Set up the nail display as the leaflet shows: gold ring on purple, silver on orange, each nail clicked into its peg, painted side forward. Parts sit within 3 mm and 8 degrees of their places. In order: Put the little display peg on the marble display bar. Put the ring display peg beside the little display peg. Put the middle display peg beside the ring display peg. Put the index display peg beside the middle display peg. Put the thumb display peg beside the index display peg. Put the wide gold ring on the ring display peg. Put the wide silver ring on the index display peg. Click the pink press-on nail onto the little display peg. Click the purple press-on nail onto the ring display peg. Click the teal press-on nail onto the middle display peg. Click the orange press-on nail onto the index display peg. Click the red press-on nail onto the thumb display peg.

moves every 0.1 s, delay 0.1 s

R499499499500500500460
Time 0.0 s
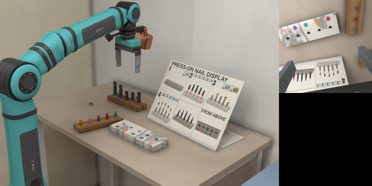C520 R485622639500600500433500575110

R499500503500500500460
R500503509500500500460
R501509523
R502515538
R502521552
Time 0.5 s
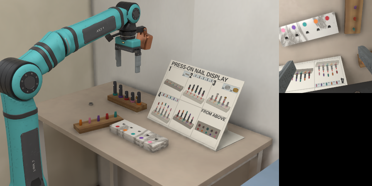C520 R485623642500600500433500575110

R502526561500499500460
R502528566500499500460
R502528568501499500466
R502529569501499500500
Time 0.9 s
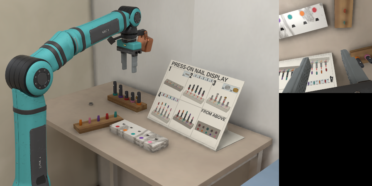C520 R486631660500600499433501574033

R502529569
R503529569
R503529569
R503529569501499500500
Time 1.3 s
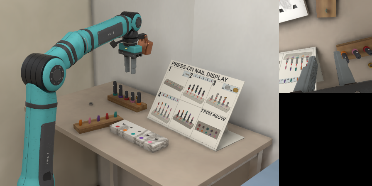C520 R487639681500600500432500574030

R503529569
R503532565
R502537559
R502537544
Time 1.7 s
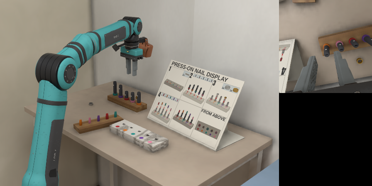C520 R488649702500600500432500573030

R501533528
R500523513
hold
hold
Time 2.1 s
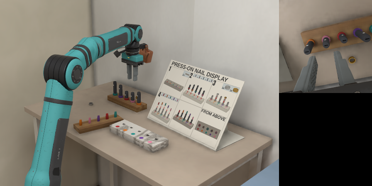C520 R489659711500600500432500573030

hold
hold
hold
hold
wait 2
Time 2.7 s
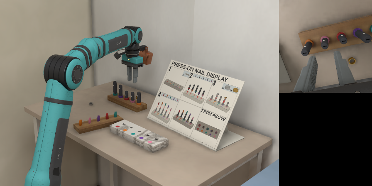C520 R489660711500600500432500573030

R500497497
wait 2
R500504498
R500512498
R500525498500499500500
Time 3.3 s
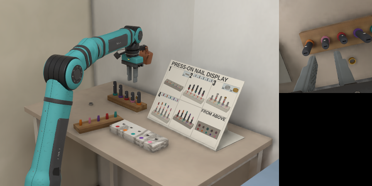C520 R489660711500600500432500573030

R500536498
R500543498
R500544498
R500537498
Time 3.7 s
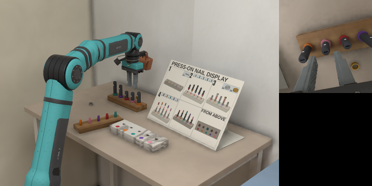C520 R489671711500600500431500573030

R500526498
R500515498
hold
hold
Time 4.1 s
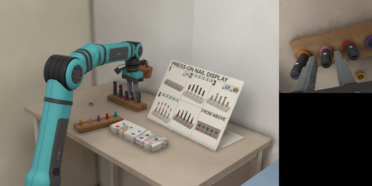C520 R489679711500600500431500573030

R500499499500500500470
hold
hold
hold
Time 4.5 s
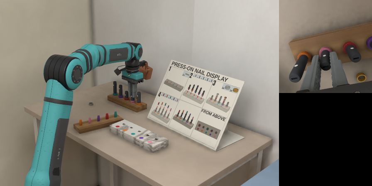C520 R489679711500600500431500573017

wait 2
R500492499
R500483498
R500467494
R500454486
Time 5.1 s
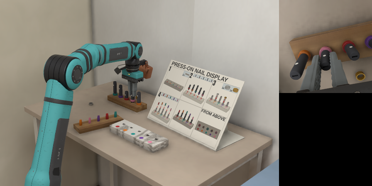C520 R489676711500600500431500573017

R501452470
R501457453
R502471438
R502483429
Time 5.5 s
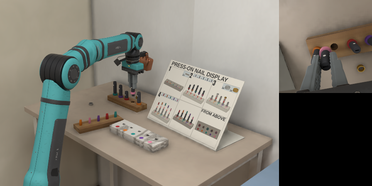C520 R489663700500600500431500573017

R504492424
R505497422
R507498421
R508499421
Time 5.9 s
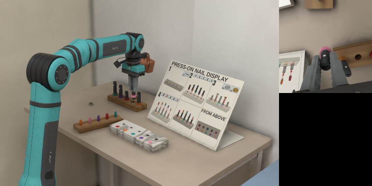C520 R491662678500600500431500573017

R511499421
R513499422
R515499422
R518499423
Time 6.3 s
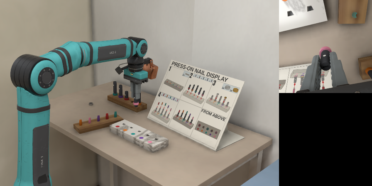C520 R494662655500600500431499573017

R520499424
R523499425
R526499426
R529499427
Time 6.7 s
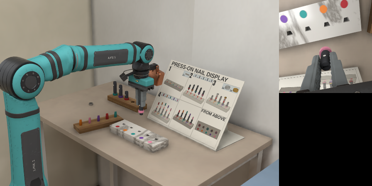C520 R501662632500600501431499573017

R533500429
R534503433
R531513444
R524524456
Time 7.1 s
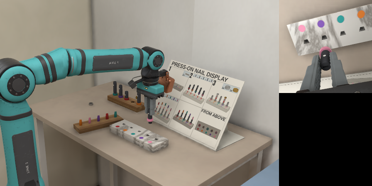C520 R510663612499600501431499573017

R516530472
R509528484
R503519493
R501510497
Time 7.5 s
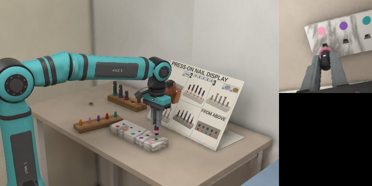C520 R514672605500600500431500573017

hold
hold
hold
R499499500
hold
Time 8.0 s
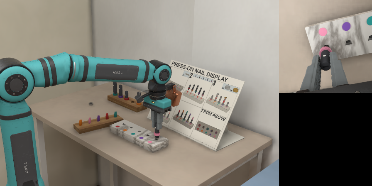C520 R514673605500600500431500573017

hold
R498499501
hold
R498499501
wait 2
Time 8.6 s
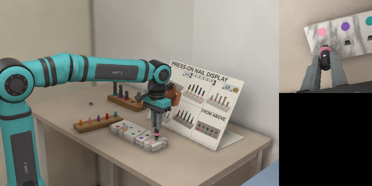C520 R514673605500600500431500573017

R499501500
R499504500
R499507499500500501500
R499508499
R499509499
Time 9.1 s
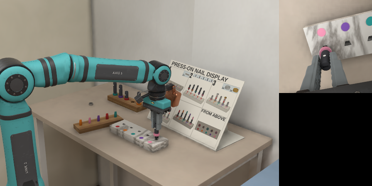C520 R514674605499600500431500573017

R499509500
R499510500
R499510500
R499508500
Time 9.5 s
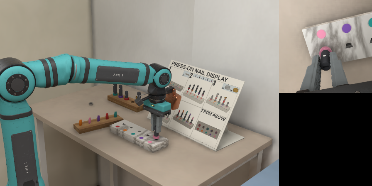C520 R514677605499600500431499573017

hold
hold
hold
R500503500500500500513
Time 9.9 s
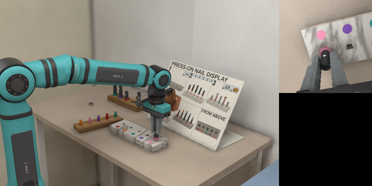C520 R514678605499600500431500573017

hold
hold
R499499499
R498494499
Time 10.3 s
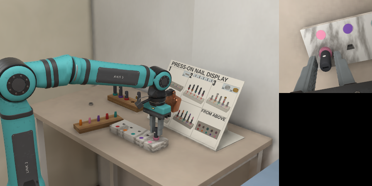C520 R514679606499600500431500573030

R499488499
R498476500
R498462502
R492453509
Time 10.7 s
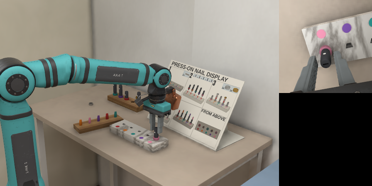C520 R514674606499600500431500573030

R486450521
R476459535
R468472548
R464484557
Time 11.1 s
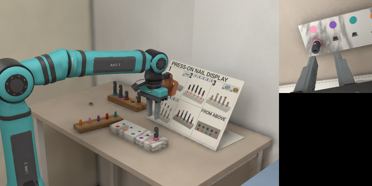C520 R509661614500600500431500573030

R462492563
R463496566
R464498568
R466498570
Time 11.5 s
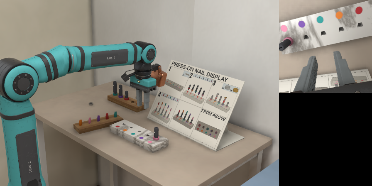C520 R498660633500600499431500573030

R468498571
R470498572
R473498572
R474498573
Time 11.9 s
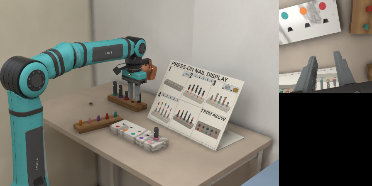C520 R489659657500600499431500573030

R476499573
R478499574501500500500
R479499574
R481498574
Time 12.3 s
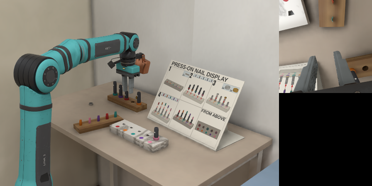C520 R482659679500600499431500572030

R482498575
R483498575
R484498575
R485498574
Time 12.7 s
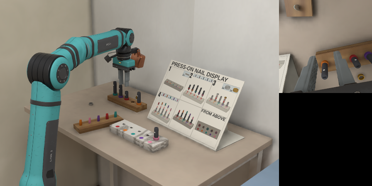C520 R478658699500600499431500573030

R487498575
R489503570
R490510562
R493517546
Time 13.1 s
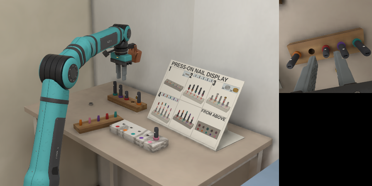C520 R474659720500600499431500573030

R495521528
R498518513
R499512505
hold
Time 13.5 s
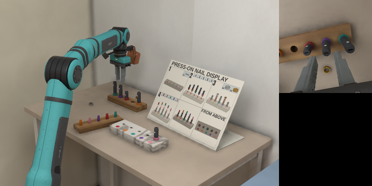C520 R473665728500600500431500573030

hold
hold
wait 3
R500498497
R501498497
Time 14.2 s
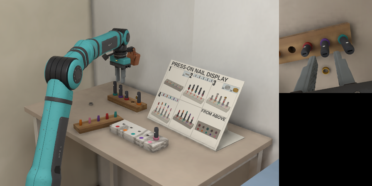C520 R473666728500600500431500573030

hold
hold
R500498498
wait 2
R500503499
R500510499
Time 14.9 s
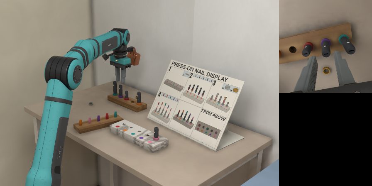C520 R473666728500600500431500573030

R500520499
R500527499
R500527499
R500522499
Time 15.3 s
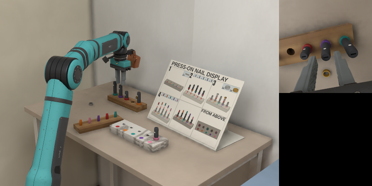C520 R473673728500600500431500573030

R500513499
R500506499500499499500
hold
R500499499500500500470
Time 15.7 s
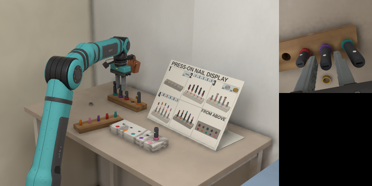C520 R473676728500600500431500572030

R500499498500500500500
R500498498
hold
hold
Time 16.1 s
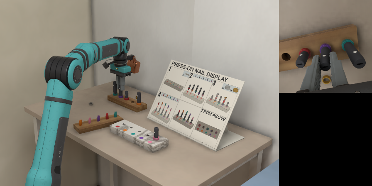C520 R473676728500600500431500572017

hold
R500491499
R500482498
R500468492
R501459482
R503462463
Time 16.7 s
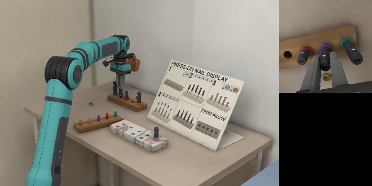C520 R473671727500600500431500572017

R505470445
R507482430
R509490422
R510496420
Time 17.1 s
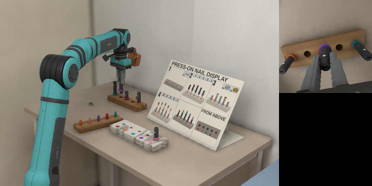C520 R475663709500600500431500572017

R512498419
R513498419
R515498419
R516498419
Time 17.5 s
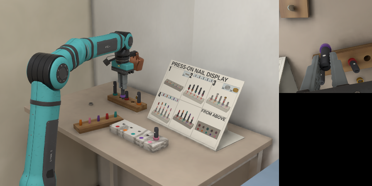C520 R478663688500600500431500572017

R518498420
R520498421
R522498421
R524498422
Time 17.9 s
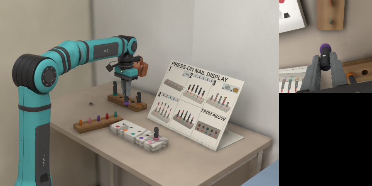C520 R484662665500600500431500572017

R526498422
R528499423
R531499424
R533499426
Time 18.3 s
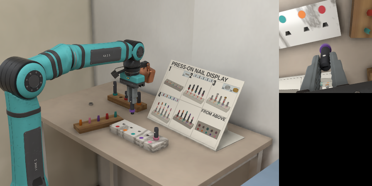C520 R493662639500600500431500572017

R535499429
R533505437
R529511447
R520518464
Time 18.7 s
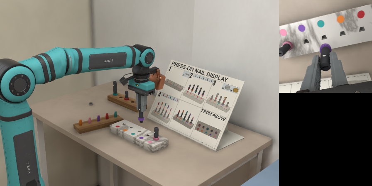C520 R502663621500600500431499572017

R512521479
R506516490
R502510496
hold
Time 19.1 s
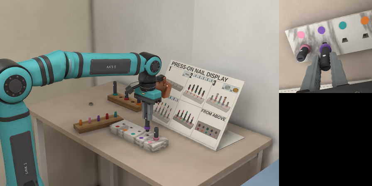C520 R506669614500600500431500572017

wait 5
R499499500
R499499501
hold
hold
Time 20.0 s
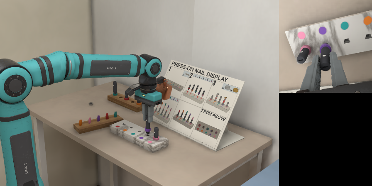C520 R506670614500600500431500572017

hold
R499499499
hold
R499500499
R499502499
R499506499
R499509500
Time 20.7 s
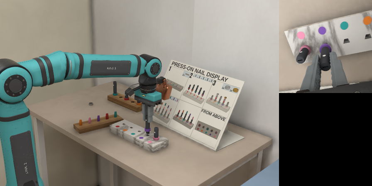C520 R506670615500600500431500572017

R499511500
R499512500
R499513499
hold
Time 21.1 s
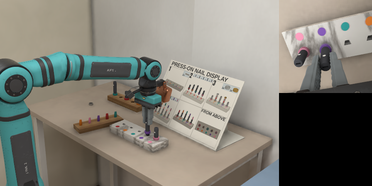C520 R506674615500600500431500572017

R499506499
hold
hold
R499501499500500500513
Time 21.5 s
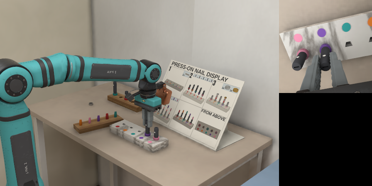C520 R506675615500600500431500572017

hold
hold
hold
R499498500
R499492500
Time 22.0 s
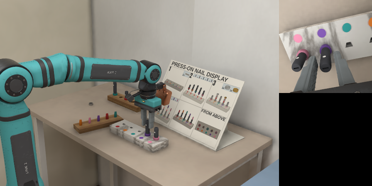C520 R506676614500600500431500572030

R499484500
R498469501
R496457504
R490451514
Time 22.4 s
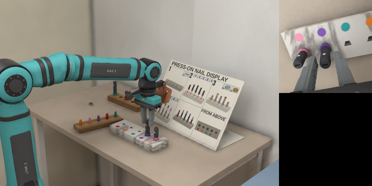C520 R505669615500600500431500572030

R483454526
R474467541
R467481552
R464492561
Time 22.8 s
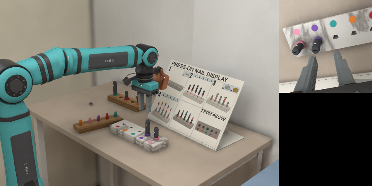C520 R501658623501600500431501572030

R463497565
R464499567
R466500569
R468501570
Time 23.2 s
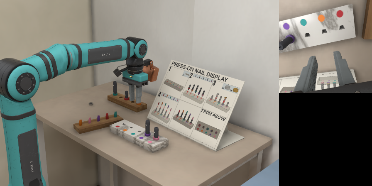C520 R490657642501600499431501572030

R470500571
R472501572
R474500572501501500500
R476500573
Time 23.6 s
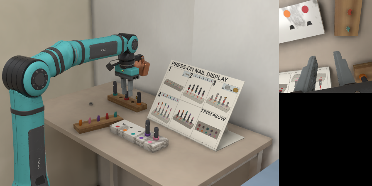C520 R482657663501600499431501572030

R478501573
R479501573
R480501573
R481500574
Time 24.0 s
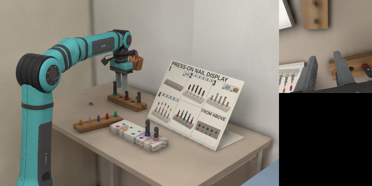C520 R475658685501600499431501573030

R483500574
R484500574
R485500574
R486500574
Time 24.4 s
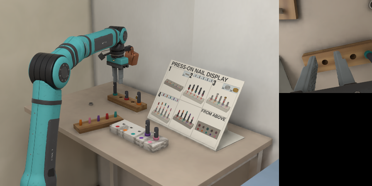C520 R470658707501600499431501573030

R487502572
R489508565
R491515555
R494520537
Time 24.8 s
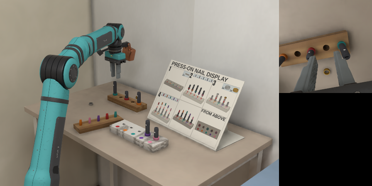C520 R467659729501600500431501573030

R496521521
R498515508
R499508502
hold
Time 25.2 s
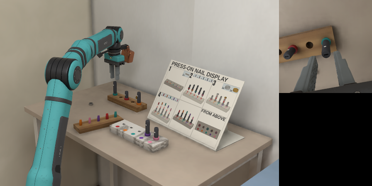C520 R465665736501600500431501573030

hold
hold
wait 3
R501498498
R501498497
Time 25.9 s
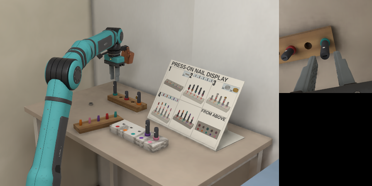C520 R465666737501600500431501573030

hold
hold
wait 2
R500502499
R500507499500500501500
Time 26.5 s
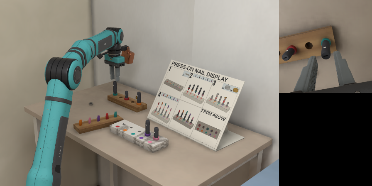C520 R466666736501600500431501573030

R500515499
R500520499
R499520498
R499516498
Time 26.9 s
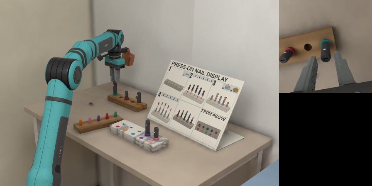C520 R466671736500600500431500573030

R499509498
hold
R500501499
R500499499500500500470
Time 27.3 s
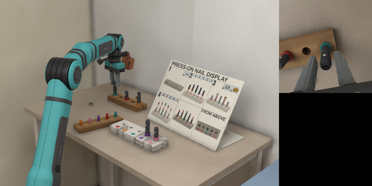C520 R465674736500600500431500573030

hold
hold
hold
hold
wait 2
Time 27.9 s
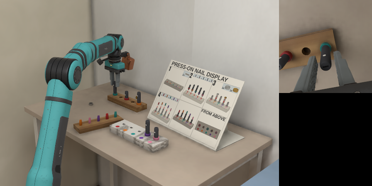C520 R465674736500600500431500573017

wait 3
R500492499
R500484497
R502474490
R505469479
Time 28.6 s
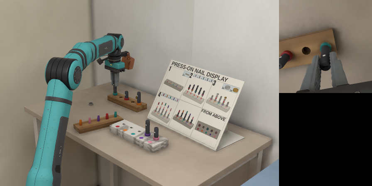C520 R465671736500600500431500573017

R510471462
R515477446
R518485434
R520490428
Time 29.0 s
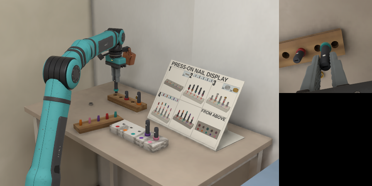C520 R469664723500600500431500573017

R521494426
R521496425
R520496424
R520496424
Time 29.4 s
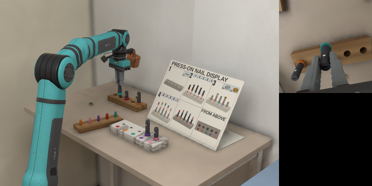C520 R475663704500600500431500573017

R520496424
R521496424
R521496425
R521496425
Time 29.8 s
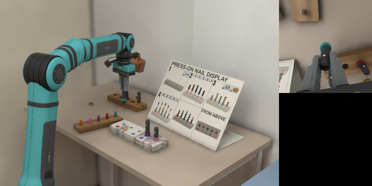C520 R481662682500600500431500573017

R520496425
R520496424
R520496424
R521496425
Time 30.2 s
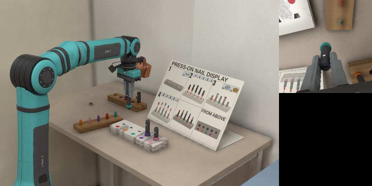C520 R487662660499600500431500573017

R521497425
R521499426
R519504430
R517511437
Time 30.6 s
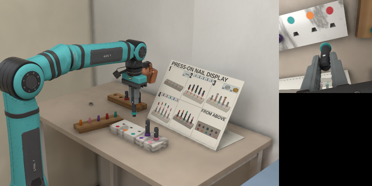C520 R493661638499600500431499573017

R512517455
R507519472
R503515487
hold
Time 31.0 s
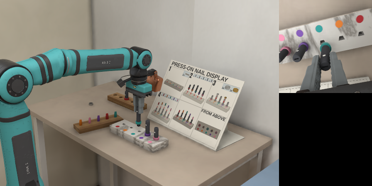C520 R497666624500600500431500573017

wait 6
R499499500
hold
hold
R499502500
R499505500
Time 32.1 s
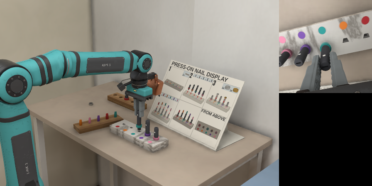C520 R497668624500600500431500573017

R500509500
R500511500
R500513500
R499513500
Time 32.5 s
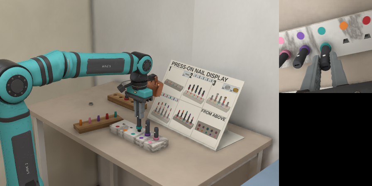C520 R497670624500600500431500573017

R499510500
hold
R499501499500500500500
hold
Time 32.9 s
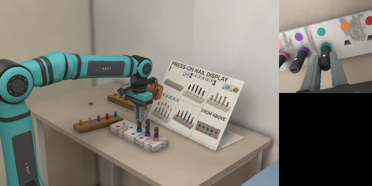C520 R497673624500600500431500573017

hold
hold
R499502499500500500513
hold
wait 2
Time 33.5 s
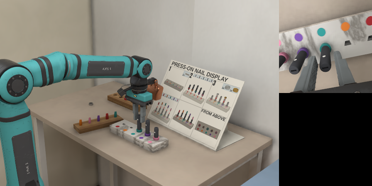C520 R497674624500600499431501573030

R499494500
R499487500
R499474501
R498460502
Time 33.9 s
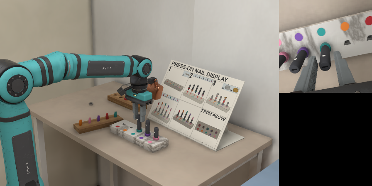C520 R497671624500600499431501573030

R495450509
R491449519
R486457535
R482470551
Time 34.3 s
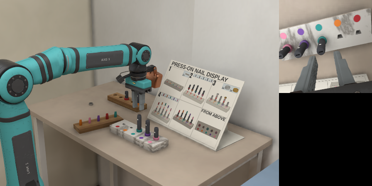C520 R495657628500600500431501573030

R482481564
R485488572
R490491576
R495493578
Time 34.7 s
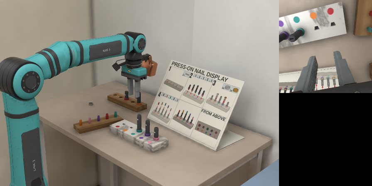C520 R491652648500600499431501573030

R500494579
R504494579
R507495578
R510495578
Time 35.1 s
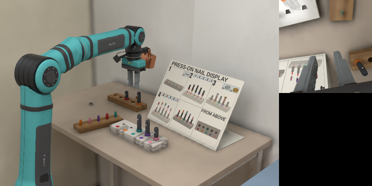C520 R491651672500600499431501573030

R512501576
R513511574
R512527564
R509543549
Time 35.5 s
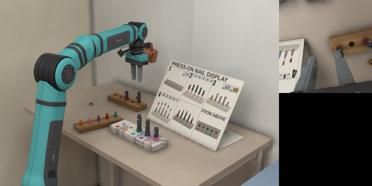C520 R495653695500600499431501573030

R506548532501500500500
R503543516
R502531506
hold
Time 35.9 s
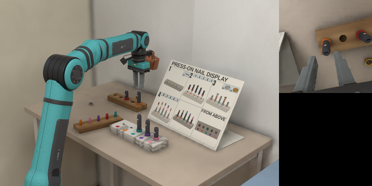C520 R497667703500600499431501573030

hold
hold
hold
hold
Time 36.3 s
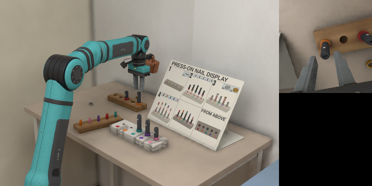C520 R497669703500600500431500573030

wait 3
R500498498
hold
hold
R500503498
R500508498
R500515498
R500519499501499500500
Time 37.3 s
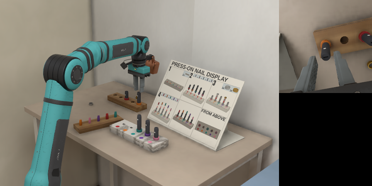C520 R497671703500600500431500573030

R500519499
R500516499
R500510499
hold
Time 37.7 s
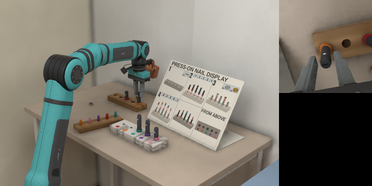C520 R497676703500600500431500572030

hold
R500499498500500500470
R500499498
hold
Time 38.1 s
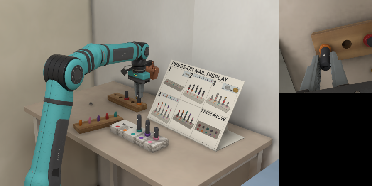C520 R497677703500600500431500572017

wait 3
R500492499
R500483498
R499466496
R497452491
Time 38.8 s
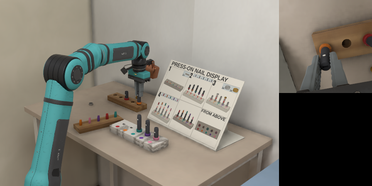C520 R497674703500600500431500572017

R494445478
R490448463
R485462447
R482477435
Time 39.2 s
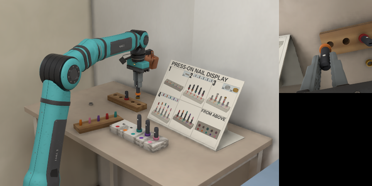C520 R495659694500600500431500572017

R481492429
R481500426
R483504424
R485506423
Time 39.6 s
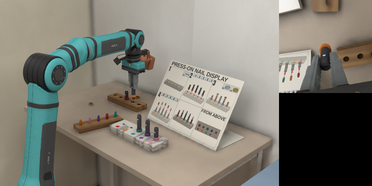C520 R489657673500600501431500572017

R489507423
R492509423499501500500
R498510424
R502512427
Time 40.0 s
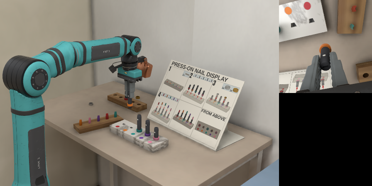C520 R486660651500600500431500573017

R505516438
R507522451
R505525468
R503524482
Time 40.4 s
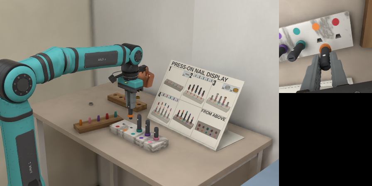C520 R488666634500600500432500573017

R501517492
hold
hold
hold
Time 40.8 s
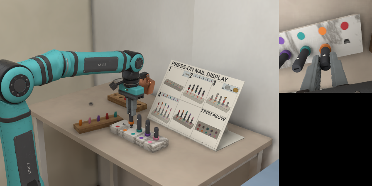C520 R489670632500600500431500573017

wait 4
R499499500
hold
hold
R499502501501500500500
R499505501
R499508501
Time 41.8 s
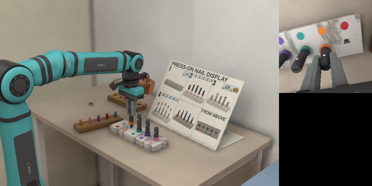C520 R488671633500600500431500573017

R499510500
R500512500
R500512500
R499510500
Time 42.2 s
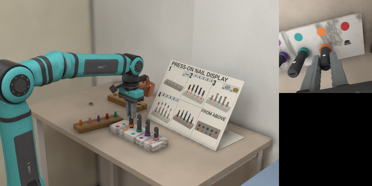C520 R489675633500600500431500573017

hold
hold
hold
R499502500500500501513
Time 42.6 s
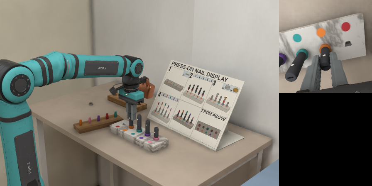C520 R489676633500600500431500573017

hold
hold
hold
R499497498
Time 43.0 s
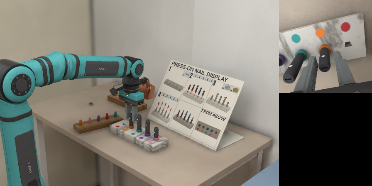C520 R488676633499600500431499573030

R500491499
R500482499
R499466501
R497454505
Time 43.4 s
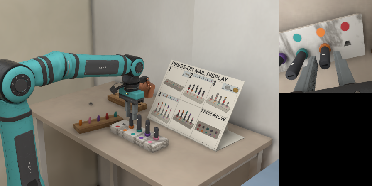C520 R488671633499600500431499573030

R492452515
R487459528
R482476544
R479490558
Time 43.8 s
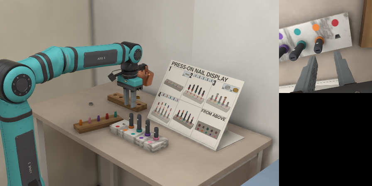C520 R486660640500600500431500573030

R479501569
R482506575
R486507577
R490507579
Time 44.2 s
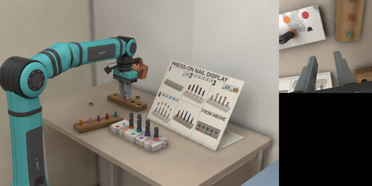C520 R481661661500600500431500573030

R493507579501500500500
R496507580
R498506579
R500505580
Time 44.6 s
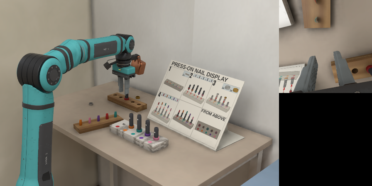C520 R479663685500600500431500573030

R503505579
R504506578
R505512572
R504518562
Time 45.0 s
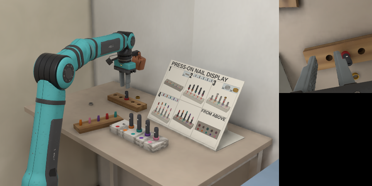C520 R480666711500600500431500573030

R504523543
R502523525
R501517511
hold
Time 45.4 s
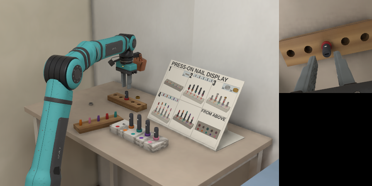C520 R481672720500600500431500573030

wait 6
R500498498
hold
hold
R500502498
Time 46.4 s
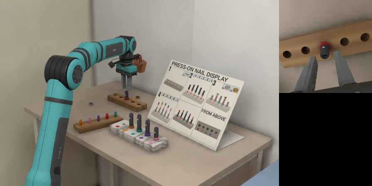C520 R481673720500600500431500573030

R500508498
R500516498
R500521497500499500500
R500521497
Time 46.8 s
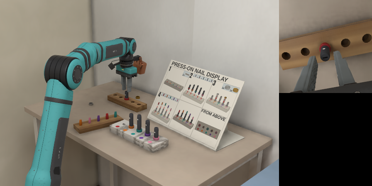C520 R481677720500600500431500573030

R500517498
R500510498
R500505499
hold
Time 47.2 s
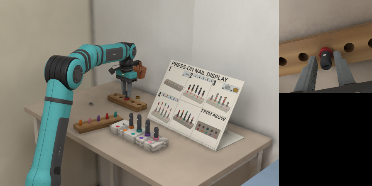C520 R481682719500600500431500572030

R500499499500500500470
hold
hold
hold
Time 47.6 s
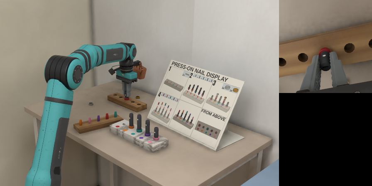C520 R481682719500600500431500572017

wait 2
R500491499
R500482497
R500472487
R499468473
R499471454
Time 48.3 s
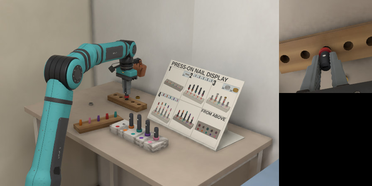C520 R481675716500600500431500572017

R499478437
R499485425
R499490419
R499493418
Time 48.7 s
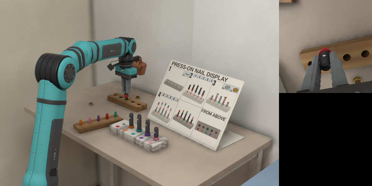C520 R481671698500600501431499572017

R499495417499501499500
R499495417
R498495417
R498495417
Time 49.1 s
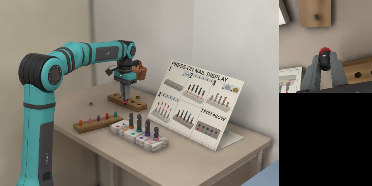C520 R480669670500600500431500573017

R498497417
R499502421500500500500
R499509428
R499516447
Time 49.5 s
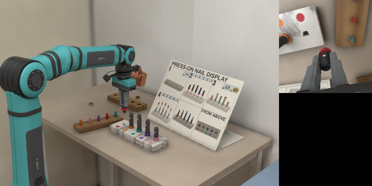C520 R480670650500600501432500573017

R499519467
R499515484
R499509493
hold
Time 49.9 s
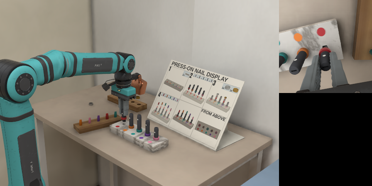C520 R480675642500600500431500573017

R499500498
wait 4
R499499500
hold
hold
R499502500
R499505500501500501500
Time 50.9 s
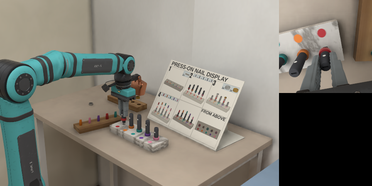C520 R480675642500600500431500573017

R499509500
R500511500
R500512500
R500512500
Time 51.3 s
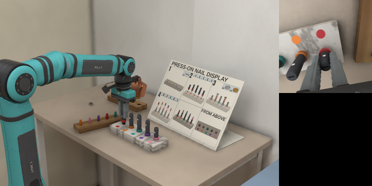C520 R480678642499600501431499573017

R499511500
R499506499
hold
hold
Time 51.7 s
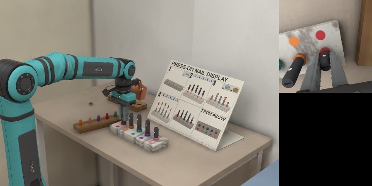C520 R480681642500600501431499573017

R499502499500500500513
hold
hold
hold
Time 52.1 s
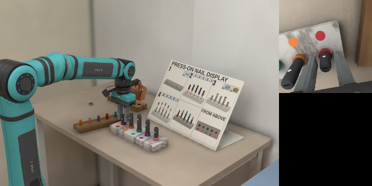C520 R480682642499600501431499573030

R500497499
R500491499
R500483500500500500508
R499473500500502500500
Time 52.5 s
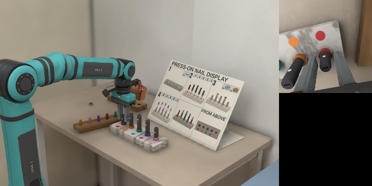C520 R480680642500600501431499573038

R497467502500504500500
R495471506500509500500
R493480511500514500500
R492491517500520500500
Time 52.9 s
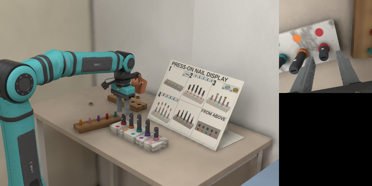C520 R479672643500600501437499577038

R491498522500524500500
R492502526500526500500
R493504530500527500500
R495505535500527500500
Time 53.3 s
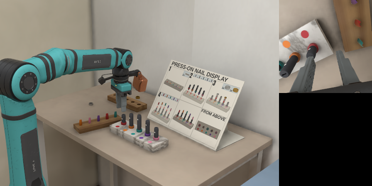C520 R477672651500600501458499591038

R497505539500528500500
R500504544500527500500
R502504548500527500500
R505504552500527500500
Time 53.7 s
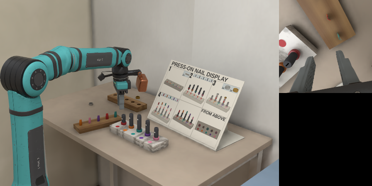C520 R476673663500600500486500599038

R506505556500527500500
R509505560501528500500
R511505564501528500500
R514504568501527500500
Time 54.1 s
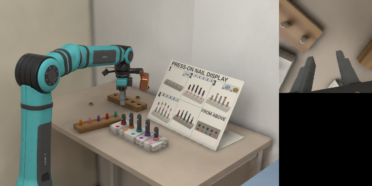C520 R479675681500600500514500599038

R516504571500527500500
R518504574500526500500
R518505575500525500500
R520504575501524500500
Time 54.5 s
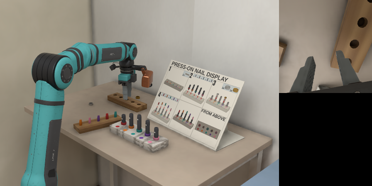C520 R484676703500600500541500591038

R521504574501523500500
R522504574501522500500
R522505573500521500500
R520511568500520500500
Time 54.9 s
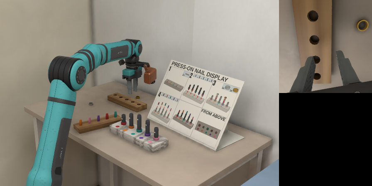C520 R491678728500600500563500578038

R518517559500517500500
R513522541501512500500
R508522524
R504516510501503500500
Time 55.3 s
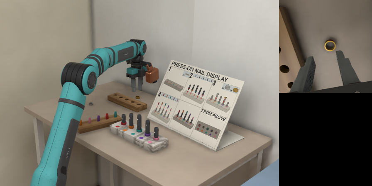C520 R495684741500600499572500569038

hold
hold
hold
hold
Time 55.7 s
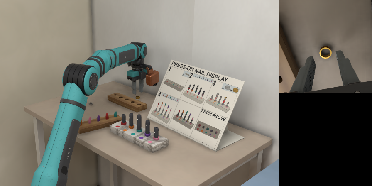C520 R495686742500600500573500569038

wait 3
R500498498
hold
hold
R500505499
R500513499
R500519499
R500520499
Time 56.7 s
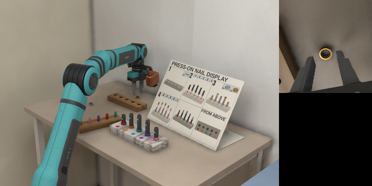C520 R496690741500600500573500569038

R500514499
hold
hold
R500499499500500500462
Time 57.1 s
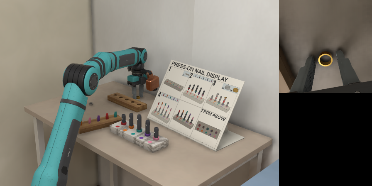C520 R496693742500600500573500569038

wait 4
R500498498
hold
hold
R500491499
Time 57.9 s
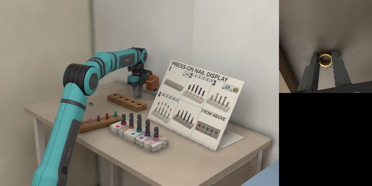C520 R496693741500600500573500569022

R500481498
R499464493
R498449486501499500500
R495441473501497500500
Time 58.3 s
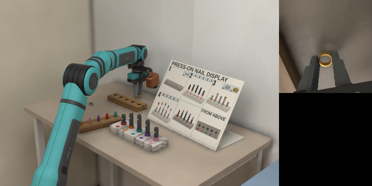C520 R495686740500600500573500569022

R493440460500495500500
R490450445500493501500
R489460435500492501500
R488472427500492500500
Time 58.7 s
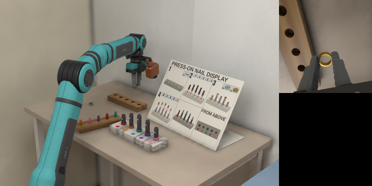C520 R493670727500600500568500573022

R487481423500491500500
R488488421499491500500
R488491420499490500500
R490493420499490500500
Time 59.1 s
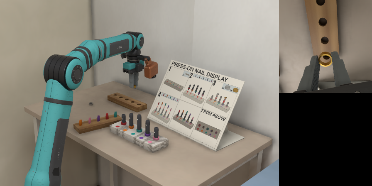C520 R489666702500600500560500580022

R491493420500489500500
R494492419500489500500
R495492419500488500500
R498492419500488500500
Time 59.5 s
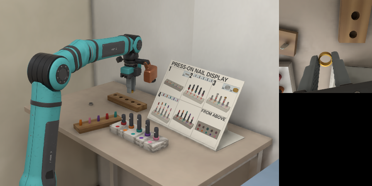C520 R487664681499600501552500585022

R501492419500487500500
R504491419499487499500
R508491420499486499500
R512491421499485499500
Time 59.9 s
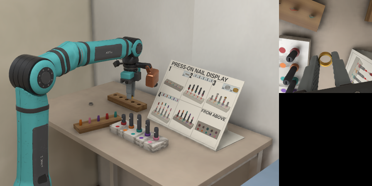C520 R488662657500600501540500592022

R516491422499484500500
R521490423500483500500
R526489425500482500500
R532489430500482499500
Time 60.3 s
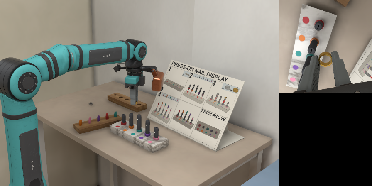C520 R493659634499600501524499597022

R535492436499482499500
R533504448499484499500
R527517461499488499500
R518526476499492500500
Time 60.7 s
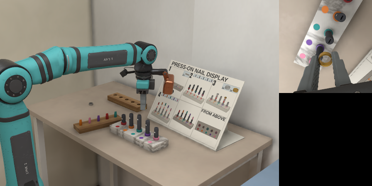C520 R503659617499600501507499600022

R510526488
R504519495
R501510498
hold
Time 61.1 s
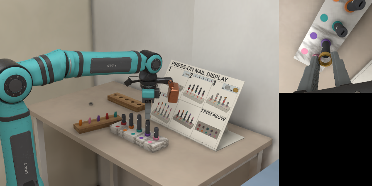C520 R506666614499600500503500600022

R499501499
hold
hold
hold
hold
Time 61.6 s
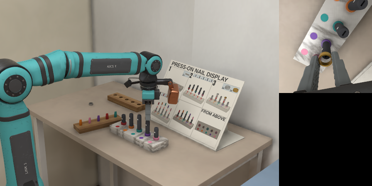C520 R506667614499600500503500600022

R499499500
R498499501
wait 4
R500501499
R500504499500500499500
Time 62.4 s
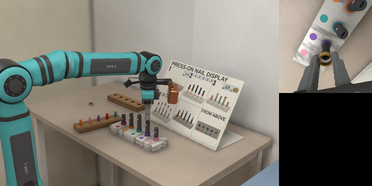C520 R505667614499600500503500600022

R500507499
R500509499
R499511500
R499515500
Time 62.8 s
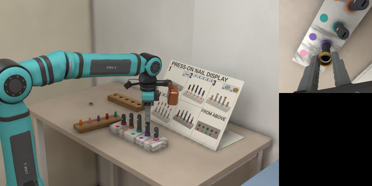C520 R506669614500600500503500600022

R499520500
R499525499
R499527499
R500527499
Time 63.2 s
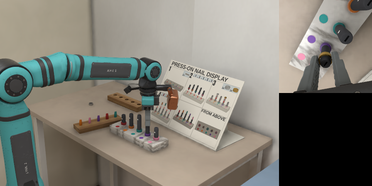C520 R506675614500600500503500600022

R499523499
R499518500
R499512500
hold
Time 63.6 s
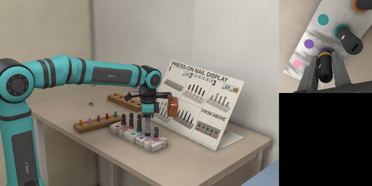C520 R506683614500600500503500600022

hold
hold
R500501499500500500513
hold
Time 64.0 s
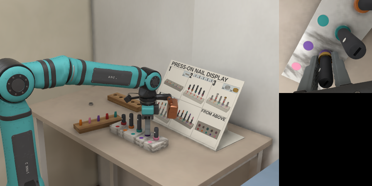C520 R506683614500600500503500600033

hold
hold
R499497500
R499492500
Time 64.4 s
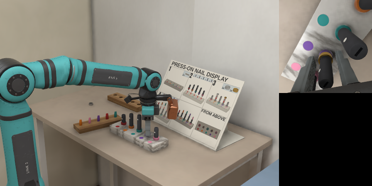C520 R506684614500600500503500600035

R499484500
R499472499
R499461499
R498452500
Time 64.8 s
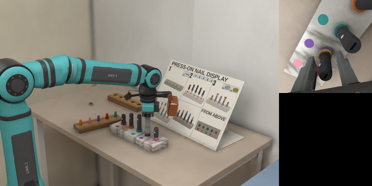C520 R506677614500600500503500600035

R497447501500499500503
R491443507500498500500
R483444513500496500500
R469457525500492500500
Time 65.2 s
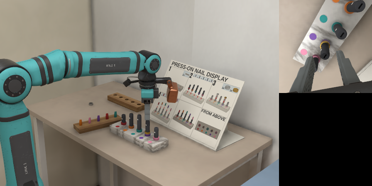C520 R504662616500600500502500600038

R457474534500489500500
R449493543500487500500
R445506548501486501500
R445513552501485501500
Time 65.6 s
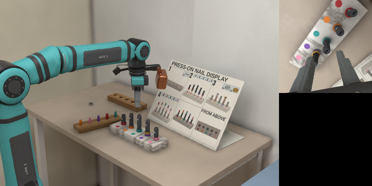C520 R489657629501600500488500599038

R446516554501485501500
R448517557501485500500
R449517559500486500500
R451518560500486501500
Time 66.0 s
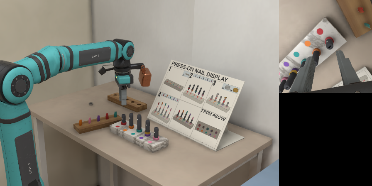C520 R476661644501600500475500597038

R453518562500486501500
R455517563501486501500
R457516565501486501500
R458516566501487501500
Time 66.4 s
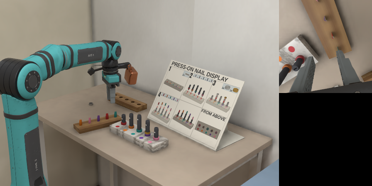C520 R462666663501600499461501592038

R460517567501487501500
R461516568501487500500
R463516568501487500500
R464515569501487500500
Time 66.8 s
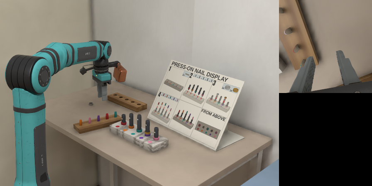C520 R451671683501600500449501586038

R466516569501487501500
R467515570501488501500
R469516569501488501500
R472521564501489500500
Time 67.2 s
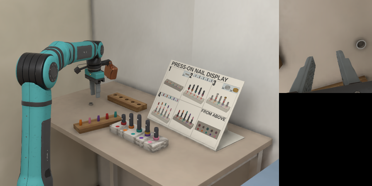C520 R441675704500600500438500579038

R476526555500491500500
R483528538500493500500
R490526522
R496518509
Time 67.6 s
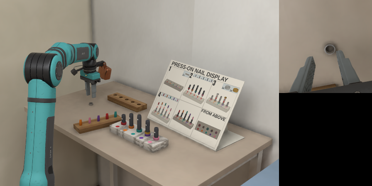C520 R435683718501600499432501573038

hold
hold
hold
hold
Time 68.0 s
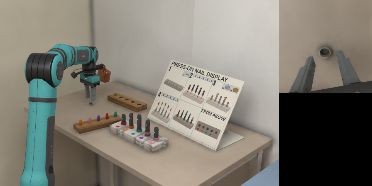C520 R435686719500600500431500573038

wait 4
R501498498
hold
hold
R500506498
R500514498
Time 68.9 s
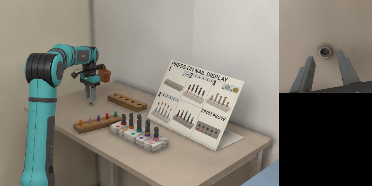C520 R435686719500600500431500573038

R500520498
R500521497
R501514498
R500507498
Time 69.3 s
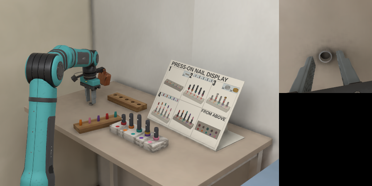C520 R435692718500600500431500573038

hold
R500500498501500500462
hold
hold
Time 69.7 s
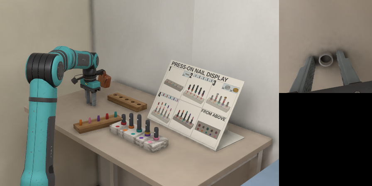C520 R435694718500600500431500573028

hold
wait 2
R500491498
R502483495
R510472482
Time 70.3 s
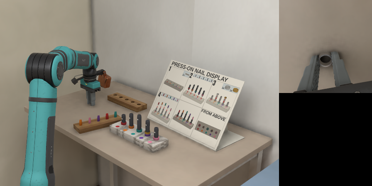C520 R435693718500600500431500573022

R520467467
R530467452
R536470442
R539474437
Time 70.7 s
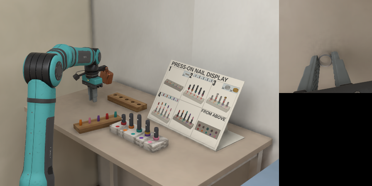C520 R442683707500600501431499573022

R540477434
R541478433499500500500
R541479432
R541479432
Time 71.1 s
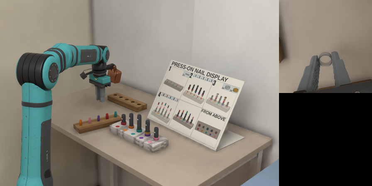C520 R453677690500600501431499573022

R541479432
R542479432
R542479433
R542479432
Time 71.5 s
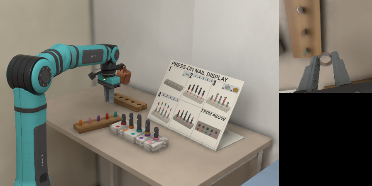C520 R467671668499600501431499573022

R542479432
R542479432
R541481433
R539487437
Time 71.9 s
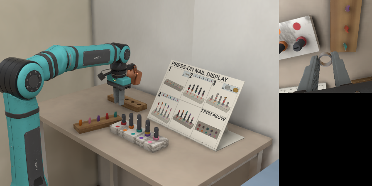C520 R478666650499600501431499573022

R534495443
R525506458
R516513474
R508512487
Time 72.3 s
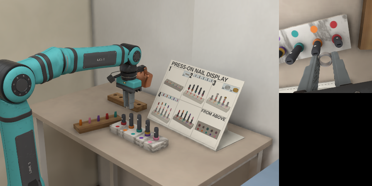C520 R487665634499600501431499573022

hold
hold
R500500499
hold
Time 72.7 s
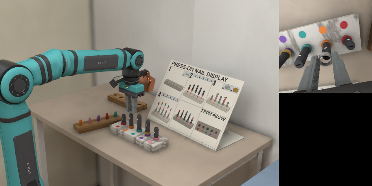C520 R489668632500600500431500573022

hold
hold
R499499499
R498499500
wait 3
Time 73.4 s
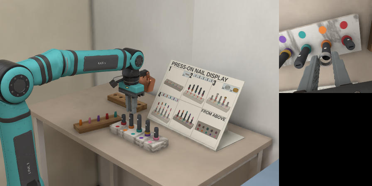C520 R489668633500600500431500573022

hold
R500501500
R499504500
R499507500
R499509500
R499511500
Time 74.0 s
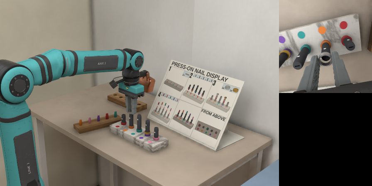C520 R488669633500600500431500573022

R500515500
R500520500
R500524499
R499525499
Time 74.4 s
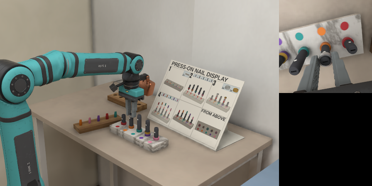C520 R489674633500600500431500573022

R499525499
R499522499
R499517499
R499511499
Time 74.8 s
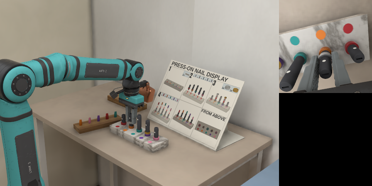C520 R489681633500600500431500573022

hold
hold
hold
R500501500500500500513
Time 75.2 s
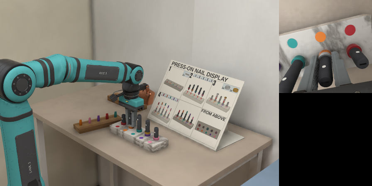C520 R488683633500600500431500573022

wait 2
R499499499
R499498499
R499492499
R499483499
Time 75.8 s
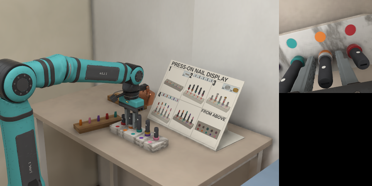C520 R489684633500600500431500573035

R499471499
R499460499
R499452499
R497446500500498500492
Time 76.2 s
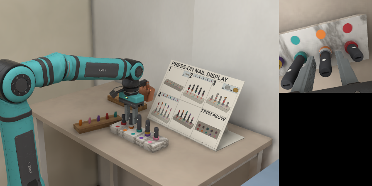C520 R488676633500600500431500573035

R492446502500494500500
R486449504500489500500
R478461507500482500500
R472474509500478500500
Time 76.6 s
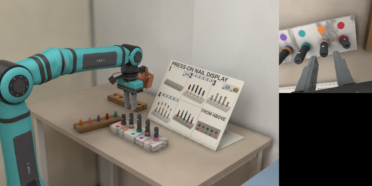C520 R485659634500600500425500566027

R468489510500474500500
R467500511500473500500
R467507511500473500500
R466511511500473501500
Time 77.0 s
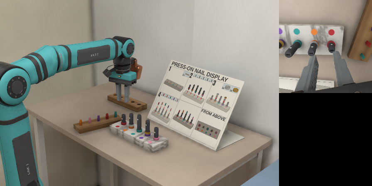C520 R477657637501600500412501547027

R466512511500473501500
R466512511501472501500
R466512511501472500500
R466512510501472500500
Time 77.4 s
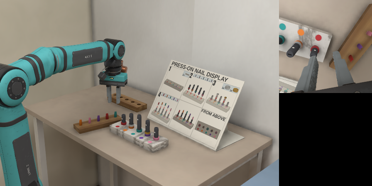C520 R467660641500600500402500520027

R466512510500473500500
R466512511500473500500
R466513511500473501500
R466513511500472501500
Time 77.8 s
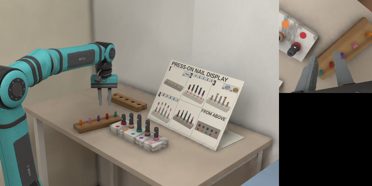C520 R456665644501600500401501488027

R466513511500472501500
R467515511500473500500
R469520510500475500500
R473524509501478500500
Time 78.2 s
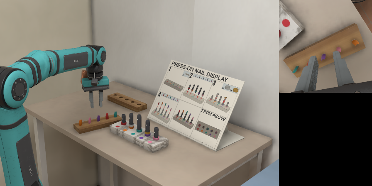C520 R446670648501600500408500461027

R480526506501484501500
R488525503501490501500
R494518501
hold
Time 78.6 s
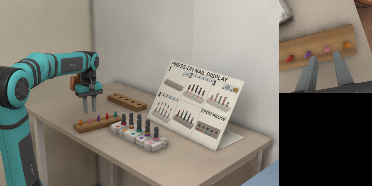C520 R442676650500600500414500448027

hold
R499500499500500500500
hold
hold
R500503499
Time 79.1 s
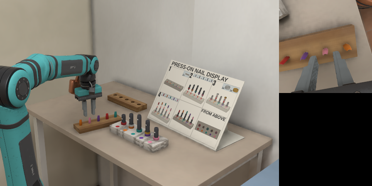C520 R441678650500600500415500448027

R500508499
R500516499
R500522500500501500500
R500522499
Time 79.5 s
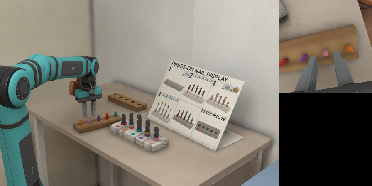C520 R441683650500600500415500448027

R500518499
R499511499
hold
hold
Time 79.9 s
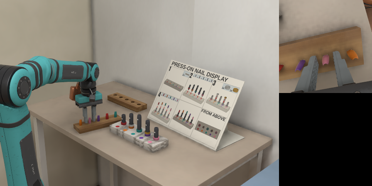C520 R441687650500600500414500448027

R500499499500500500473
R500499499
hold
hold
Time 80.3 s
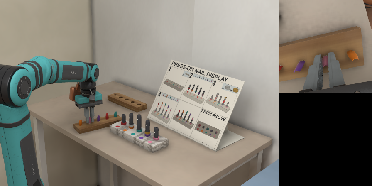C520 R441687650500600500414500448011

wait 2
R500491499
R502483498500501500500
R510472493500505500500
R521466486500511500500
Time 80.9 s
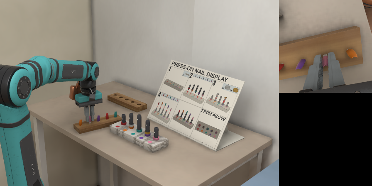C520 R442684650500600500414500449011

R534467478499518500500
R543472473499523500500
R549479470498526500500
R551482468498527499500
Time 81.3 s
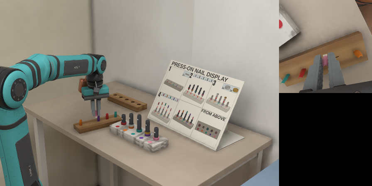C520 R453675643499600500405499468011

R552484467498528499500
R552484467498528499500
R552484467499528499500
R552485468498528500500
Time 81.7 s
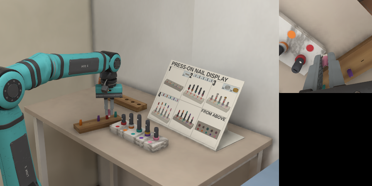C520 R468670634498600498400498496011

R552485467498528500500
R552485468498528500500
R552485468498528499500
R552485467498528499500
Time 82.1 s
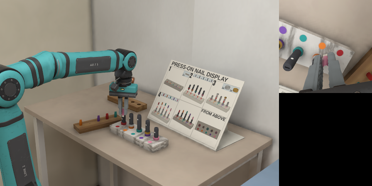C520 R484666624497600498403498525011

R552485467498528499500
R552485467498528500500
R552488468498527500500
R552492469498527500500
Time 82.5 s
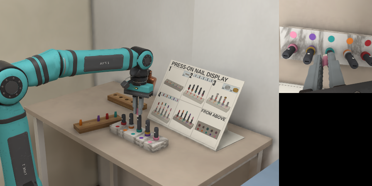C520 R499662615496600497414498551011

R548502471498525500500
R541512474498522499500
R529520481499516499500
R517522489
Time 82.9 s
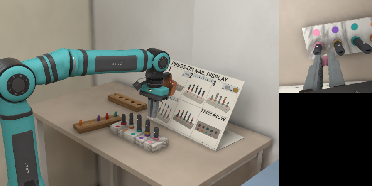C520 R513664607495600497429499570011

R508517495
hold
hold
hold
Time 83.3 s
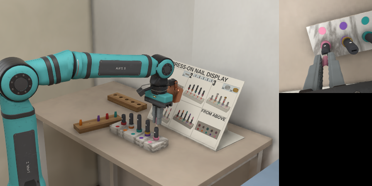C520 R515668606496600497432500573011

hold
R499500500
R498501500501501499500
R498502500
R498503500
R498505500
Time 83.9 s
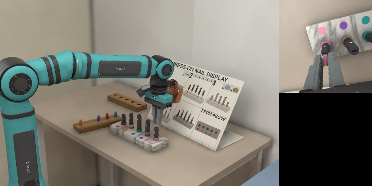C520 R515669606497600497432500573011

R499507500
R499509500
R499510499
hold
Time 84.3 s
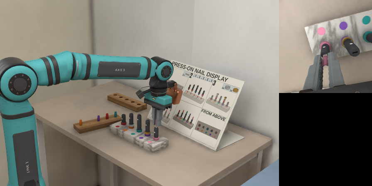C520 R514671606497600498432500574011

hold
R499502499
R499498499
R499495499
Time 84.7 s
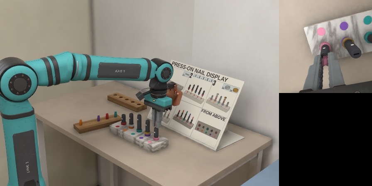C520 R514672606497600498432500573011

R499493499
hold
hold
hold
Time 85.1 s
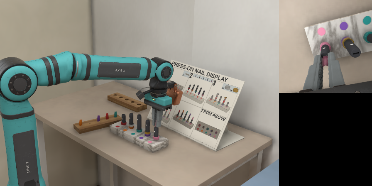C520 R514670606497600498432500573011

hold
R499502500
R499504500
R499505500
R499503500500501500516
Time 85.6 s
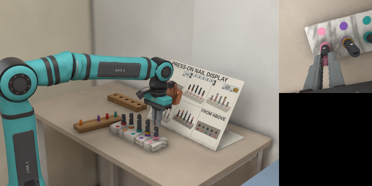C520 R514671606497600497432500574011

hold
hold
hold
R500498499
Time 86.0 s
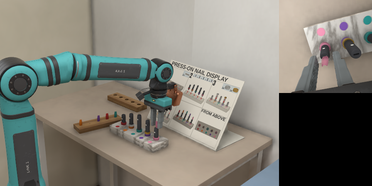C520 R514672606496600497433500574027

R500491499
R499482499
R497467500500499500500
R493456501500497500500
R482453504501492500500
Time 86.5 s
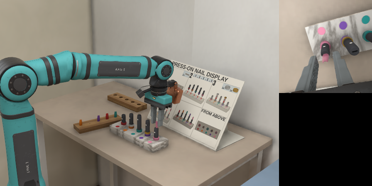C520 R514667606496600497433500574027

R469459508501486500500
R456473511501480500500
R447488514501476499500
R443500517501474500500
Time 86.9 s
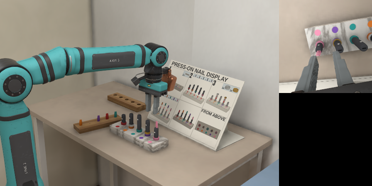C520 R506655608497600498423499564027

R442506519501473500500
R444509523501472500500
R446510525501472500500
R448511528501472500500
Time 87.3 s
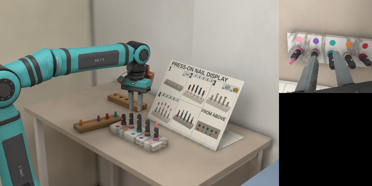C520 R489657614499600498408500540027

R450510530501472500500
R453511533501472501500
R455511536501472501500
R458511539502472501500
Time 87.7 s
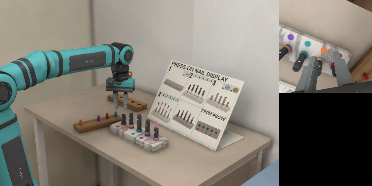C520 R473661625499600498400500508027

R460510542502472500500
R462510545502472500500
R463511547501472500500
R465512550501472501500
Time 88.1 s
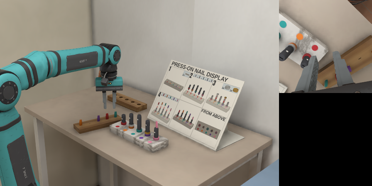C520 R463663636500600499402500483027

R468515550501473501500
R472524546501476501500
R478533539501480500500
R485536527501486500500
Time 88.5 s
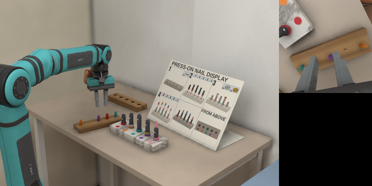C520 R454669650500600499410500457027

R491533515
R496522506
hold
hold
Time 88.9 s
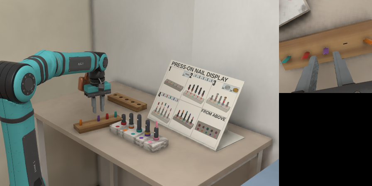C520 R451678656500600499414500448027

hold
hold
hold
R500503499
R500508499
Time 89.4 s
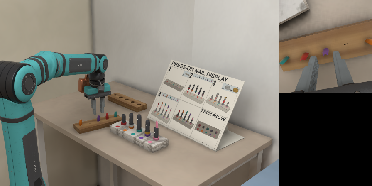C520 R451679656500600500414500448027

R500516499
R500521499
R500520499
R500516499501500500500
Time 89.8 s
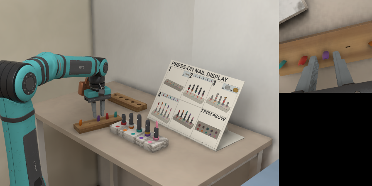C520 R451685656500600500414500448027

R499510498
hold
hold
R500499499500500500473
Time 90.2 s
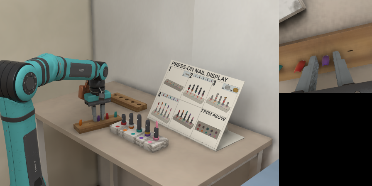C520 R451687656500600500414500448027

hold
hold
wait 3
R500492499
R501483498
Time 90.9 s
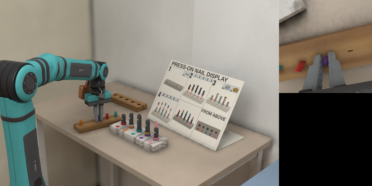C520 R451687656500600500414500448012

R507469494500505500500
R514460488500510500500
R524459481500517500500
R531464475499522500500
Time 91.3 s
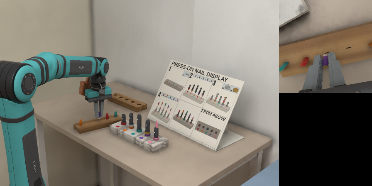C520 R453679654500600500412500453012

R536473472499526500500
R538480470499527500500
R539484470499528500500
R539486470499528500500
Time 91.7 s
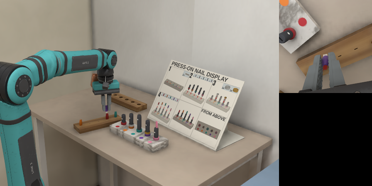C520 R465670645499600500402499481012

R539486470499528500500
R539486470499528499500
R539486469499528499500
R540487469498528499500
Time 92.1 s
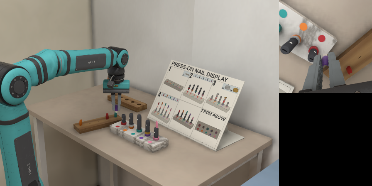C520 R475667638499600499400499506012

R540487469498527500500
R539487470498527500500
R539487470499527500500
R539487470499528499500
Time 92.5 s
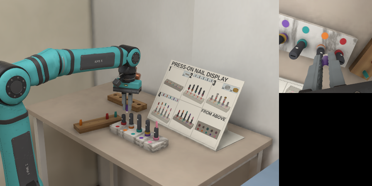C520 R487663629498600498406499534012

R539487470499528499500
R538489471499527499500
R535495473499525500500
R531503476499522500500
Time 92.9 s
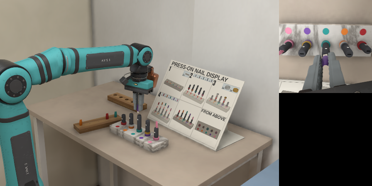C520 R500660619497600498422499562012

R522511483499516500500
R514516489
R506513495
R502508497
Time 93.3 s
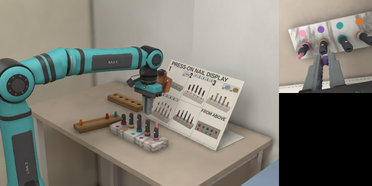C520 R506663615497600498431499572012

R500503499500501500500
hold
hold
hold
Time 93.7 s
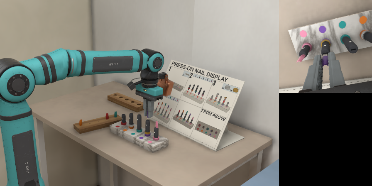C520 R506665615497600498431499573012

R499501499
R498503499
R498505499499499500500
R498507499
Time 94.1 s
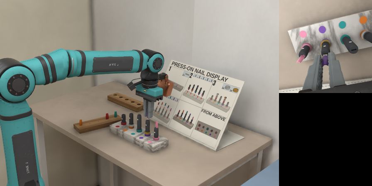C520 R506666615497600498431500573012

R499508500
R499510500
hold
hold
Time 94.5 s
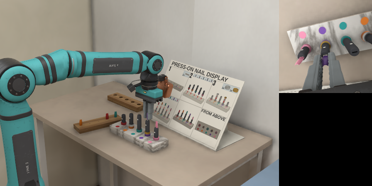C520 R506667615497600497431500572012

R499502499
R499498499
R499496499
R499494499
R499493499
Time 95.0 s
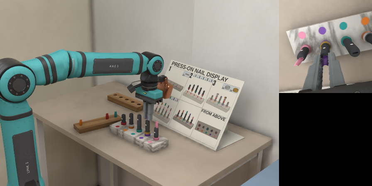C520 R506667615497600497431500572012

hold
hold
hold
hold
R500502500
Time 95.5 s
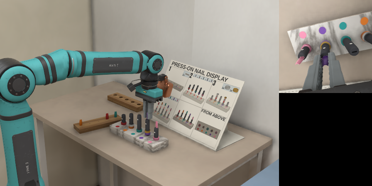C520 R506666615497600497431500572012

R500505500
hold
R499503499500500500515
hold
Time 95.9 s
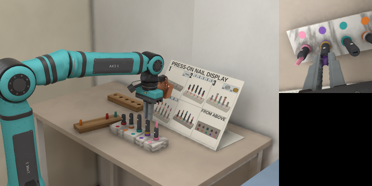C520 R506668615497600497431500572012

hold
hold
R499498500
R499492500
R499483500
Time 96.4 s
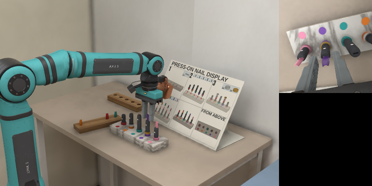C520 R506667615497600497431500572027

R499469500
R498456502501499499500
R494447507501495500500
R489446514501489500500
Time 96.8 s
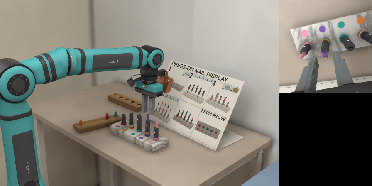C520 R506657615497600497430500572027

R483456522500483500500
R478471529500478500500
R475487533500475500500
R474500535501473500500
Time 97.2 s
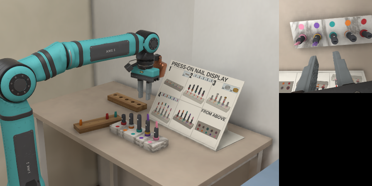C520 R500646623498600497417500556027

R474510536501473500500
R474517536501473500500
R474520536501473500500
R473522536502473500500
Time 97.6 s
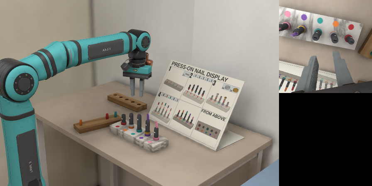C520 R493650634499600497405500531027

R473522536502473501500
R473523536502473501500
R473523536501473500500
R474523536501473500500
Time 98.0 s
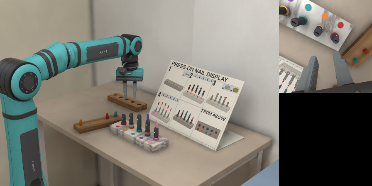C520 R485657645499600498400499503027

R473522536501473500500
R474522536502472500500
R474523536502472500500
R474525536502473500500
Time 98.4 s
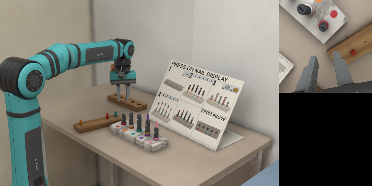C520 R477664656500600499403500475027

R475529534501475501500
R477534530501477501500
R484534522501483501500
R489529513
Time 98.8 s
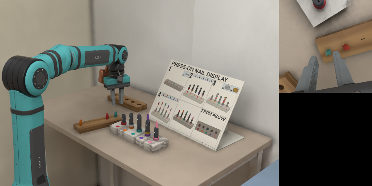C520 R471674666500600499412500452027

R495519505
hold
hold
hold
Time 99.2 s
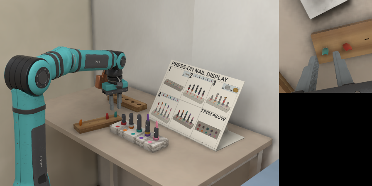C520 R469679667500600500414500448027

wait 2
R500503499
R500508498
R500516498
R500520498
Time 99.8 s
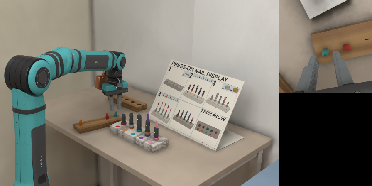C520 R469680667500600500414500449027

R500520499500499499500
R500516499
R500510499
R500505499500500500500
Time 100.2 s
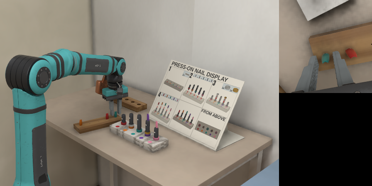C520 R470686667500600500415500448027

R500501499
R500500499500500500473
hold
hold
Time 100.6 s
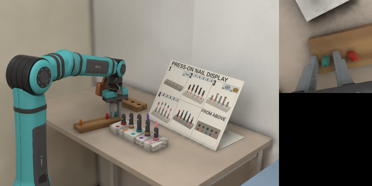C520 R470687667500600500415500448013

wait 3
R500491499
R500482498500501500500
R503472493500505500500
R507466487500511500500
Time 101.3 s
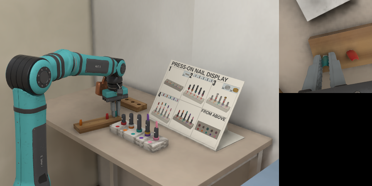C520 R470685667500600500414500448013

R512467479500517500500
R516471474500523500500
R519476470499526500500
R519480469499527500500
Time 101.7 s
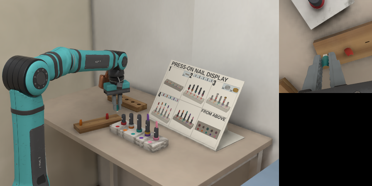C520 R473676662500600500407500464013

R520482468499527500500
R520483468499527500500
R520482468499528500500
R520482468499528500500
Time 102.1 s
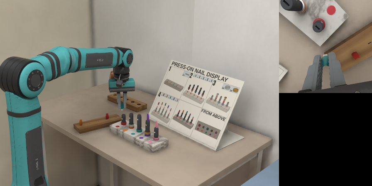C520 R479671652499600499400499491013

R520482468499528500500
R519483468499528500500
R519482468499528499500
R519482468499528499500
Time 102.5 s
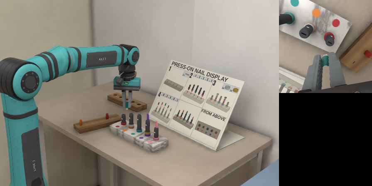C520 R485666643499600499402499520013

R519482468499528499500
R520483468499528500500
R520484468499528500500
R519485469499527500500
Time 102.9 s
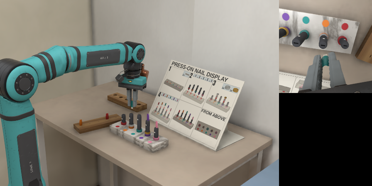C520 R492660633498600498414499551013

R517492472499524500500
R515499476499521500500
R510509482499515500500
R506514489
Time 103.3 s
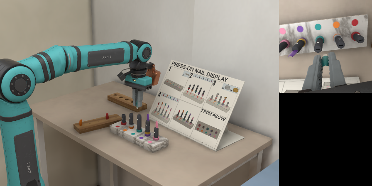C520 R496659626498600498427500568013

R502513494
hold
hold
hold
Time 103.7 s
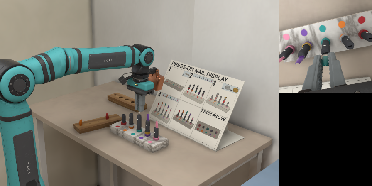C520 R498662624498600498431500572013

hold
R499502500
R499504500
R499506500
R499508499
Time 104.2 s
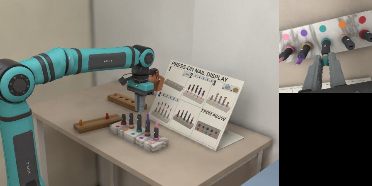C520 R497663624498600498431500572013

R499509499
R499510499
hold
hold
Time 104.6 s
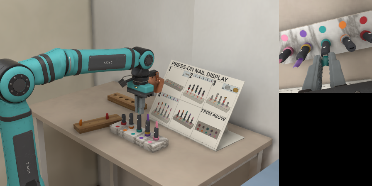C520 R497665624498600498431500572013

R500501499
R499499499
R500497499
R499494499500500499500
hold
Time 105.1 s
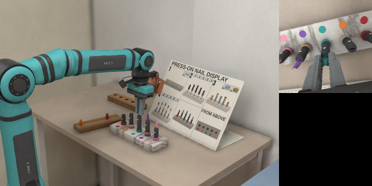C520 R497666624498600498431500572013

hold
hold
R500498500
hold
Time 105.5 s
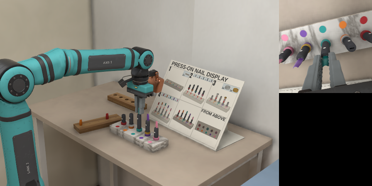C520 R497665624498600498431501572013

hold
R499502499
R499505499
hold
R499503500500500500514
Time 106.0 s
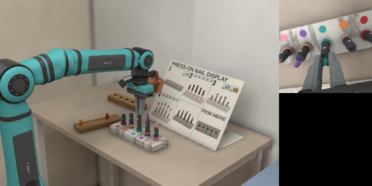C520 R497666624498600498431501572013

hold
hold
hold
hold
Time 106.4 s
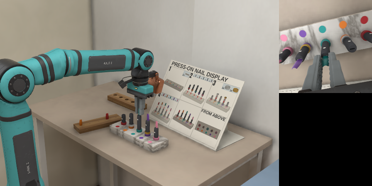C520 R497666624498600498431501572027

hold
R499498499
R500492499
R500483499
R499468499
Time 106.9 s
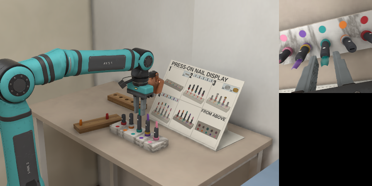C520 R497665624498600498431501572027

R496456500500498500500
R489448502500494500500
R480448505501489500500
R470458508501483500500
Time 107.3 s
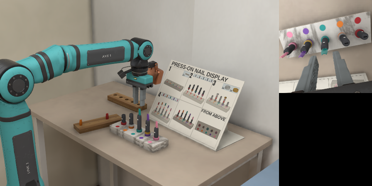C520 R495651625499600498428501569027

R462472511501478500500
R457488512500475500500
R454501513500474500500
R453511513500473501500
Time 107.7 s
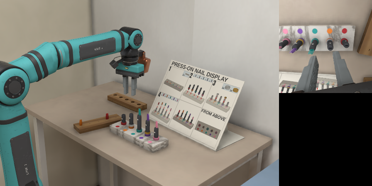C520 R484645628500600498413501550027

R454517513501473501500
R454520513501473501500
R454522513501473500500
R453524513501473500500
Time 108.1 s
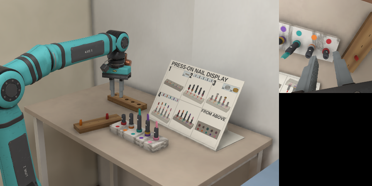C520 R470651632500600498403500524027

R453524514501473500500
R453524513501473501500
R453524513501473501500
R454524513501473501500
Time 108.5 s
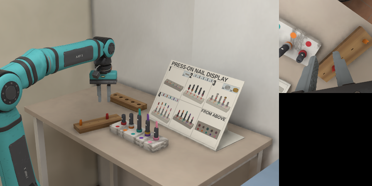C520 R456658637500600498400500496027

R454525513501473501500
R454525514501473501500
R454526513501473501500
R456530513501474500500
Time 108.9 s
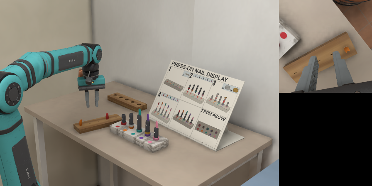C520 R443666641500600499405500468027

R460535511501477500500
R470535508501483500500
R482531504501490501500
R491520502
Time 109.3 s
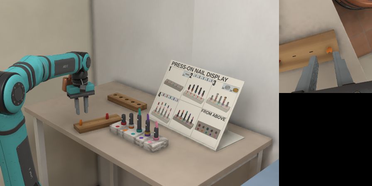C520 R433676644501600499414501449027

hold
hold
R499501499
hold
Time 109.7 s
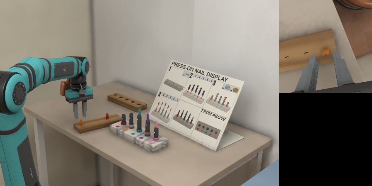C520 R432679644500600500414500448027

hold
R500503499
R500508499
R500515499
R500520499
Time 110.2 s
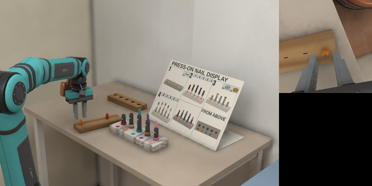C520 R432681644500600500414500448027

R500520499
R500517499
R499510499
hold
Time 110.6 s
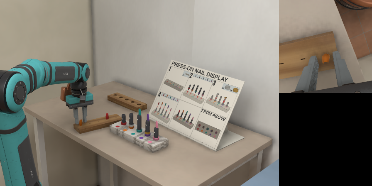C520 R432686644500600500414500448027

R499501499
R500500499500500500473
hold
hold
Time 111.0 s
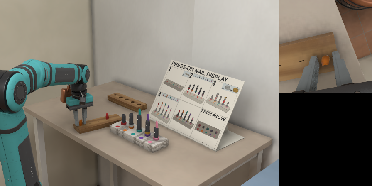C520 R432687644500600500414500448012

hold
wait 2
R500491499
R501483498
R507473497500505500500
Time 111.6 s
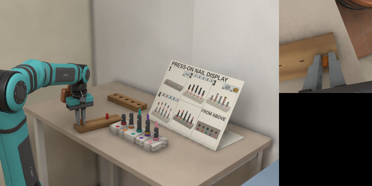C520 R432686644500600500414500448012

R515467496500511500500
R525468494499518500500
R532472493499522500500
R537478492499525500500
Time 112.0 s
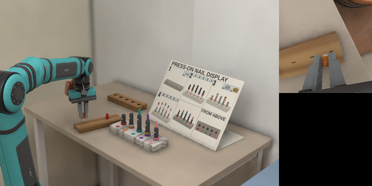C520 R438677643499600500408499461012

R539482491499527500500
R540483491499528499500
R541484491498528499500
R541484491498528499500
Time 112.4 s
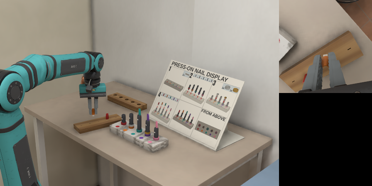C520 R450672641499600499401499488012

R541485491498528500500
R540484491499528500500
R540484491499528500500
R540484491499527499500
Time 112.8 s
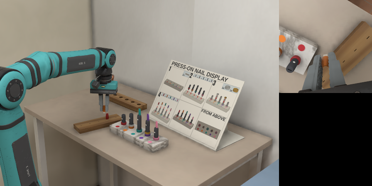C520 R462667638498600498402498518012

R540484491498527499500
R540485491498527499500
R540484491498528500500
R540485491499528500500
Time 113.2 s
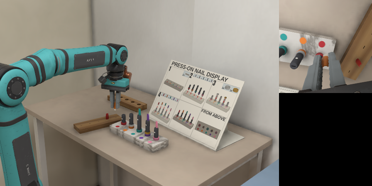C520 R474663636497600497410499544012

R540487492499528500500
R536494492499525499500
R531501493499521499500
R522510495499515499500
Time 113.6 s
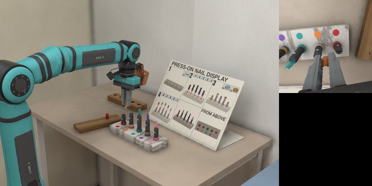C520 R485661634496600497426499567012

R514515496
R506513498500505500500
R502508498500502500500
R500503499
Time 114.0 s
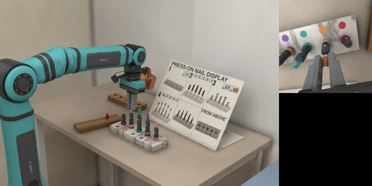C520 R489665633496600496431500573012

hold
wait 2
R499499499500499499500
R499500499501499499500
R499501499501499498500
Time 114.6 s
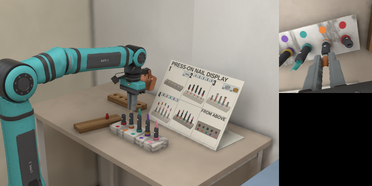C520 R489665633496600496431500573012

R499502499502499498500
R499504500
R499506500
R499508500
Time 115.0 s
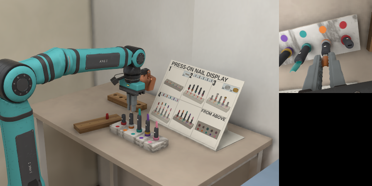C520 R489666633498600498431500572012

R499510499
hold
hold
R499503499
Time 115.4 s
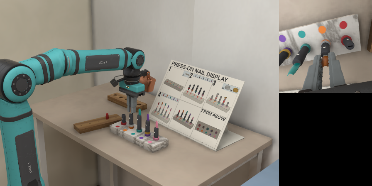C520 R489668633498600498431500572012

R499498499
R499495499
R499493499
hold
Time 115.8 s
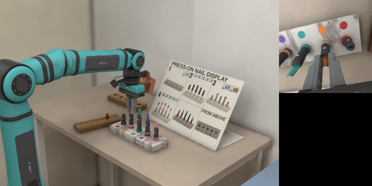C520 R489668633498600498431500572012

hold
hold
hold
R500501499
R500504499
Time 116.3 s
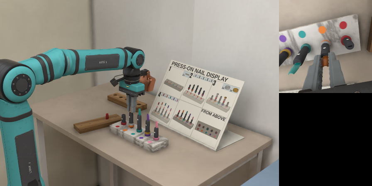C520 R489667633498600498431500572012

hold
R499503500500500500515
hold
hold
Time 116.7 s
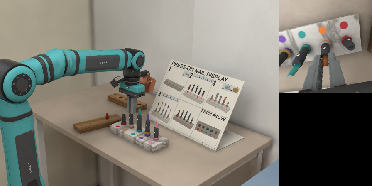C520 R489668633498600498431500572027

hold
R500498499
R500492499
R499483499
R498470500500499500500
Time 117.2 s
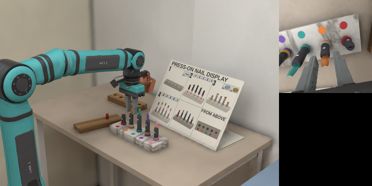C520 R489668633498600498431500572027

R497460501500497500500
R494458504500492500500
R490463508500487500500
R486476512500482500500
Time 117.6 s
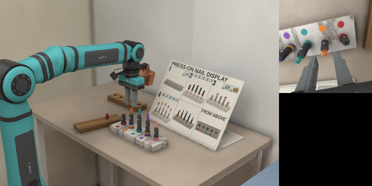C520 R488657634499600498428500569027

R483488516501478500500
R481501518501475500500
R480508519501474500500
R479512519501473500500
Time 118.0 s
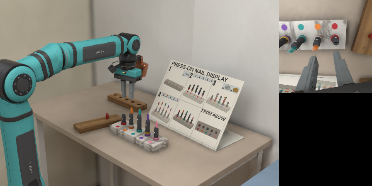C520 R483653639499600498414500551027

R479514519501473500500
R479515519501473500500
R479515519501473500500
R480515519500473501500
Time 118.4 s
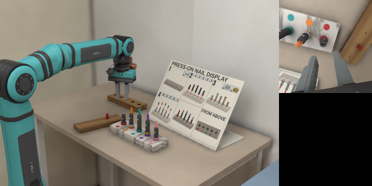C520 R477658645500600498403500525027

R480515519501473501500
R480515519501473501500
R479515519501473500500
R479515519501473500500
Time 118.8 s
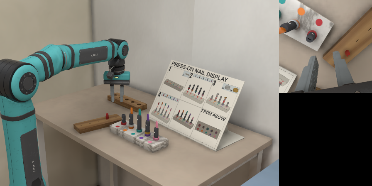C520 R471663651500600499400500497027

R479515519501473500500
R480516518501473500500
R480517518501474500500
R481522517501476500500
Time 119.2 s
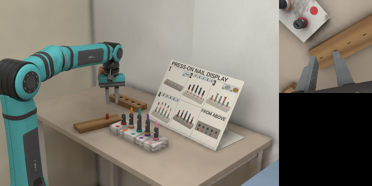C520 R465668656500600499405500470027

R483526515501479500500
R488527511501485500500
R493525506500491500500
R496518502
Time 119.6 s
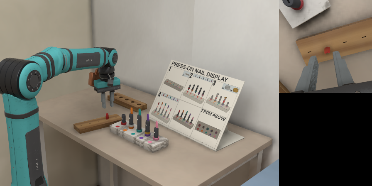C520 R461675661501600500413501450027

R498510500500498501500
hold
hold
hold
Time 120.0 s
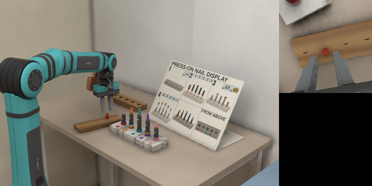C520 R460679662500600500415500448027

hold
R500503499
R500508499
R501515499
R501520498
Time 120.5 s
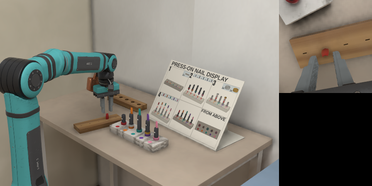C520 R460681662500600500415500448027

R501519498
R500516498
hold
R499504499
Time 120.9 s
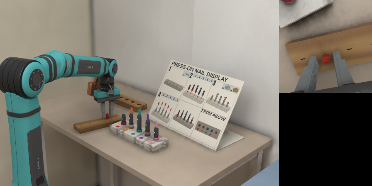C520 R460686661500600500415500448027

hold
R500500499500500499473
R500499499
hold
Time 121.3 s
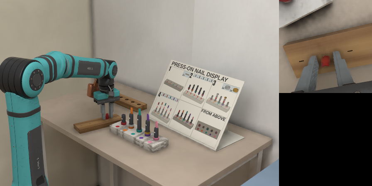C520 R460687661500600500415500448014

hold
hold
hold
R500491499
R500483499
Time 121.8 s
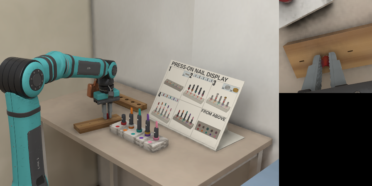C520 R460687661500600500415500448014

R502474497500505500500
R505469494500510500500
R508471490500517500500
R511475488500522500500
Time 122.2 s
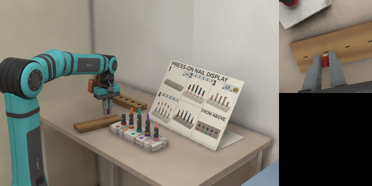C520 R461679660500600500411500455014

R513481486500525500500
R514485486500527500500
R514487485500528500500
R514487485500528500500
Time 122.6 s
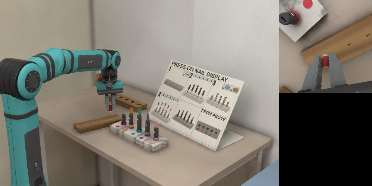C520 R465674657500600500402500480014

R514487485500528500500
R514487485499528500500
R514488485499528500500
R514488485499528500500
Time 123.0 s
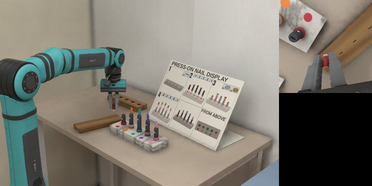C520 R470671652499600499400500509014

R514488485500528500500
R514488485500528500500
R514488485500528499500
R514488485499528499500
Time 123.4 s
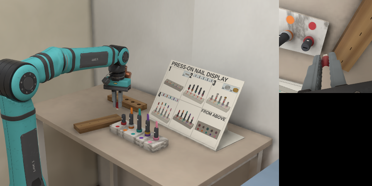C520 R474668648499600499407499538014

R514488485499528499500
R514490486499528500500
R513496487500525500500
R510503488500522500500
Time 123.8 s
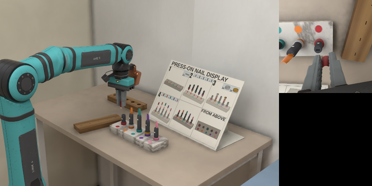C520 R478665644499600499422500563014

R507511491500515500500
R504516494500510500500
R502514497
hold
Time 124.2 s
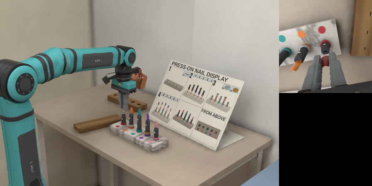C520 R480669642499600499431500573014

hold
hold
hold
R499501499
R499503500500499499500
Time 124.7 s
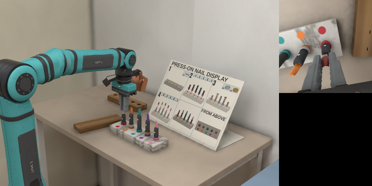C520 R480670642499600499432500573014

R499505500
R499507500
R499509499
R499510499
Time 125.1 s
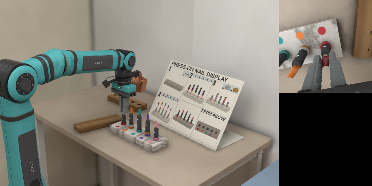C520 R480672642500600499431501573014

hold
hold
R499502499
R499498499
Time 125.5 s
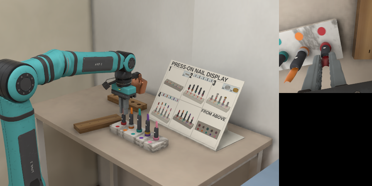C520 R480673642500600499431500573014

R499496499
R499494499
R499493499
hold
hold
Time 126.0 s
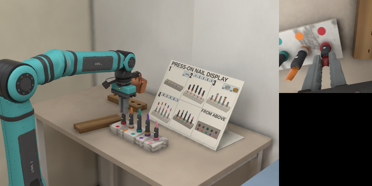C520 R480672642500600499431501573014

hold
hold
R500502499
R500505499
hold
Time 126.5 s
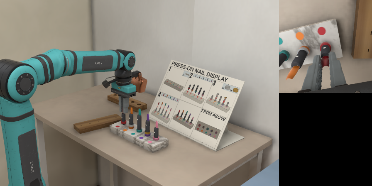C520 R480672642500600499431501573014

R499503499500500500513
hold
hold
hold
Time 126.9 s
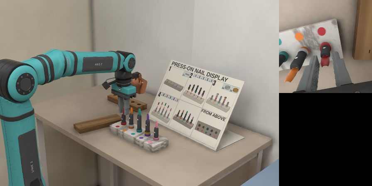C520 R480673642500600499431501573027

R500498499
R500492499
R500484499
R500470499
R499457499
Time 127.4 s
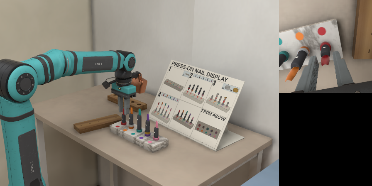C520 R480671642500600499431501573027

R499443498
R499434497
R499427494
R500425490500500500540
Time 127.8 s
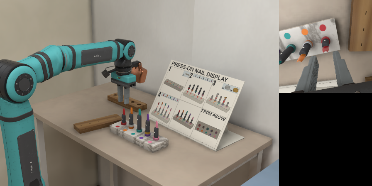C520 R480655642500600499431501573027

R500427483500500500540
R500432475500500500540
R499448464500500500537
R499468456
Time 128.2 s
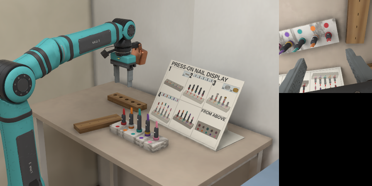C520 R480632636500600499431500573096

R499494452
R499514453501500500500
R500524465
R500525477
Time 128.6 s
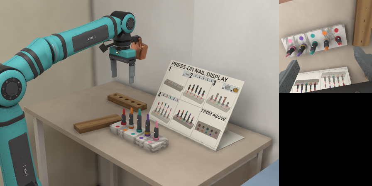C520 R480631624500600500431500573096

R500518489
hold
hold
hold
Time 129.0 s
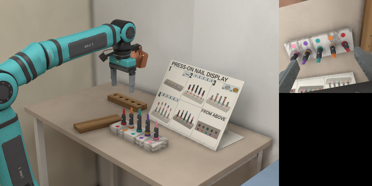C520 R480637620500600500431499573096

hold
hold
hold
hold
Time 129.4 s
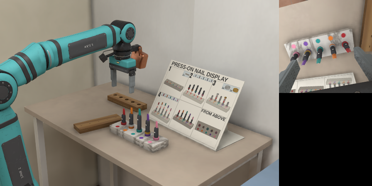C520 R480637620500600500431500573096

hold
hold
hold
hold
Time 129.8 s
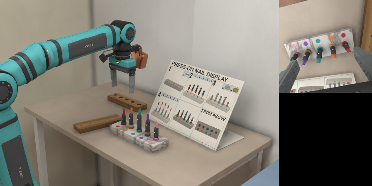C520 R480637620500600500431500573096

done
